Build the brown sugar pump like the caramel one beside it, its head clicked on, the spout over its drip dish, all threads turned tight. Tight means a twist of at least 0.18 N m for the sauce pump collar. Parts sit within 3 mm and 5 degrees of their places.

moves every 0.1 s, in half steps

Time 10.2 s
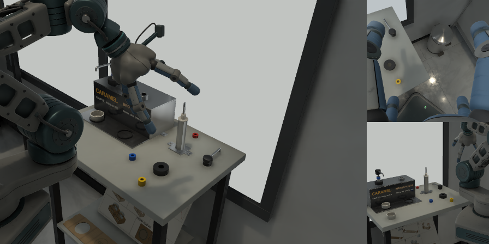C530 R495594439562577513478533408160t500407658i593500658m500593658r407500658e405560388

hold
B504500494
B514500479
B525499461
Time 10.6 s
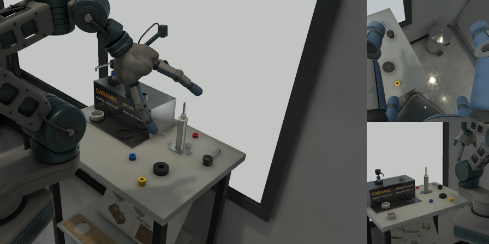C530 R498594439563577510474533409160t500407658i593500658m500593658r407500658e406560390

R502502504 B530499451
B529499455
B521499468
hold
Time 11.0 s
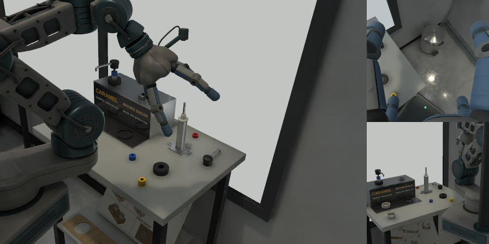C530 R509595437564577502463533413160t500407658i593500658m500593658r407500658e411560400

hold
hold
R501500503
hold
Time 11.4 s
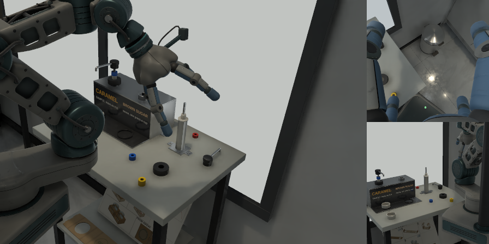C530 R508594437564577503464533413160t500407658i593500658m500593658r407500658e411560400

hold
R501500503t500501500i499500500m500499500r501500500
R501506520496496502500t500512500i488500500m500488500r512500500
R503510540492490505500
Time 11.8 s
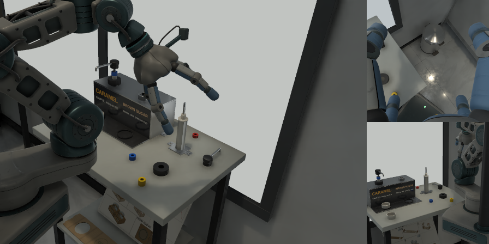C530 R508595440563578503466531411154t500414658i587500658m500587658r413500658e412559401

R505516563484476514500t500511499i489500499m500489499r511500499
R506518580474460521500t500510499i490500499m500490499r510500499
R507522585471448527500t500511500i489500500m500489500r511500500
R507522588474442529500t500513500i488500500m500488500r512500500
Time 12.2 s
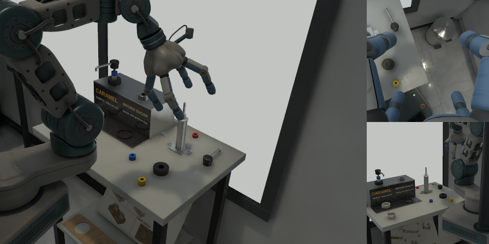C530 R509599457548587505491510401127t500428657i574500658m500574658r426500658e422550410

R507522588478440526500t500513500i488500500m500488500r512500500
R508522591481436521500t500512500i488500500m500488500r512500500
R506522594483432515500t500512500i488500500m500488500r512500500
R504522593486430510500t500512500i488500500m500488500r512500500
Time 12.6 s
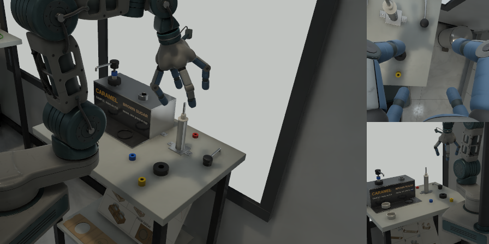C530 R510604476531595509536497407098t500443657i560500658m500560658r440500658e436543420

R506524594488430507500t500512500i488500500m500488500r512500500
R506526594490430505500t500512500i488500500m500488500r512500500
R506526594486430507500t500512500i488500500m500488500r512500500
R507528593480434513500t500512500i488500500m500488500r512500500
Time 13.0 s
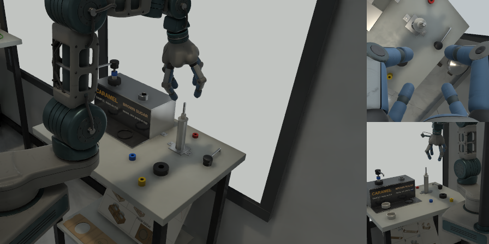C530 R511609493522597512573492432072t500457657i548500658m500548658r452500658e448542433

R507532588477440521500t500512500i488500500m500488500r512500500
R508536576478448526500t500511500i487500500m500487500r513500500
R507538555484466521500t500505500i488500500m500488500r512500500
R504538534491484513500t500504500i494500500m500494500r506500500
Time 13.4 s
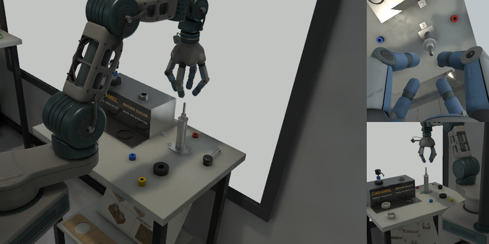C530 R512617509503600501593498464045t500470658i533500658m500533658r467500658e463549454

R499524516498494506500t500501500i499500500m500499500r501500500
Rt500508497i491500496m500491496r509500496
Rt500501500i498500500m500498500r502500500
Rt500505498i490500497m500490497r510500497
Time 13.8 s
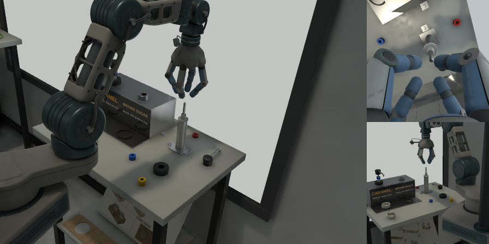C530 R512620511500600500594500467034t500474656i527500656m500527656r473500656e465551456

R502500501500500500500t500509497i485500494m500485494r515500494
Rt500497501i502500501m500502501r498500501
Rt500494502
R502508501
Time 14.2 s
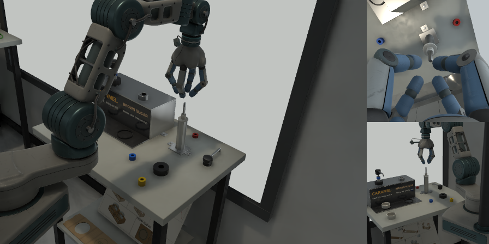C530 R512620511500600500594500467034t500473657i525500656m500525656r475500656e465551456

R505524503
R507544504
R507560504
R503568502
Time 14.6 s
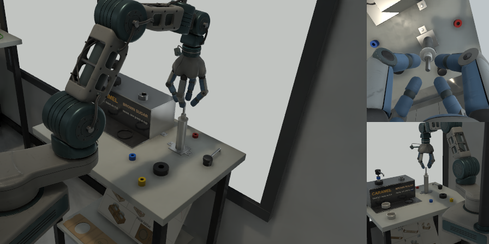C530 R513630512500600500594500467037t500472657i528500657m500528657r472500657e467552458

R502568501
R500558500
R498544499
R500526500
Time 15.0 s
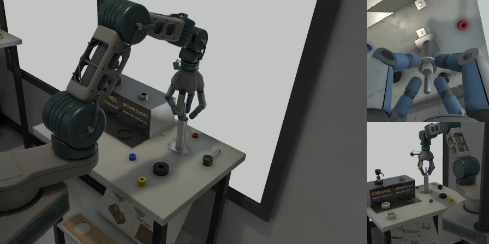C530 R513641512500600500594500467037t500471657i528500657m500528657r472500657e469554460

hold
hold
hold
Rt500511500i489500500m500489500r511500500
hold
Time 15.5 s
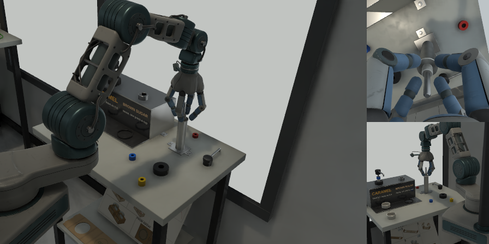C530 R513642512500600500594500467034t500473657i526500657m500526657r474500657e469554460

Rt500512500i488500500m500488500r512500500
Rt500502499i496500498m500496498r504500498
Rt500508496i487500494m500487494r513500494
Rt500515491i476500486m500476486r524500486
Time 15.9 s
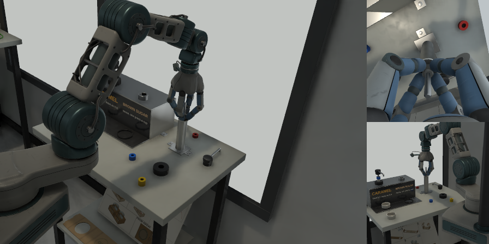C530 R513642512500600500594500467015t500483657i517500657m500517657r483500657e469554460

Rt500520489i470500481m500470481r530500481
Rt500519489
R500490500
R500472500
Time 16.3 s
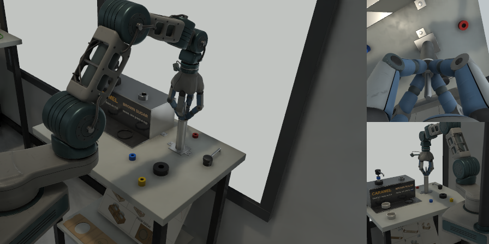C530 R513641512500600500594500467011t500485656i515500656m500515656r485500656e469554460

R500446500
R498424499e494492487
R500412500e494492487
R501408498e494494494
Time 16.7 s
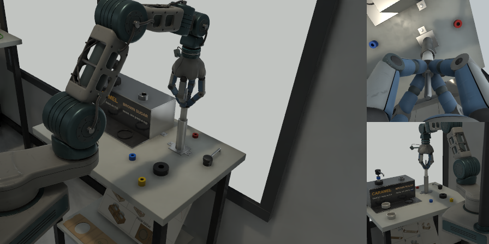C530 R513627512500600501594500467011t500485656i515500656m500515656r485500656e467552457

R498408503e494496501
R491406506e496502509
R476412518e490504520
R451428540e481504533
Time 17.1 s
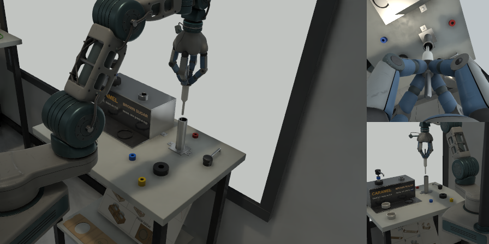C530 R512607513500600500594500466011t500485656i515500656m500515656r485500656e465552458

R429448559e472504544
R416468567e466506545
R413484568
R412492570
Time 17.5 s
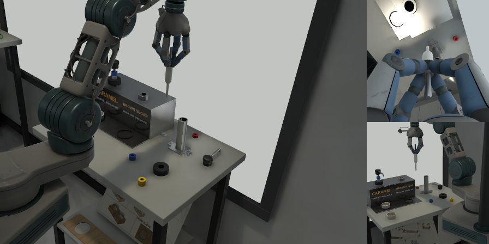C530 R497600525500600500594500467011t500485656i515500656m500515656r485500656e459553467

R414502571
R415510569
R431518555
R455526537
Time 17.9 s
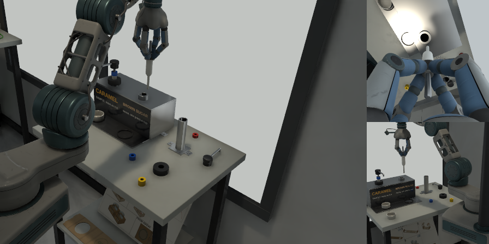C530 R478601541500600500594500467011t500485656i515500656m500515656r485500656e451555477

R479524518
R491512506
R497502501
hold
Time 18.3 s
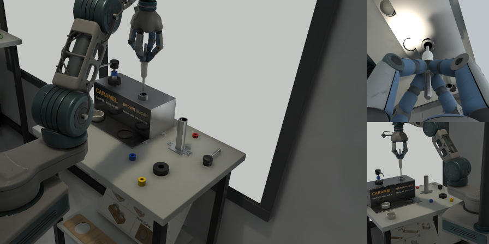C530 R475604543500600500594500467011t500485656i515500656m500515656r485500656e449555478

hold
R501516498
R499536497
R499554497
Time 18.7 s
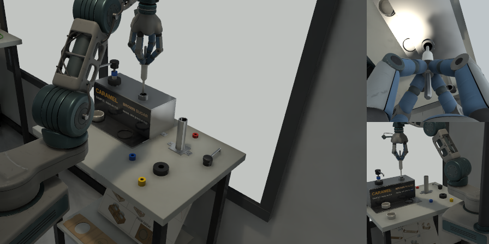C530 R475607543500600500594500467011t500485656i515500656m500515656r485500656e449555476

R501562498
R500560500
R500550500
R500540500
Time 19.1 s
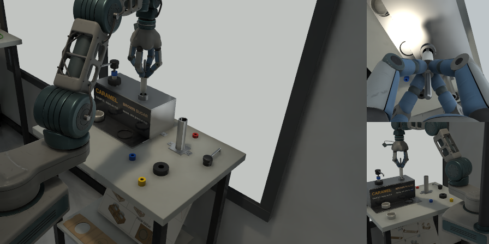C530 R475620543500600500594500467011t500485656i515500656m500515656r485500656e450554475

R500534500
R501538498
R500542500
R500544500
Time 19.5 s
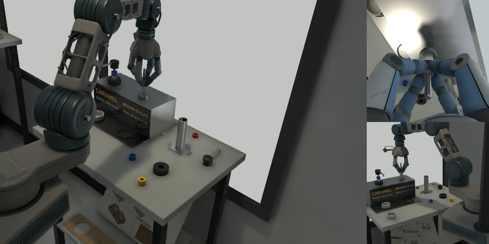C530 R475629543500600500594500467011t500485656i515500656m500515656r485500656e450555475

R500544500
R500534500
R500524500
hold
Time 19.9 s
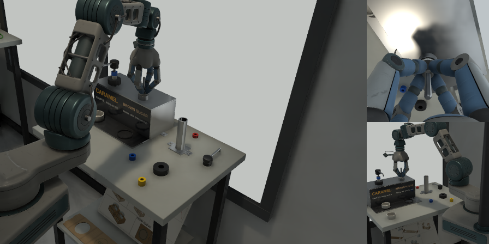C530 R475636543500600500594500467011t500485656i515500656m500515656r485500656e451556476

R498504499
hold
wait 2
Rt500509496i485499492m500485492r515499492
R502502501500498500500t500501500i501500500m500501500r501500500
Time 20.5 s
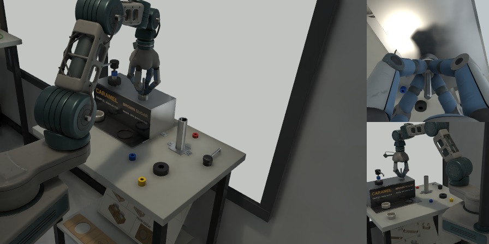C530 R475636543500600500594500467012t500484656i515500656m500515656r485500656e451556476

R502502501500496500500t500498500i502500500m500502500r498500500
R500500500t500496500i504500500m500504500r496500500
R500484500t500489500i511500500m500511500r489500500
R500462500500498500500t500474500i525500500m500525500r474500500
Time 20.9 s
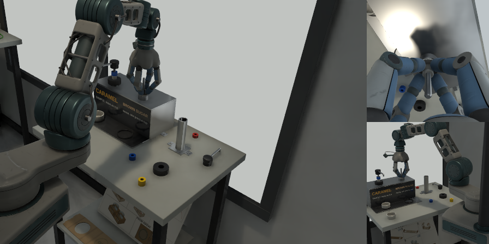C530 R475635543500600500595500468022t500479656i520500657m500520656r480500657e451556476

R500430500t500477501i523500501m500523501e501496491
R502410494501496498500
R511420469510482492500r493500500
R518448443520464487500
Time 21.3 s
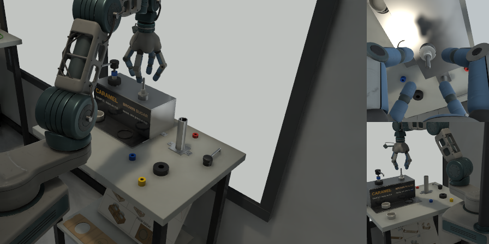C530 R476620541502600503597499474066t500457657i542500657m500542657r457500657e449552470

R523482427525452480500
R523512427525446473500
R520532432520444470500
R521540430513442468500
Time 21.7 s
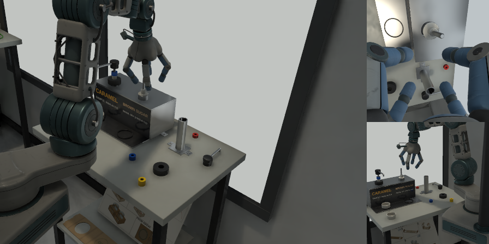C530 R481620526515596524598482510067t500456657i543500657m500543657r457500657e447544444

R524544425501440472500
R524548425490438475500
R523550427484438478500
R525548428481438478500
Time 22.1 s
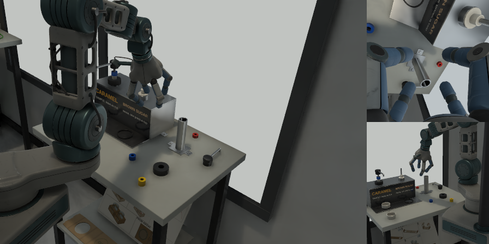C530 R486630511521593529579466552067t500456657i543500657m500543657r457500657e447542430

R526548426478438479500
R525548428477438480500
R523546431474438488500
R523546434469438497500
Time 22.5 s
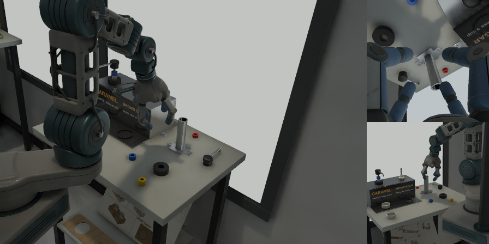C530 R491640496522595523542469585068t500456657i543500657m500543657r457500657e449542425

R526546438467440507500
R524546441465444513500
R522550443470448517500
R521554449476454518500
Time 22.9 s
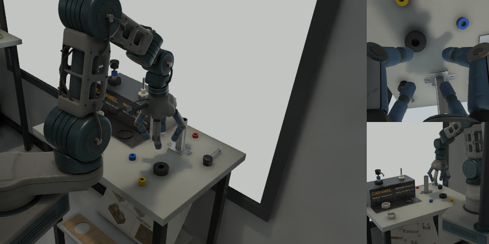C530 R496650483507599507504493600068t500456657i543500657m500543657r457500657e458544429

R515550462484468514500
R508540477491484506500
R504522491
R502508497500500500500
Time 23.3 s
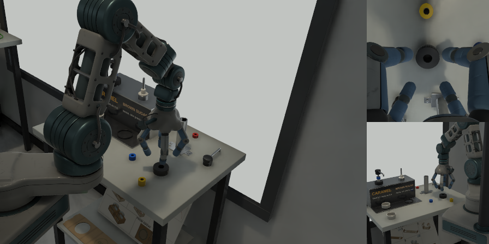C530 R498659477500600500489500599068t500456657i543500657m500543657r457500657e464546434

R500500500
hold
hold
hold
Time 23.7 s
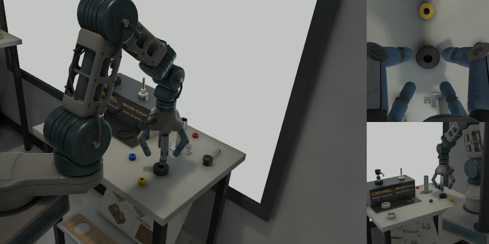C530 R498659477500600500489500599068t500456657i543500657m500543657r457500657e464546433

R502516501
R502534501
R501554503
R501562503
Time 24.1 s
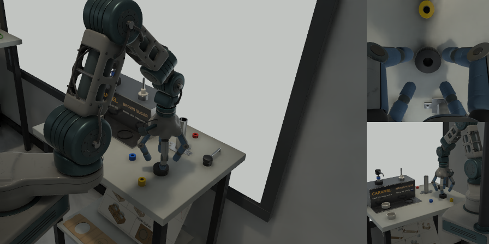C530 R498663477500600500489500599068t500456657i543500657m500543657r457500657e467548437

R500554500
R501538498500500500500
R500518500
hold
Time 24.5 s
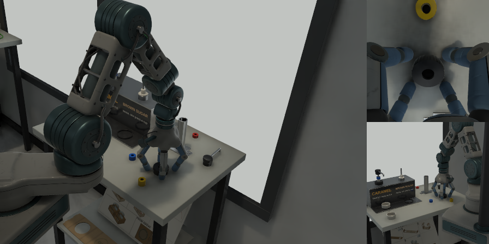C530 R498674477500600500489500599068t500456657i543500657m500543657r457500657e471551443

R500500500
hold
hold
Rt500511500i488500500m500488500r511500500
hold
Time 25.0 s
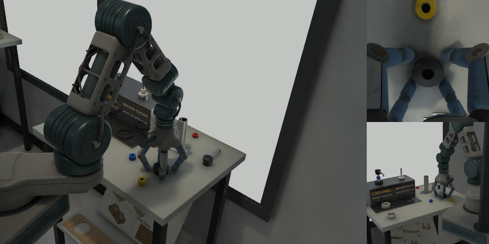C530 R498674477500600500489500599057t500462657i538500658m500538658r461500657e471551442

Rt500512500i488500500m500488500r511500500
Rt500502500i496500499m500496499r503500500
Rt500506498i490500496m500490496r509500497
Rt500511495i482500492m500481492r517500493
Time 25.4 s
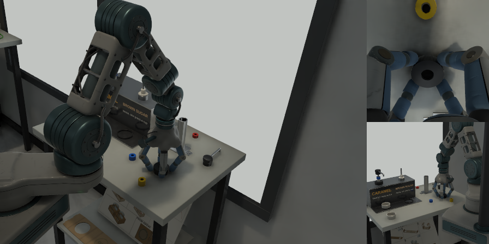C530 R498674477500600500489500599048t500466657i533500657m500533657r466500657e471551442

Rt500513494i479500491m500479491r520500492
hold
R500490500i481500492
R500472500
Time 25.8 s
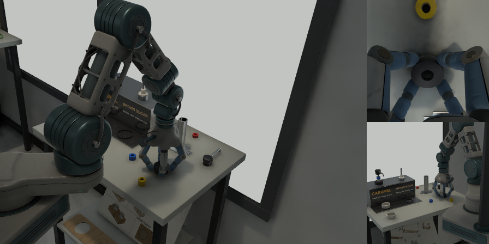C530 R498672477500600500489500599046t500467656i532500657m500532657r467500657e470551442

R497448505503490495500
R492424512509474487500e455470440
R489412521514458478500
R486416529517448473500
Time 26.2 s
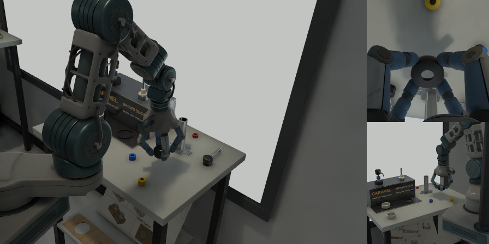C530 R497659480509599507472496596046t500467656i532500657m500532657r467500657e462545431

R483428541515442469500
R479434551511440469500
R475436560506440473500
R473438571499438480500
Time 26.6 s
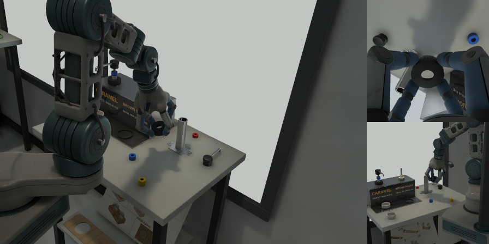C530 R493642492524594523430500571046t500467656i532500657m500532657r467500657e453542421

R473444578494434484500
R473448583491434485500
R471450581490434486500
R470450583490434486500
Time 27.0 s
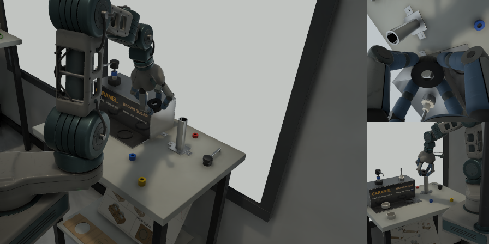C530 R488632507522594527407511536046t500467656i532500657m500532657r467500657e452543427

R471450581487434487500
R473452578481436493500
R475454579474438500500
R478458579467442507500
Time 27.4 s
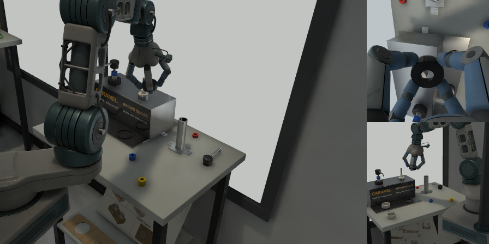C530 R482622524514596523402517488046t500467656i532500657m500532657r467500657e452545441

R476462577465444511500
R474466581466448512500
R477480573475460510500
R482500553487478506500
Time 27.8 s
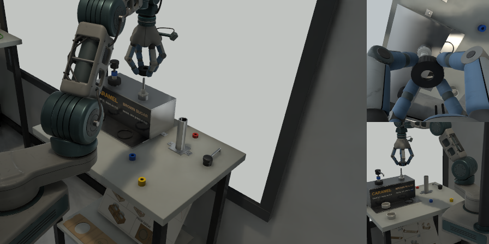C530 R476615541501600501414501449046t500467656i532500657m500532657r467500657e454554469

R492510528495492504500
R498506511
hold
hold
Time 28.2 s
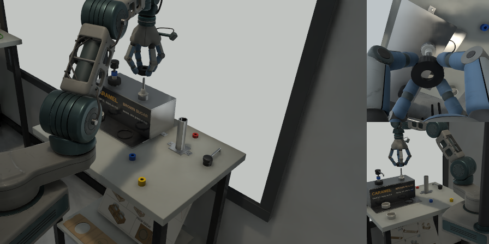C530 R475616543500600500415500448046t500467656i532500657m500532657r467500657e454558475

hold
R501510498500490500500t500511497r519500492
R501522498500480500500i482500493m500481492r518500492
R501526498500470500500
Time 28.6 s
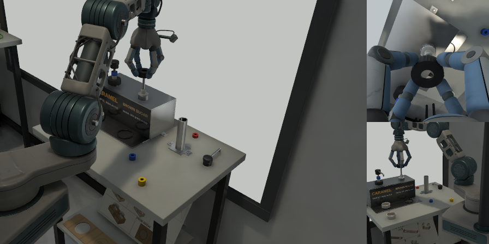C530 R475619543500600500420500440046t500467657i532500657m500532657r467500657e455558474

R501528498500468500500t500510496i483500493m500482493r517500493
R499540497500476500500m500483493
R501552498501488498500
R500556500i484500494r516500494
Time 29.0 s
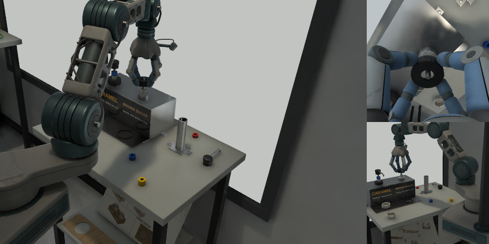C530 R475627543500600500430500429046t500467656i532500657m500532657r467500656e455559474

R500554500t500510497
R500542500
R500530500
R500522500
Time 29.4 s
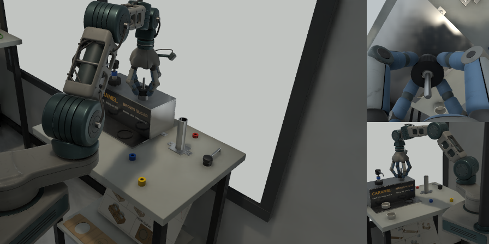C530 R475637543500600500430500429047t500467657i532500657m500532657r467500656e456560474

R500520500500502500500
R500512500500522500500
R500504500502546501500
R500504500500576500500
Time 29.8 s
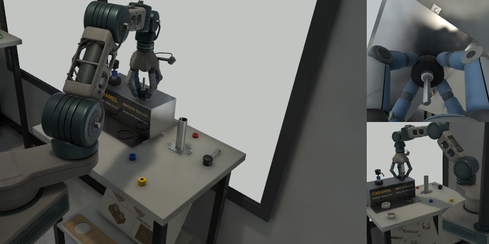C530 R475638543500600500420500440046t500467657i532500657m500532657r467500656e456560474

R499504502500600500500
R499504502500610500500
R499504502500612500500
R499504502499612502500
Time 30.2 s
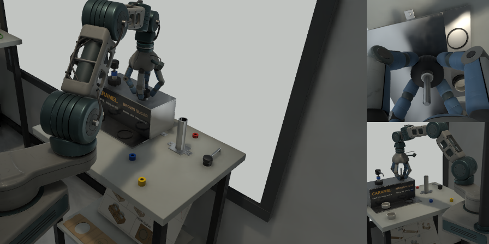C530 R475638543500600500402500521046t500467657i532500657m500532657r467500656e455559475

R499504502500612500500e499500502
R499504502500612500500
R499504502500612500500
R499504502499612502500
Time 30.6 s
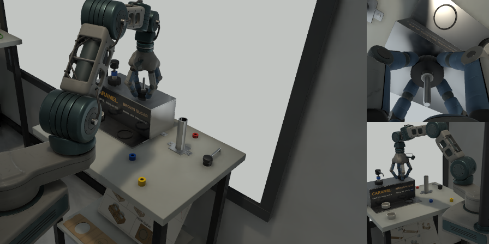C530 R475639543500600500447500585046t500467657i532500657m500532657r467500656e454558475

R499504502500612500500
R499504502500612500500
R499504502500614500500
R499504502500612500500
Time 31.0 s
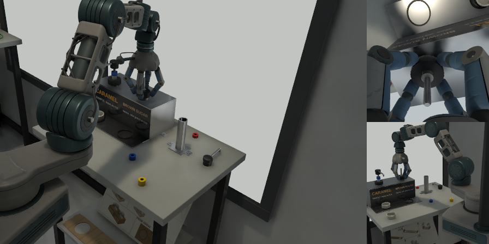C530 R475639543500600500526500597046t500467657i532500657m500532657r467500656e452557477

R499504502500612500500
R499504502502612501500
R499504502502612501500
R499504502500612500500i484499494m500484494r516499494
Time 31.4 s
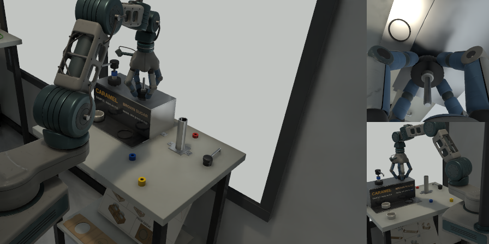C530 R475639543500600500587500549046t500467657i532500657m500532657r467500656e450556477

R499504502500612500500i484499494r516499494
R499504502500612500500i484499494r516499494
R499504502500612500500i484499494r516499494
R499504502500612500500i484499494r516499494
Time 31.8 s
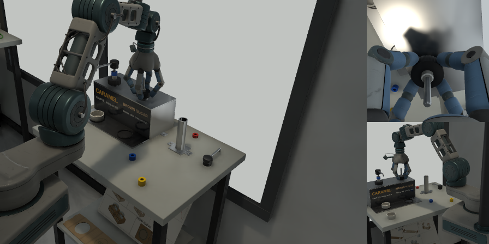C530 R475639543500600500596500470046t500467657i532500657m500532657r467500656e448555479

R500504500500612500500i484499494r516499494
R500504500500612500500i484499494r516499494e495500504
R499504502500612500500i484499494r516499494
R500504500500612500500i484499494r516499494
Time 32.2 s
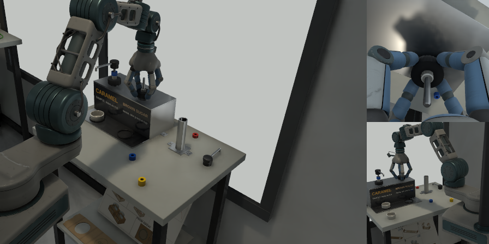C530 R475639543500600500545500411046t500467657i532500657m500532657r467500656e446555480

R499504502500610500500i484498494r516498494
R499504502500590500500i484498494r516498494
R499504502500566500500i484498494r516498494
R499504502500536500500i484498494r516498494
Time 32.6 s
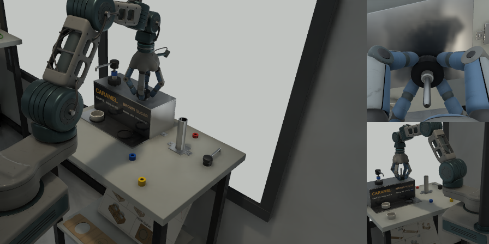C530 R475639543500600500488500401046t500467657i532500657m500532657r467500656e444555481

Ri484498494r516498494
R499504502500502500500i484498494r516498494
Ri484498494r516498494
Ri484498494r516498494
Rt500505498i492499497m500491497r508499497
Rt500501500i501500500m500501500r500500501
Rt500498500i502500500m500502500r498500500
Rt500496500i504500500m500504500r496500500
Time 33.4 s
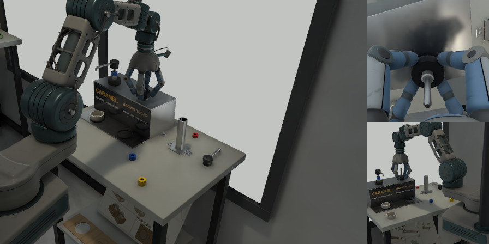C530 R475639543500600500486500401049t500466657i534500657m500534657r465500657e444555481

R500504500t500495500i504500500m500504500r496500500
Rt500497500r497500500
Rt500498500i503500500m500503500r498500500
Rt500499500i503500500r498500500
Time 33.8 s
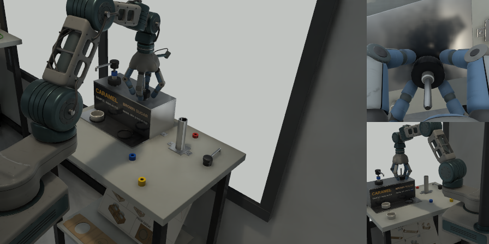C530 R475640543500600500486500401058t500461657i539500657m500539657r462500657e444555481

R500496500500488500500t500498500m500502500
R499492502500468500500
R499492502500440500500r499500500
R500496500500412500500
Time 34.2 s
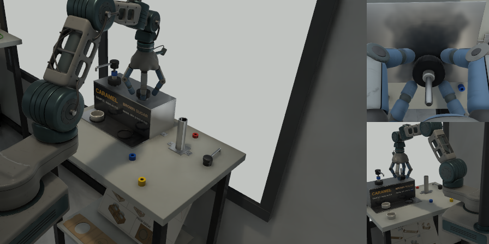C530 R475638543500600500517500402061t500460657i540500657m500540657r460500657e444555480

R501500498500394500500
R501500498500390500500
R500500500500390500500
R499500502500388500500
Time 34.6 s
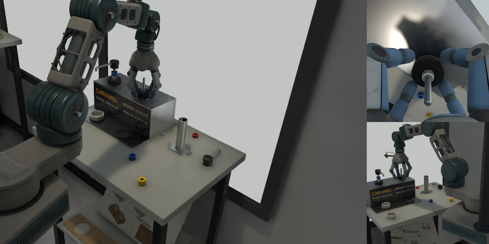C530 R475638543500600500583500444061t500460657i540500657m500540657r460500657e446555479

R500500500500388500500
R500500500500390500500e517504492
R500500500500390500500
R501500498500390500500
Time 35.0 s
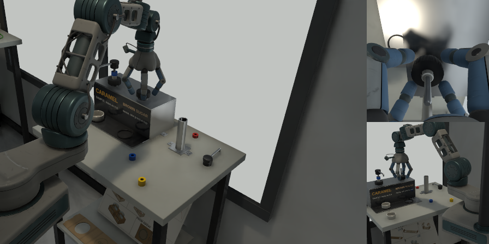C530 R475638543500600500598500521061t500460657i540500657m500540657r460500657e449556478

R500500500500390500500
R500500500500388500500
R500500500499388502500
R500500500499390502500
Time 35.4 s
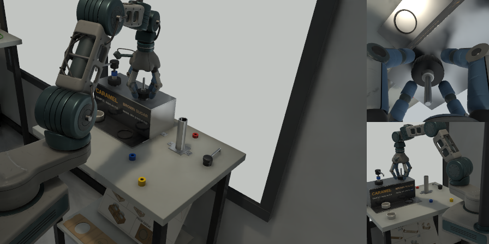C530 R475638543500600500552500586061t500460657i540500657m500540657r460500657e451556477

R499500502500390500500
R500500500500390500500
R500500500500390500500
R500500500500390500500
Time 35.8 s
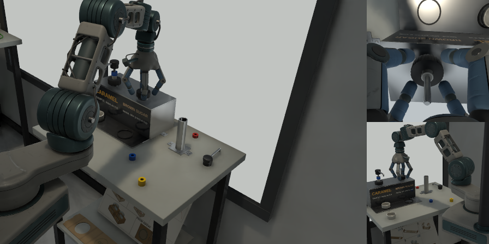C530 R475638543500600500474500597061t500460657i540500657m500540657r460500657e453557476

R500500500500390500500
R500500500500388500500
R500500500500388500500
R500500500500390500500
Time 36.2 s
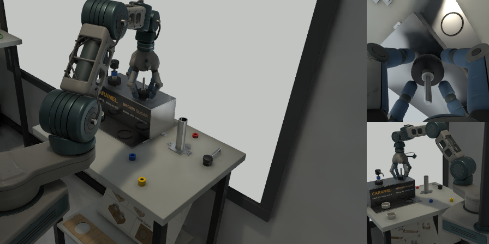C530 R475638543500600500412500548061t500460657i540500657m500540657r460500657e454558476

R500500500500390500500
R500500500500390500500e510510492
R500500500500390500500
R501500498500390500500
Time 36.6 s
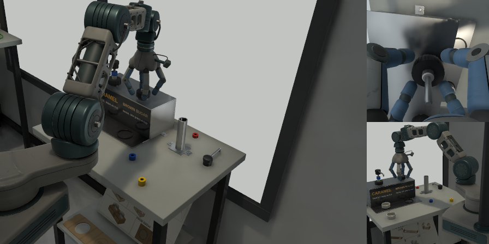C530 R475638543500600499404500470061t500460657i540500657m500540657r460500657e456560475

R500500500502400501500
R498500499502422501500
R501500498500452500500
R500500500500478500500
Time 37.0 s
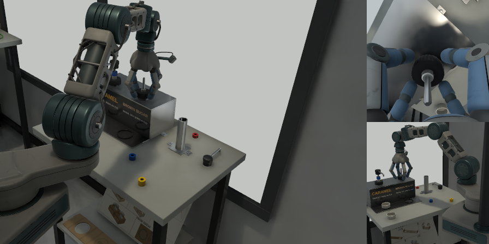C530 R475638543500600500429500430061t500460657i540500657m500540657r460500657e457561474

R499500502
hold
hold
Rt500504500i495500500m500495500r505500500
Rt500510500i489500500m500489500r511500500
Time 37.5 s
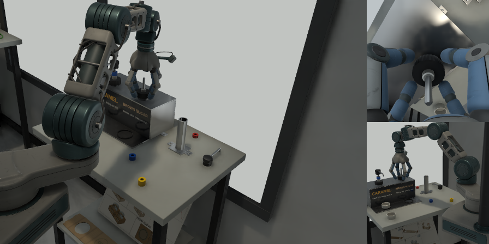C530 R475638543500600500430500428060t500460657i540500657m500539657r461500657e457561474

Rt500508500i493500500m500493500r507500500
Rt500502500i495500499m500495499r504500499
Rt500503498i491500496m500491496r507500497
Rt500507497i485500494m500485494r513500495
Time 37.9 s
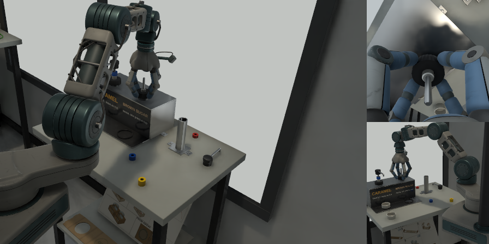C530 R475638543500600500430500428047t500467656i534500657m500533657r467500656e457561474

R500500500500504500500m500486495
R500498500501522498500i487500495m500487495
R500498500501546498500
R500498500500576500500
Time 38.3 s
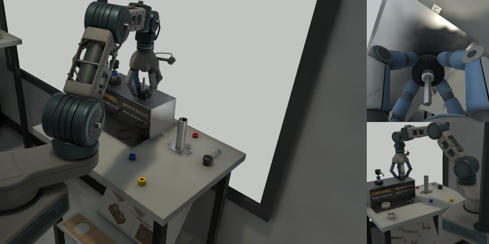C530 R475639543500600500416500446046t500467656i533500657m500532657r468500656e456560474

R500498500500598500500
R500500500500610500500
R500500500500612500500
R500498500500610500500
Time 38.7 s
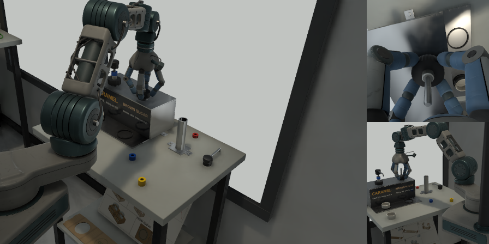C530 R475639543500600500402500522046t500467656i533500657m500532657r468500656e455559475

R500498500500610500500
R500500500500612500500
R500500500500612500500e498500503
R500498500500610500500
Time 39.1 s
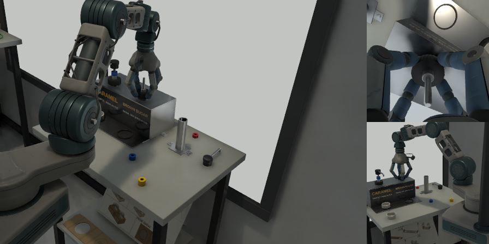C530 R475639543500600500448500586046t500467656i533500657m500532657r468500656e454558476

R500498500500610500500
R499500502500612500500
R497500501500612500500
R497498501500610500500
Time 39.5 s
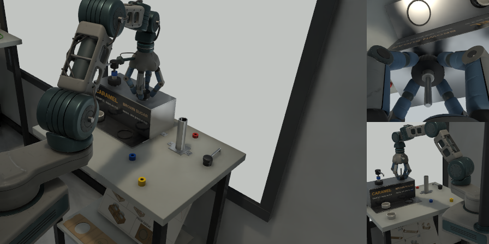C530 R475639543500600500526500596046t500467656i533500657m500532657r468500656e452557477

R499498502500610500500
R499500502502610501500
R499500502502610501500
R499498502500610500500
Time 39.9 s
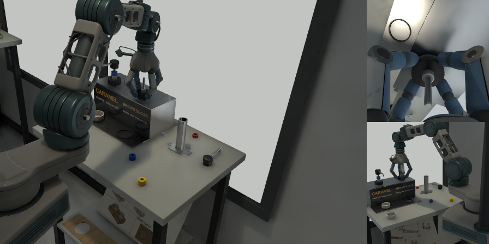C530 R475639543500600500588500548046t500467656i533500657m500532656r468500656e450556478

R499498502500610500500
R499500502500612500500
R499500502500612500500
R499500502500610500500e494498501
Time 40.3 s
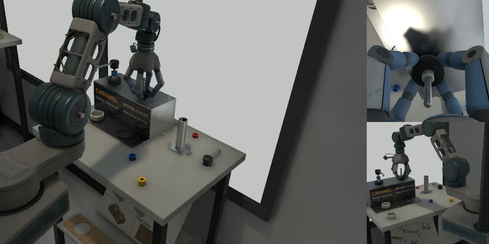C530 R475639543500600499595500470046t500467656i533500657m500533657r468500656e448555479

R499498502501610498500
R499498502501610498500
R499500502500612500500
R499500502500612500500
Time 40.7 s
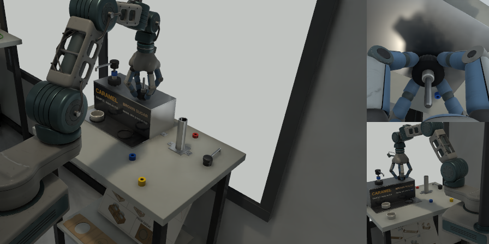C530 R475639543500600500544500410046t500467656i533500657m500533657r468500656e446555480

R499498502500606500500
R499498502501588498500
R500500500501564498500
R500498500500536500500
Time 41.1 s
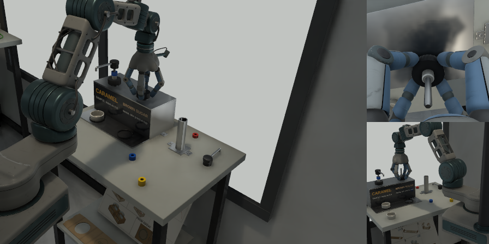C530 R475639543500600500488500401046t500467656i533500657m500532657r468500656e444555481

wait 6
R499496502
hold
hold
Rt500503499i493500498m500494498r506500498
Rt500499500i499500500m500499500r499500500
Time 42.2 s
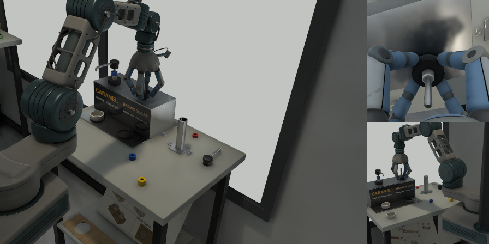C530 R475639543500600500486500401047t500467656i534500657m500533657r468500656e444555481

Rt500498500i502500500m500502500r498500500
Rt500496500i504500500m500504500r496500500
Rt500496500
Rt500498500
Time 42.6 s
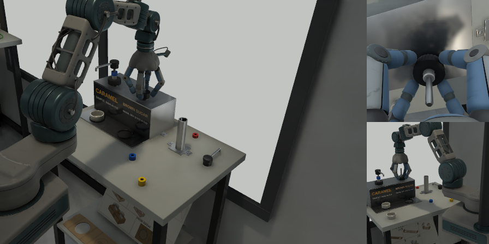C530 R475639543500600500486500401055t500463656i537500657m500537657r464500657e444555481

R501502498t500498500i502500500m500502500r497500500
Rt500498500i502500500m500503500r497500500
R501500498500488500500t500498501i502500500r497500501
R500498500500468500500t500498501i502500500
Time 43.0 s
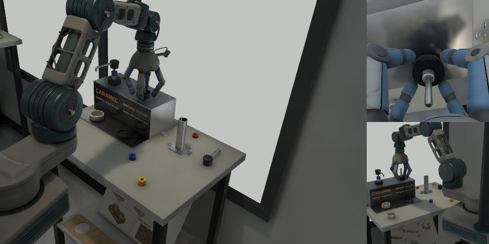C530 R475639543500600500492500400060t500461657i539500657m500540657r461500657e444555481

R500498500500440500500r498500501
R500500500500414500500
R500500500500398500500
R500500500500394500500
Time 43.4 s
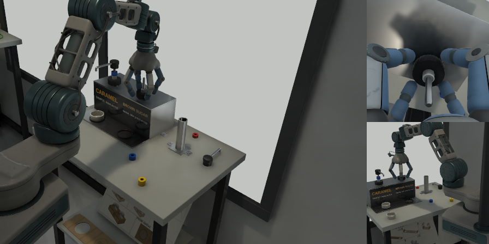C530 R475639543500600500553500415061t500460657i540500657m500540657r460500658e445555480

R500500500500394500500
R501500498500394500500e518504490
R500500500500392500500
R501500498500392500500
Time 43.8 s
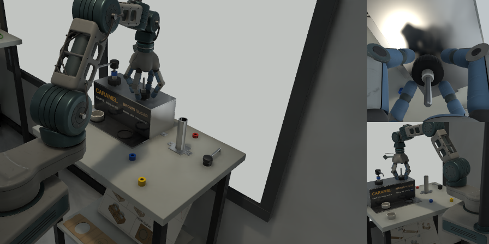C530 R475639543500600500597500477061t500460657i540500657m500540657r460500658e448556478

R499500502499392502500
R500500500499392502500
R503500499500394500500
R500500500500394500500
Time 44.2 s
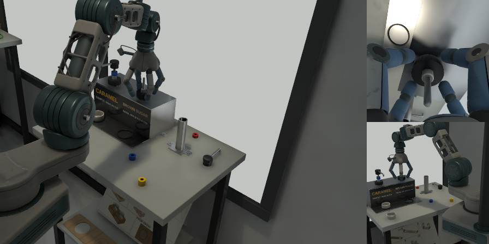C530 R475639543500600500586500552061t500460657i540500657m500540657r460500658e450556478

R499500502500392500500
R500500500500392500500
R500498500500394500500
R500498500500394500500
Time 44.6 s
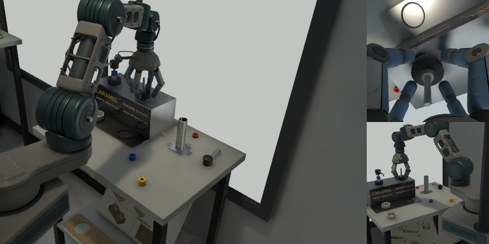C530 R475638543500600500524500597061t500460657i540500657m500540657r460500658e452557477

R500500500500392500500
R501502498500392500500
R500500500500392500500
R500500500500394500500
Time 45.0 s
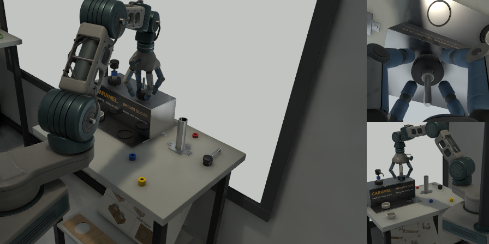C530 R475639543500600500448500585061t500460657i540500657m500540657r460500658e453558476

R500500500500394500500
R500500500498392499500
R500500500498392499500e509510497
R497500501500394500500
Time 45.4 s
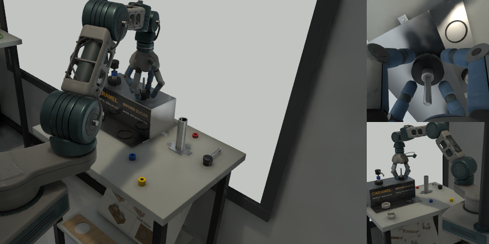C530 R475639543500600500403500524061t500460657i540500657m500540657r460500658e455559476

R501498498500394500500
R500500500500392500500
R499500502500404500500
R500500500500426500500
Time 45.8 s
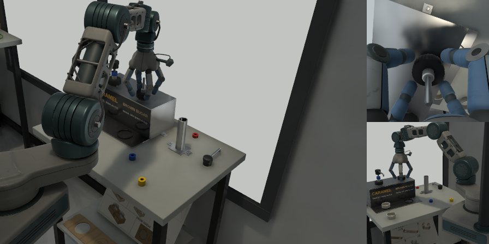C530 R475639543500600500411500454061t500460657i540500657m500540657r460500658e456560475

R500500500500452500500
R500500500500478500500
hold
hold
hold
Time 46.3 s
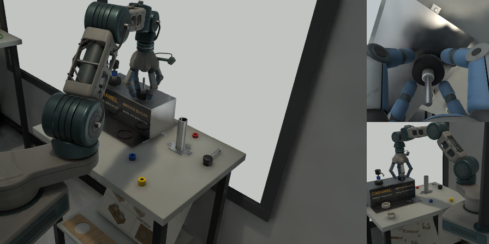C530 R475639543500600500419500441061t500460657i540500657m500540657r460500658e456560475

hold
hold
R500502500
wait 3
Rt500511500i489500500m500490500r511500499
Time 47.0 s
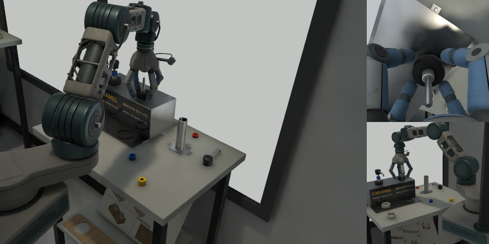C530 R475639543500600500419500441061t500460657i540500657m500540657r460500658e456561475

Rt500502500i496500500m500497500r505500499
Rt500503500i497500500m500497500r504500500
Rt500501500m500496500r504500500
Rt500500501m500496500
Rt500499500m500496500r505500500
Rt500503499i495500499m500497499r504500499
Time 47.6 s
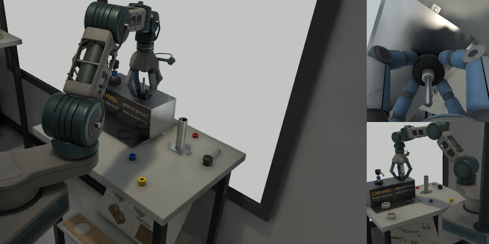C530 R475639543500600500419500441050t500465658i536500657m500534658r468500658e456561475

Rt500507498i489500497m500491497r509500497
Rt500511496i484500494m500485494r515500493
Rr515500494
R500500500500512500500i486500495
R500498500500532500500t500508497
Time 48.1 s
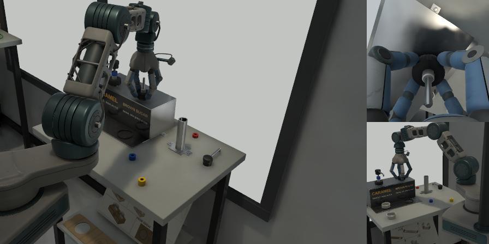C530 R475639543500600500417500444046t500468657i533500657m500533657r469500657e456561475

R500498500500560500500
R500498500500586500500
R500498500500602500500
R500498500500606500500
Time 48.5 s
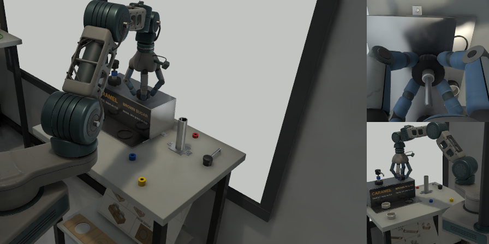C530 R475639543500600500401500487046t500468657i533500657m500532657r469500657e455559475

R500500500500608500500e497498501
R498500499500608500500
R498498499500608500500
R498498499500606500500
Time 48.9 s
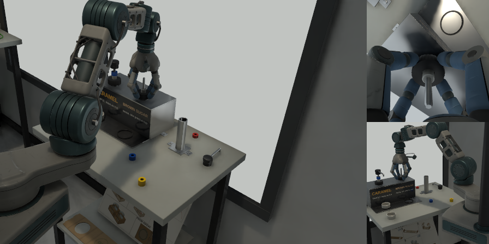C530 R475639543500600500421500561046t500467657i533500657m500532657r469500657e454559476

R498500499500606500500
R497500501500608500500
R497498501500608500500
R497498501500606500500
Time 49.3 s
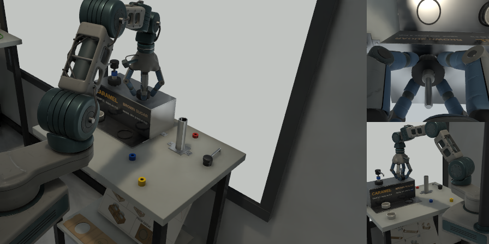C530 R475639543500600500497500600046t500467657i533500657m500532657r469500657e453557476

R497500501500606500500
R499500502500608500500e496500502
R499498502500608500500
R499498502500608500500
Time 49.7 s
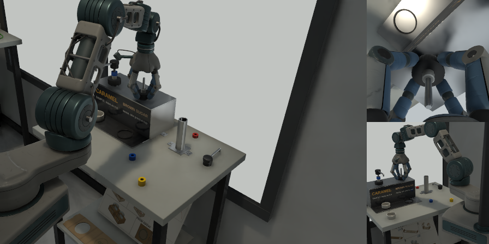C530 R475639543500600500568500573046t500467657i533500657m500532657r468500657e451557477

R498500503500608500500
R498500503500606500500
R498498503500606500500
R499498502501608498500
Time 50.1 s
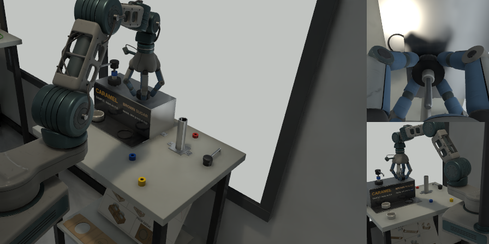C530 R475640543500600499600500504046t500468657i533500657m500532657r468500657e449556478

R499500502501608498500
R501500503500606500500
R501500503500606500500i486501495m499486495r515501494
R501500503500608500500i486501495m499486495r515501494
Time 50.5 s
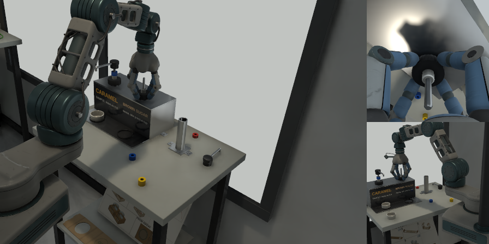C530 R475640543500600499574500433046t500468656i533500657m500532657r468500657e447555480

R501500503501608498500i486501495m499486495r515501494e494498501
R501500503501608498500i486501495m499486495r515501494
R501500503500598500500i486501495m499486495r515501494
R501500503500578500500i486502495m498486495r514502495
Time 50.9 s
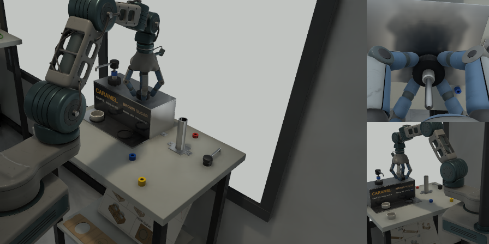C530 R475640543500600500509500400046t500468656i534500657m500533657r468500657e445555480

R500500500500550500500t500507498i486502495m498485494r515502494
R500500500501524498500i486502495m498485494r515502494
R500500500500510500500i486502495m498485494r515502494
Ri486502495m498486495r514502495
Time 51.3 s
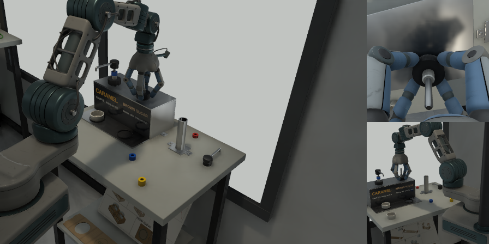C530 R475640543500600500488500401046t500468656i534500657m500533657r468500657e444555481

Ri486502495m498485495r514502495
Rt500505498i489502496m499489496r511502496
Rt500502500i496501499m500496499r504501499
Rt500499500i501500500m500501500r499500500
Rt500497500i503500500m500503500r497500500
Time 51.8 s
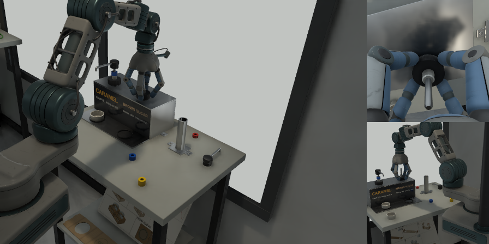C530 R475640543500600500488500401048t500467657i534500657m500534657r467500657e445555481

Rt500495500i505500500m500505500r495500500
Rt500493500i506500500m500506500r493500500
Rt500495500i504500500m500504500
hold
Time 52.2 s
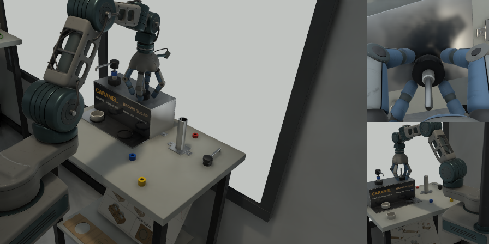C530 R475640543500600500486500401061t500460657i540500657m500540657r460500657e445555481

R500496500t500500501r499500500
R500480500t500500501
R500458500
R500426500
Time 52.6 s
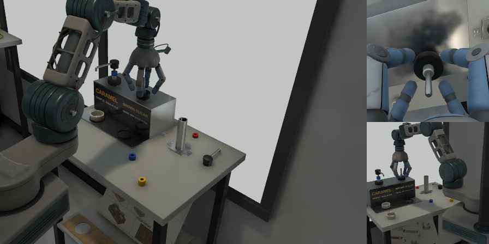C530 R475634543500600500486500401062t500460658i540500657m500540657r460500657e444555480

R500404496503498499500
R499406476510486495500
R498428451519472489500
R495470430525458480500
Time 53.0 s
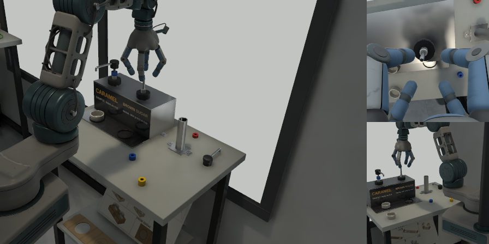C530 R475617537505599510500510401062t500460658i540500657m500540657r460500657e440548469

R496512421529450473500
R497542417520442473500
R493554415510438473500
R496560414496436476500e485498416
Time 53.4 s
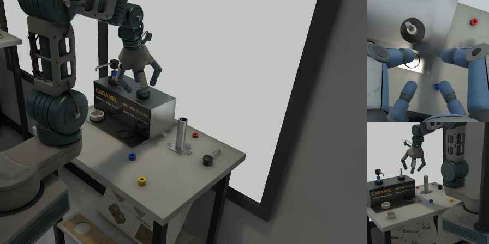C530 R474625520516595528544518412062t500460658i540500657m500540657r460500657e430542444

R496562414488434478500
R498566415483432482500
R495568419479434484500
R497566427473438494500
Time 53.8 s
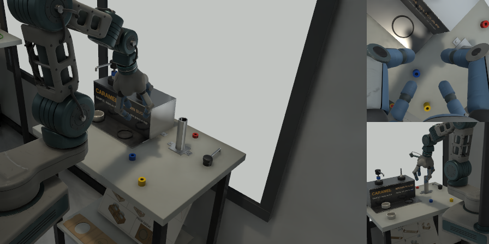C530 R473639502516596524582501442062t500460658i540500657m500540657r460500657e430543432

R500566438463440505500
R501570451461444513500
R502572461466452516500
R500562474478468512500
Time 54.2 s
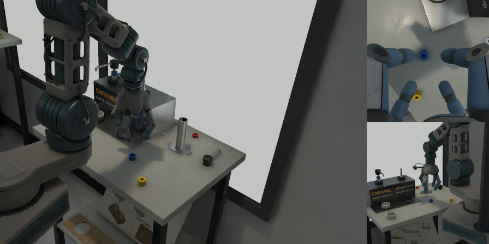C530 R473654492502600503597499477062t500460658i540500657m500540657r460500657e441542441

R500548486488484507500
R499526494496494502500
hold
R500500500
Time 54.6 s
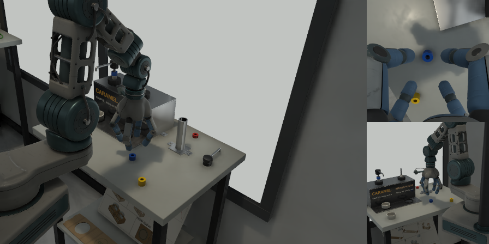C530 R473658491500600500598500482062t500460658i540500657m500540657r460500657e445543447

hold
hold
R500516500t500511500i489500500m500489500r511500500
R500536500t500503499i496500499m500496499r505500499
R500556500t500504500i497500500m500497500r504500500
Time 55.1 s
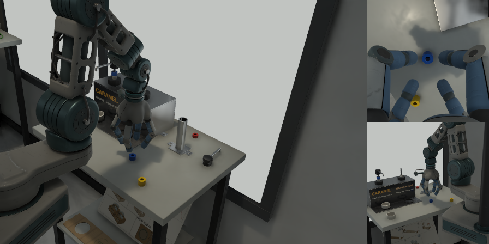C530 R473662491500600500598500481050t500466658i535500657m500534657r466500657e447544450

R500564500t500505500i496500500m500495500r505500500
R501554498t500504500i497500500m500496500r504500500
R501538498t500504500i496500501m500496500r504500500
R500518500i499500500m500499500
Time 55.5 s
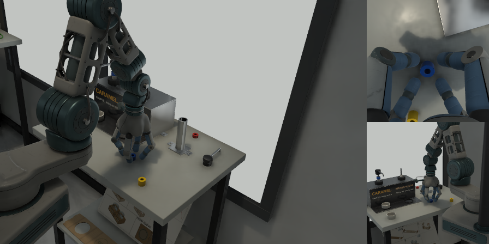C530 R473673491500600500598500481043t500469657i532500657m500531657r469500657e452547458

R500506500t500505498i494500498m500493498r507500498
Rt500501500i499500500m500500501r501500500
Rt500504499i494500499m500495499r505500499
Rt500498501i500500501m500502501r498500501
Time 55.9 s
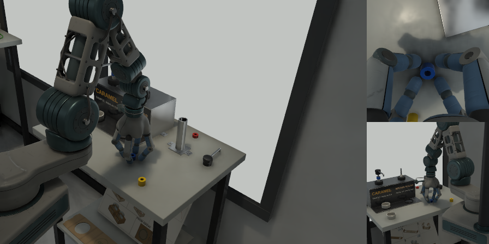C530 R473674491500600500598500481036t500473657i528500656m500528657r473500656e452547459

Rt500510501i491500501m500490501r510500501
Rt500510501i490500501m500490501r510500501
Rt500511500i489500500m500488500r511500500
Rt500503498i495500498m500495498r505500498
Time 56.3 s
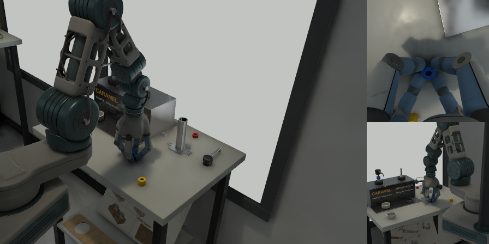C530 R473674491500600500598500481020t500481658i520500658m500520659r481500658e452547459

Rt500506496i491500495m500489494r510500495
Rt500511494i484500491m500483490r516500491
R500488500t500511494i483500491m500482490r517500490
R500470500
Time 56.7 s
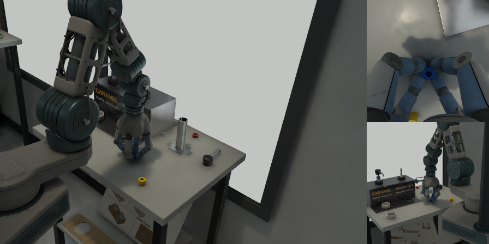C530 R473672491500600500598500481018t500482656i519500657m500519657r482500657e452547458

R500442504508490495500r516500491
R499416513520476484500t500510495
R498398525528464475500e434478381
R497396541531454467500e449492379
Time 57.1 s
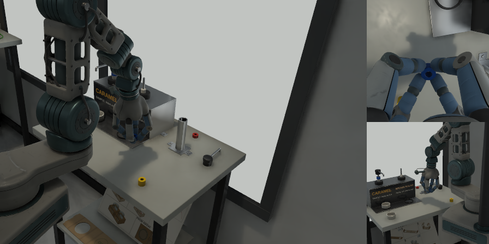C530 R473654495512598516599488499018t500482656i519500657m500519657r482500656e441542441

R500400562525448469500e479502410
R501404579512444477500
R503408592499444483500
R504414600494444484500
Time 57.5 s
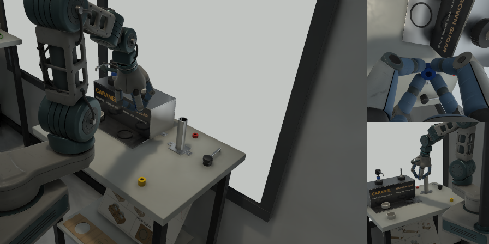C530 R474634512518594529589471537018t500482656i519500657m500519657r482500656e439542431

R503420602487446491500
R505426599474448500500
R507438593466454509500
R505450584464462512500e524532644
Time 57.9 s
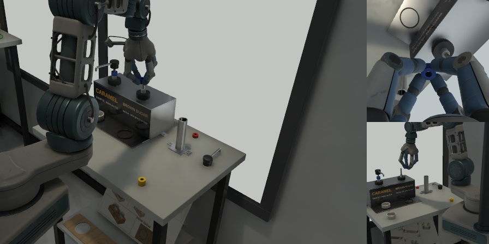C530 R475619532508598516570484570018t500482656i519500657m500519657r482500656e444544451

R506460575465470513500e517546647
R503482562475480510500e512548617
R502502544486488507500
R502508523493496503500
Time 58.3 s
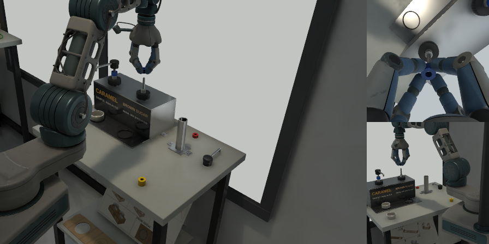C530 R475616542500600501560499580018t500482656i519500657m500519657r482500656e447553475

hold
hold
hold
hold
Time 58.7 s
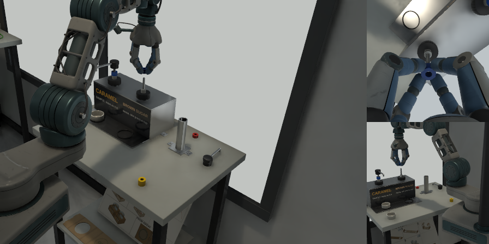C530 R475616543500600500560500580018t500482656i519500657m500519657r482500656e448554477

R501512498
R502520497
R502522497
R501520498
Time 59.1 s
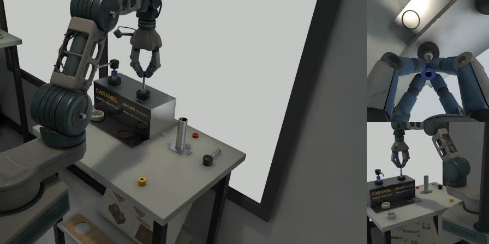C530 R476619543500600500560500580018t500482656i519500657m500519657r482500656e448554476

R500522500
R500524500
R500534500
R500542500
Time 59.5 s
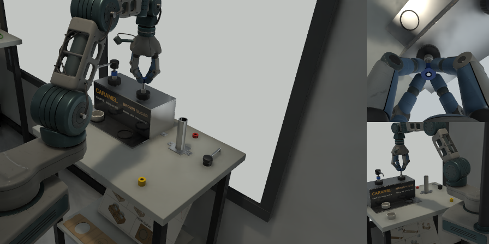C530 R475626543500600500560500580018t500482656i519500657m500519657r482500656e448554476

R500542500t500509496
R500532500
R500516500
hold
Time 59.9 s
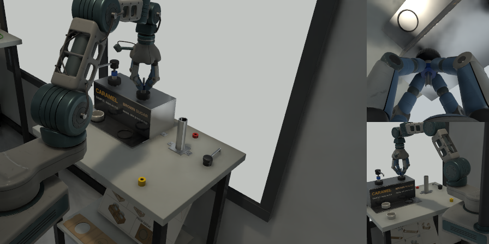C530 R475632543500600500560500580018t500482656i519500657m500519657r482500656e448555477

hold
Rt500496499i503500500m500503500r497500500
hold
Rt500496499i503500500m500503500r497500500
Rt500496499i503500500m500503500r497500500
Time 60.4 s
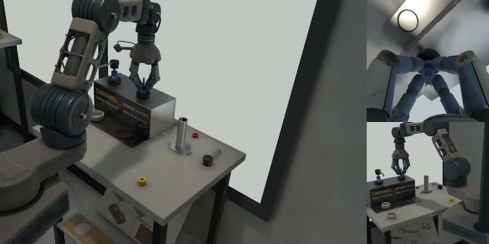C530 R475632543500600500560500580024t500478655i522500657m500521657r480500657e448555477

Rt500493501i503500500m500503500r497500500
Rt500493502i503500500m500503500r497500500
Ri504500500m500503499r497500499
Rt500497501i504500500m500503499r497500499
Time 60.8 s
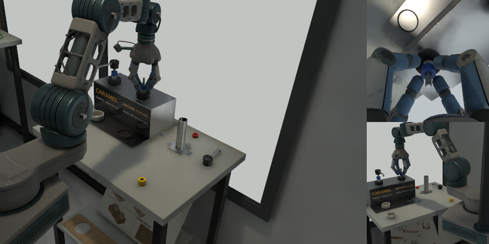C530 R475632543500600500560500580035t500471657i525500657m500525657r476500656e448555477

Ri505500501m500503500r497500500
Rm500504500r496500500
Rm500505500r495500500
Rr495500500
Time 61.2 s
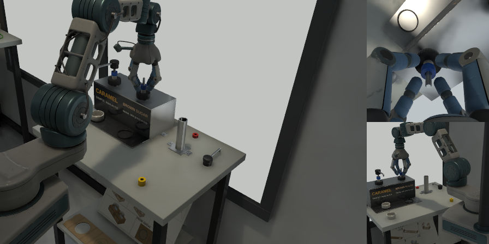C530 R475632543500600500560500580040t500470657i530500658m500529656r472500656e448555477

Rm500505500r494500501
R500490500m500506501r494500501
R500470500m500506501r494500501
R497442498m500506501r494500501
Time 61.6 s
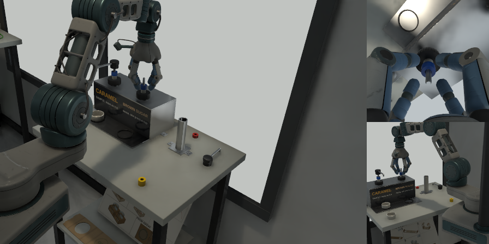C530 R475629543500600500560500580046t500470657i530500658m500535657r466500657e448554477

R491418496503500499500m500506501r494500501
R469430492509494497500m500505501r494500501
R442472484518488490500m500505500r495500500
R426508478525482487500m500505500r495500500
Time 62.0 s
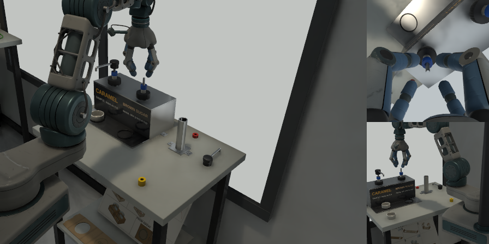C530 R469617541503600507556493582052t500470657i530500658m500541658r459500658e443549469

R429522478529480485500m500505500r495500500
R434528477529478488500m500505500r495500500
R430534476526476489500m500505500r495500500
R418540476521474490500m500505500r495500500
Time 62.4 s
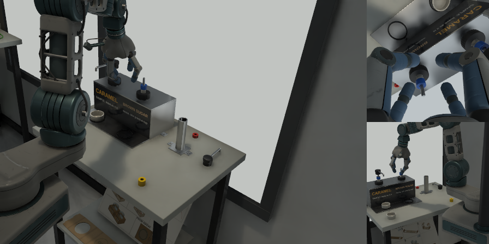C530 R454623537510595529541470586058t500470657i530500658m500547658r454500658e434543450

R409548475510470492500m500505500r495500500
R403552473500466496500
R400552474498464496500
R400552474495466497500
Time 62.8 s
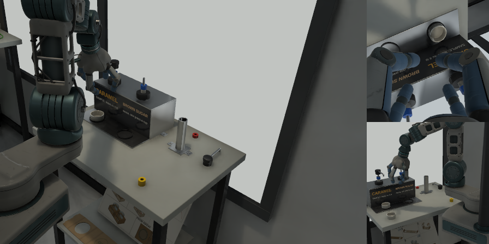C530 R434633532507593535518464592062t500470657i530500658m500551658r449500658e430542444

R400552474492466497500
R405550477486468496500
R413548480479470491500
R418550480476472489500
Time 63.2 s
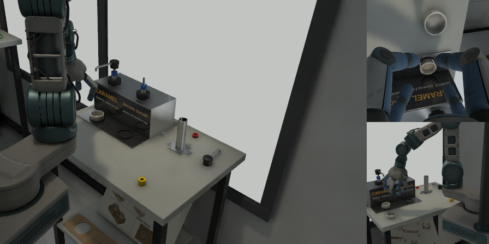C530 R414644527504596527495473596063t500470657i530500658m500551658r449500658e424542450

R421554482474476488500
R434554484480482490500
R456550491488490492500
R480534494495496497500
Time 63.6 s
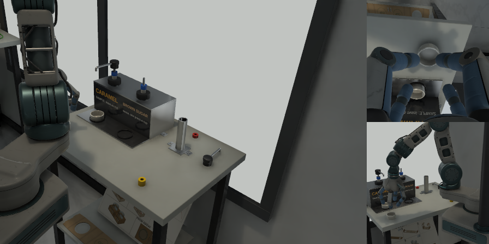C530 R401655524509599514480488597063t500470657i530500658m500551658r449500658e414544463

R492516497
hold
hold
hold
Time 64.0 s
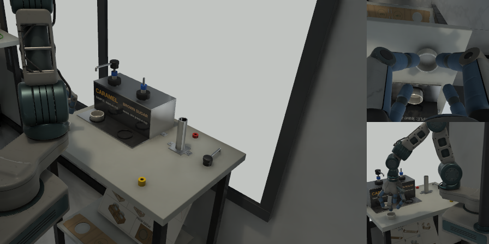C530 R400657524509599513480489597063t500470657i530500658m500551658r449500658e413545465

R503516502
R507534504
R507554507
R507562507
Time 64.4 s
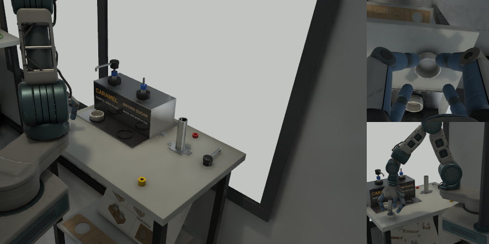C530 R401665525509599513480489597063t500470657i530500658m500551658r449500658e411546470

R506554506
R504536505
R502516504
hold
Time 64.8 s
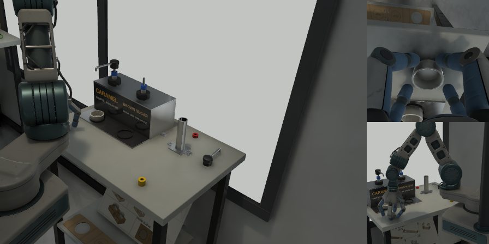C530 R402672526509599513480489597063t500470657i530500658m500551658r449500658e409550476

R500500500
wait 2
Rt500504501i497500500m500495500r505500500
hold
Rt500504501m500495500
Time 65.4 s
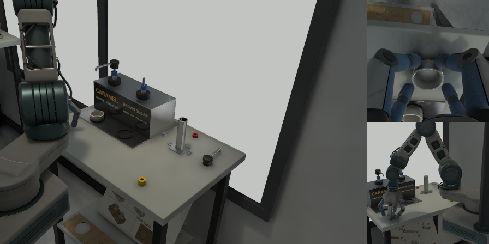C530 R401672525509599513480489597056t500473658i528500658m500548658r453500658e409550476

Rt500506499i497500500m500495500r504500500
Rm500495500r504500500
Ri497500500m500495500r504500500
Ri497500500m500495500r504500500
Rt500502500i497500500m500495500r504500500
Rt500503500m500494499r504500500
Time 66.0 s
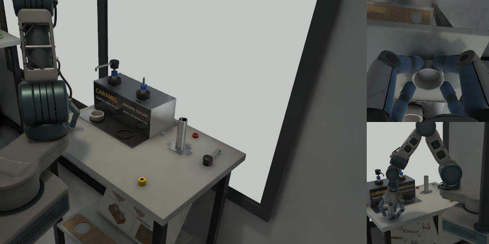C530 R401672525509599513480489597047t500477658i524500658m500543658r457500658e409550476

Rt500504500i497500500m500493499r505500500
Rt500505499i496500499r506500499
Rt500505498i495500499r507500499
Rt500505497i495500498
R502490501
R502472501
R516452498505500503500
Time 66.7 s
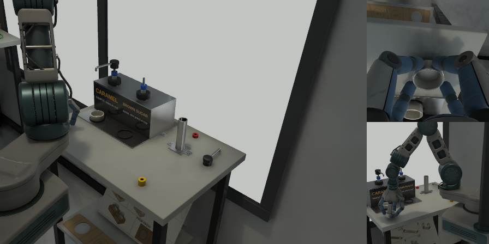C530 R402668526508599514480488597047t500478658i523500658m500544659r457500658e410549474

R542438494516500508500
R571440489521502509500
R593456489520504506500
R604474491514506500500
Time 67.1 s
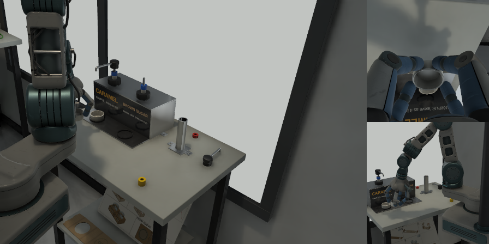C530 R417657524504596527482474595046t500478658i523500658m500544659r457500658e423543458

R608488491507506497500
R608496491499506494500
R608500491493508493500
R607506493486508496500
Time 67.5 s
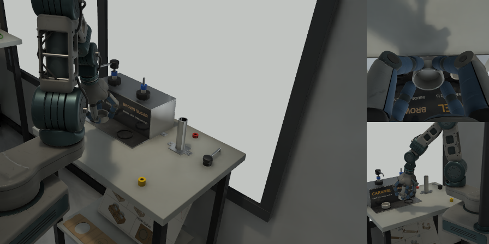C530 R440656522509596525486476596046t500478658i523500658m500544659r457500658e432543454

R604514493478506498500
R587522494478506498500
R554528497487504499500
R527522498496502500500
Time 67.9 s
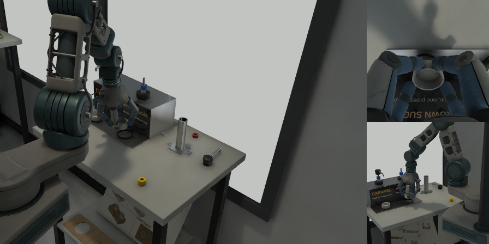C530 R455661520510599513489488599046t500478658i523500658m500544659r457500658e439546462

hold
R503502499500500500500
hold
hold
R504510505
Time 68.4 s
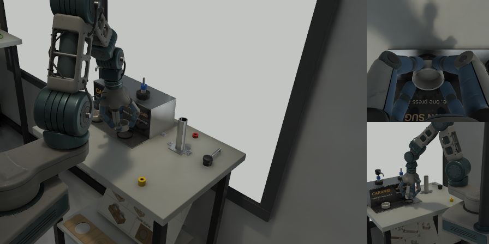C530 R457662520510599512489489599046t500478658i523500658m500544659r457500658e440546463

R508520510
R510526511
R511524509
R506520506
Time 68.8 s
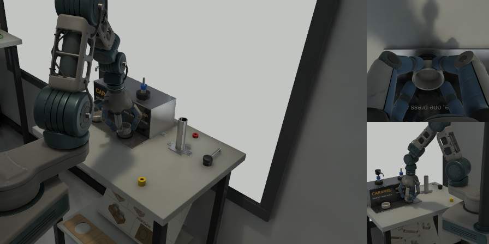C530 R459667522510599512489489599046t500478658i523500658m500544659r457500658e441549468

R503516502
R500514500
R500512500
R500508500
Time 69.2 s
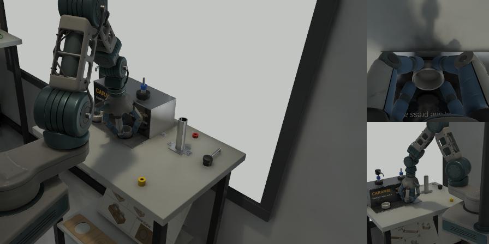C530 R459670523510599512489489599046t500478658i523500658m500544659r457500658e442550470

hold
hold
R500500500500498500500t500499500i499500499m500495499r505500499
Rt500499500i499500500m500498500r502500500
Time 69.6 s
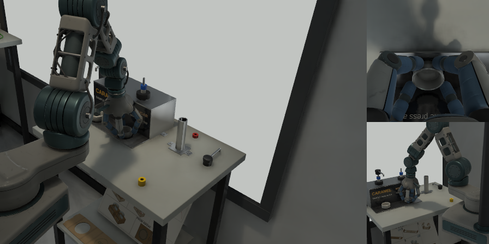C530 R459671523510599512489489599048t500477658i523500658m500544659r457500658e442550471

R500500500500496500500i501500500m500501500r499500500
Rt500498500i503500500m500504500r497500500
R500500500498498499500t500496500i505500500m500506500r495500500
R500498500498498499500t500478499i522500499m500515499r485500499
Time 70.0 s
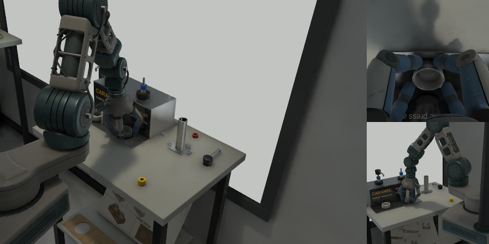C530 R459671523510599512487490599056t500473658i527500658m500548659r453500659e442550471

R497482498t500474500i525500500m500516499r484500499
R496462495t500480500i520500499m500509499r490500499
R494434491t500491500m500499499r500500499
R496414488503498499500m500493500r506500500
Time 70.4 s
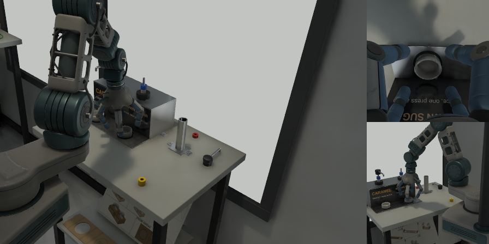C530 R458661522510599512486489598089t500450658i550500658m500558658r443500658e441547464

R510404480508498498500m500492500r508500500
R532408473511498498500m500494500e507480400
R559424467516500494500
R580444464518500490500
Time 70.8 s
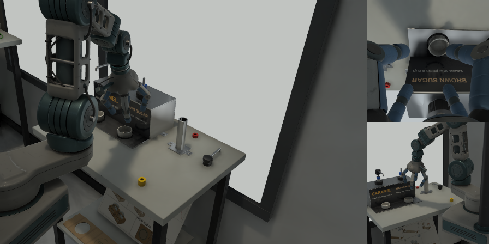C530 R467643516513597522484480597083t500449658i550500657m500551658r449500658e441543444

R592464464515500488500
R598478466510500488500
R602490468503500488500
R603494469499500490500
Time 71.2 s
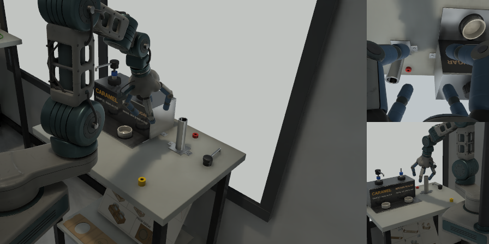C530 R487639509521594528482476595083t500449658i550500657m500551658r449500658e444542434

R603496469495500492500
R603496469495502492500
R602496468495502492500
R602498468493500496500
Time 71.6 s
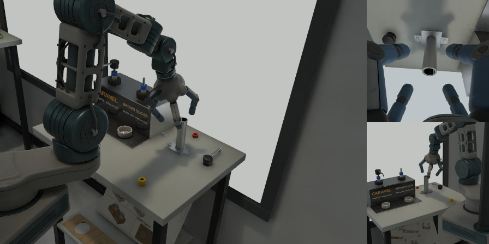C530 R509638502526593525481480596083t500449658i550500657m500551658r449500658e452543435

R603502469488500504500
R601510472482500512500
R592524476478500519500
R578538479478500524500
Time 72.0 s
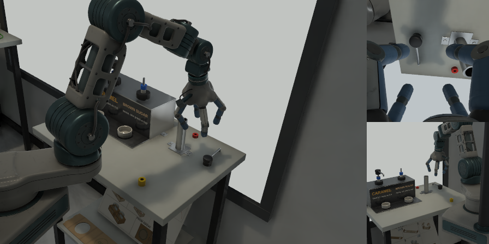C530 R529641496515598512482491598083t500449658i550500657m500551658r449500658e467548443

R563558484479500525500
R548570488482500524500
R528566494487500516500
R511548498494500506500
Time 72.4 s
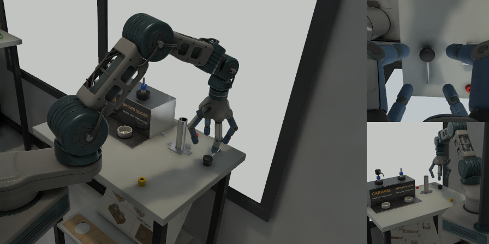C530 R537655493500600500483500599083t500449658i550500657m500551658r449500658e484560452

R502524501
R500508500
hold
R500498500
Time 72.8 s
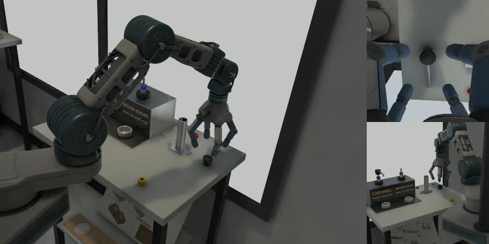C530 R537657493500600500483500599083t500449658i550500657m500551658r449500658e485562453

hold
hold
R500516500t500506500i494500500m500494500r506500500
R500536500500498500500t500512500i488500500m500488500r512500500
R500556500t500512500i488500500m500488500r512500500
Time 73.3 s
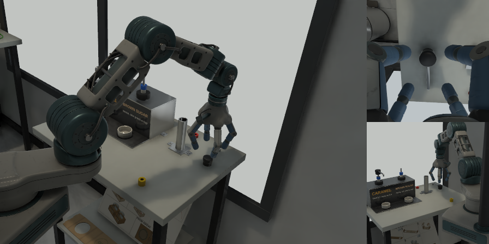C530 R537660493500600500482500598073t500455658i546500657m500546658r454500658e486563454

R500564500500498500500t500502499i497500499m500497499r503500499
R500556500t500506498i492500498m500491498r509500498
R500538500t500502499i498500499m500497499r503500499
R500518500t500507499i492500498m500491498r509500498
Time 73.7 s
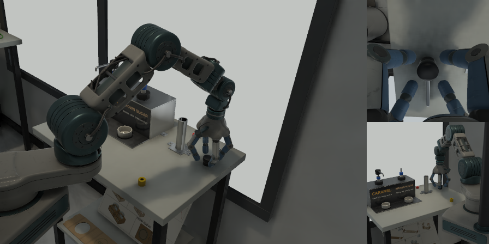C530 R537671493500600500481500598055t500463656i537500656m500537656r463500657e489567456

Rt500508498i489500497m500489497r512500497
Rt500500501i500500501m500500501r499500501
Rt500500501i499500501m500499501r501500501
Rt500496502i506500503m500506503r493500503
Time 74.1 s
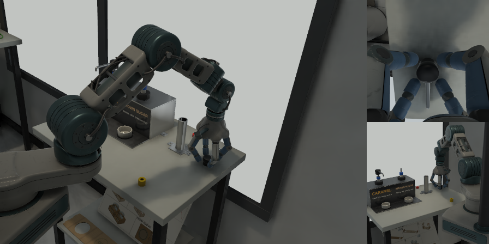C530 R537672493500600500481500598048t500466657i533500656m500532656r468500656e489568456

Rt500509501i492500502m500491501r509500501
Rt500511501i491500501m500490501r510500501
Rt500512500i488500500m500488500r512500500
Rt500505498i493500497m500493497r507500497
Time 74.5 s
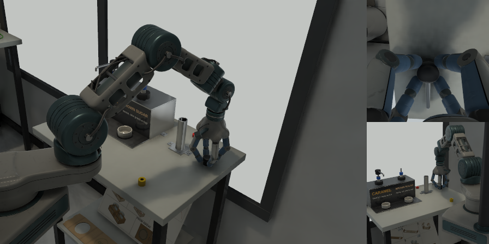C530 R537672493500600500481500598032t500475658i526500658m500526658r475500658e489568456

Rt500515492i477500488m500477488r523500488
Rt500526484i461500474m500460473r539500473
Rt500533479i453500464m500453463r546500464
Rr546500463
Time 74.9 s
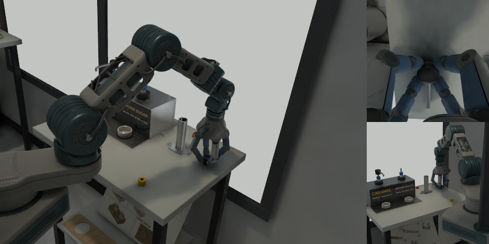C530 R537672493500600500481500598028t500477656i524500657m500524657r477500656e489568456

R498490499t500531480
R498470499r545500464
R497446501505512496500
R495424504509532489500
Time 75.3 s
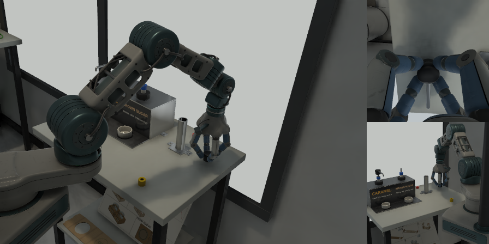C530 R537666493501600501485499599027t500477656i524500656m500523657r477500656e487564455

R487416506514550485500
R481424511520560484500
R479436515524564485500
R475440517528566487500
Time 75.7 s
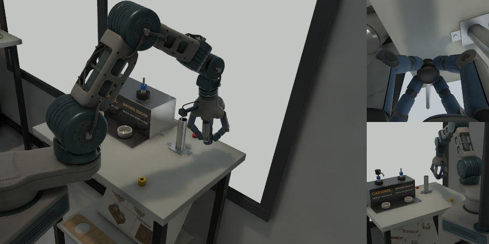C530 R534650495516598511524485596027t500477656i524500656m500523657r477500656e474552448

R470442521530566491500
R465446525531564496500e442470472
R459452531529564502500e449478479
R457456534527566510500
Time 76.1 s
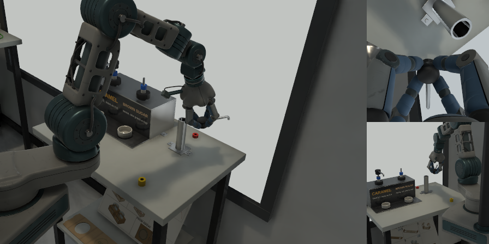C530 R527639501528593522564465569027t500477656i524500656m500523657r477500656e461546443

R452460538525566516500
R451464540525566521500
R451468540524566522500
R450470541522566521500
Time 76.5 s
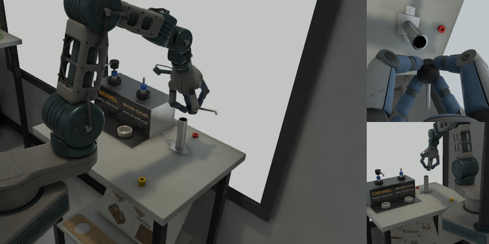C530 R517631509527593526591467524027t500477656i524500656m500523657r477500656e453544444

R447472542521566523500
R447472542523566524500i454500464m500453462
R447472542521566523500
R449472543520566525500
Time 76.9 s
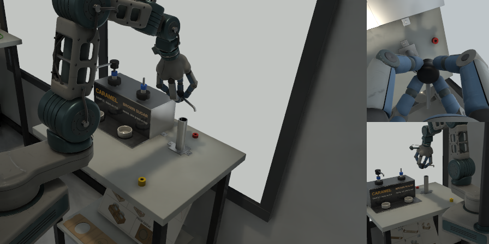C530 R506625518525593528595483474027t500477656i524500656m500523657r477500656e446543446

R449472543516566527500
R450474541509566530500
R451474542501564532500
R451474542494564532500
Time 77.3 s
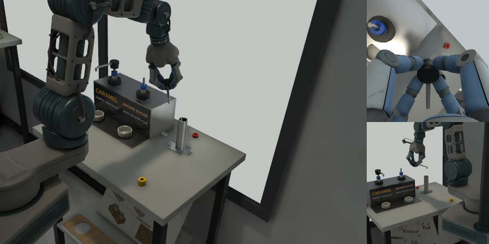C530 R495619527518595524573504432027t500477656i524500656m500523657r477500656e443544453

R452476541489564531500
R452478541487566527500
R449480546483564522500
R443482551481560519500
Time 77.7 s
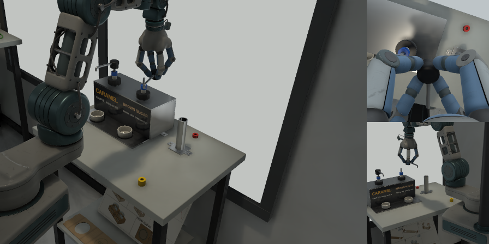C530 R484614535506599509533507406027t500477656i524500656m500523657r477500656e444548467

R446492546483548515500
R459508533490528508500
R476514518495512504500
hold
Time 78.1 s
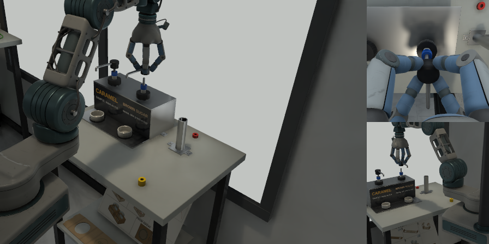C530 R475615543500600500510500400027t500477656i524500656m500523657r477500656e444553478

R499502502t500530481
hold
hold
R501510498
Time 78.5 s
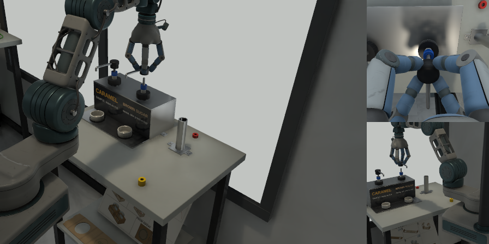C530 R475615543500600500509500400027t500477656i524500656m500523657r477500656e444553478

R501520498501498498500
R501522498
R500518500
R500516500
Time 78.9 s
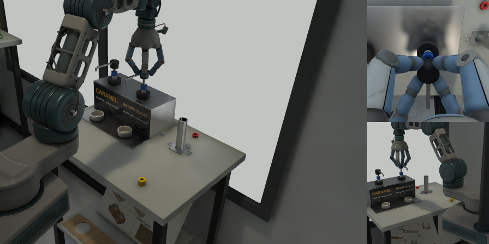C530 R475619543500600500510500401027t500477656i524500656m500523657r477500656e443553478

R500518500
R500522500
R500530500
R500534500
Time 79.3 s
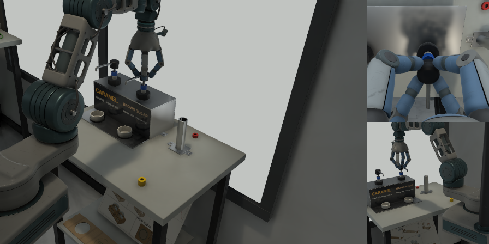C530 R475621543501600501510501401027t500477656i524500656m500523657r477500656e443553478

R502540501t500531480m500454463
R502534501
R502532501
R502524501
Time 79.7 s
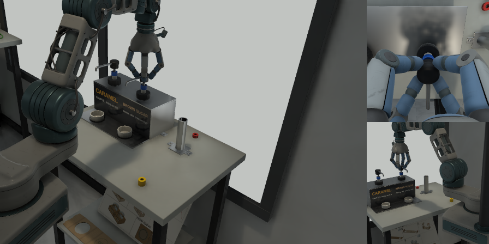C530 R475622543501600502510501401027t500477656i524500656m500523656r477500656e443553478

R502516501
R502506501
R500500500
R500496500
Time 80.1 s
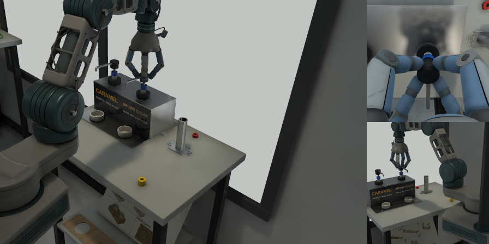C530 R475622543500600500510500401027t500477656i524500656m500523656r477500656e443553478

R500494500
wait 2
Rt500517491i474500485m500473485r526500485
Rt500499500i501500500m500499500r501500500
Rt500498500i502500500m500502500r498500500
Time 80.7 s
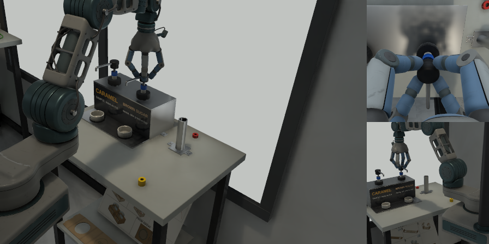C530 R475622543500600500510500401029t500476656i525500657m500524657r476500657e443553478

Rt500496500i504500500m500504500r496500500
Rt500492500i508500500m500509499r491500499
Rt500491501i509500500m500510500r489500500
Rm500507500r492500500
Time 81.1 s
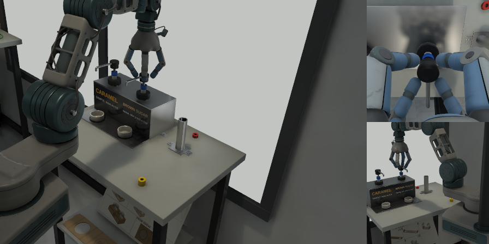C530 R475621543500600500510500401045t500468656i532500657m500532657r468500657e443553478

Rr496500501
R500490500i501500501
R500472500
R499450497503500499500
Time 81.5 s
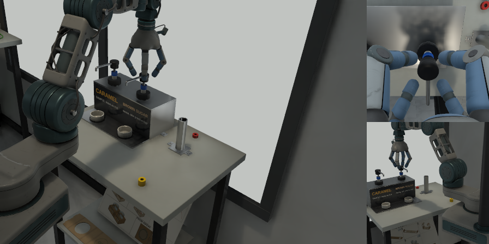C530 R475618543500600500510500401051t500465657i536500657m500535657r464500657e443553478

R497432491508500495500
R491426480517500492500
R485438469525500487500
R479450455530500486500
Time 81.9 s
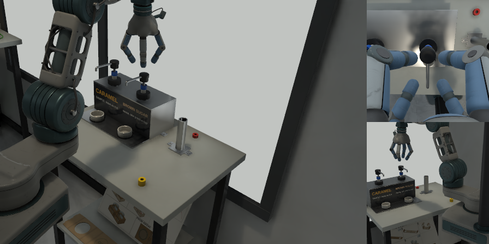C530 R474605539506599512511511401051t500465657i536500658m500535657r464500657e438547467

R472458444531500485500e449466372
R471466441526500489500
R479474448516500494500
R485484469507500497500
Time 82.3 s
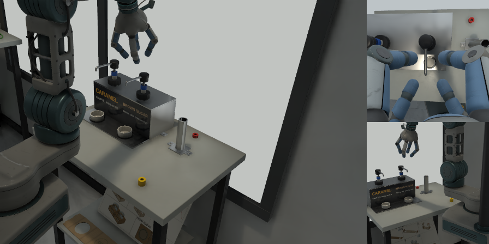C530 R469597529515594530512529405051t500465657i535500658m500535657r464500657e429542444

R491494487
hold
R503500499
hold
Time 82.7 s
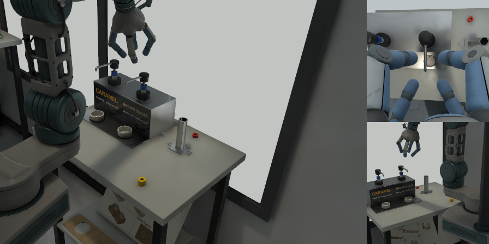C530 R468596527515594531512529405051t500465657i535500658m500535657r464500657e427542442

hold
hold
hold
hold
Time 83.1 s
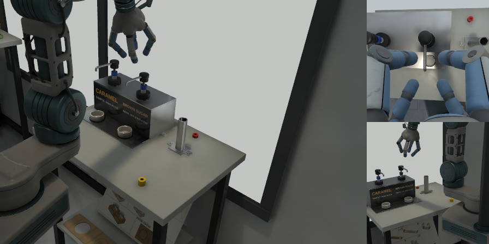C530 R468596527515594531512529405051t500465657i535500658m500535657r464500657e427542442

hold
hold
hold
hold
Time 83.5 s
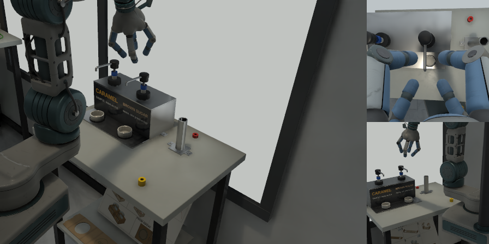C530 R468596527515594531512529405051t500465657i535500658m500535657r464500657e428542442

done
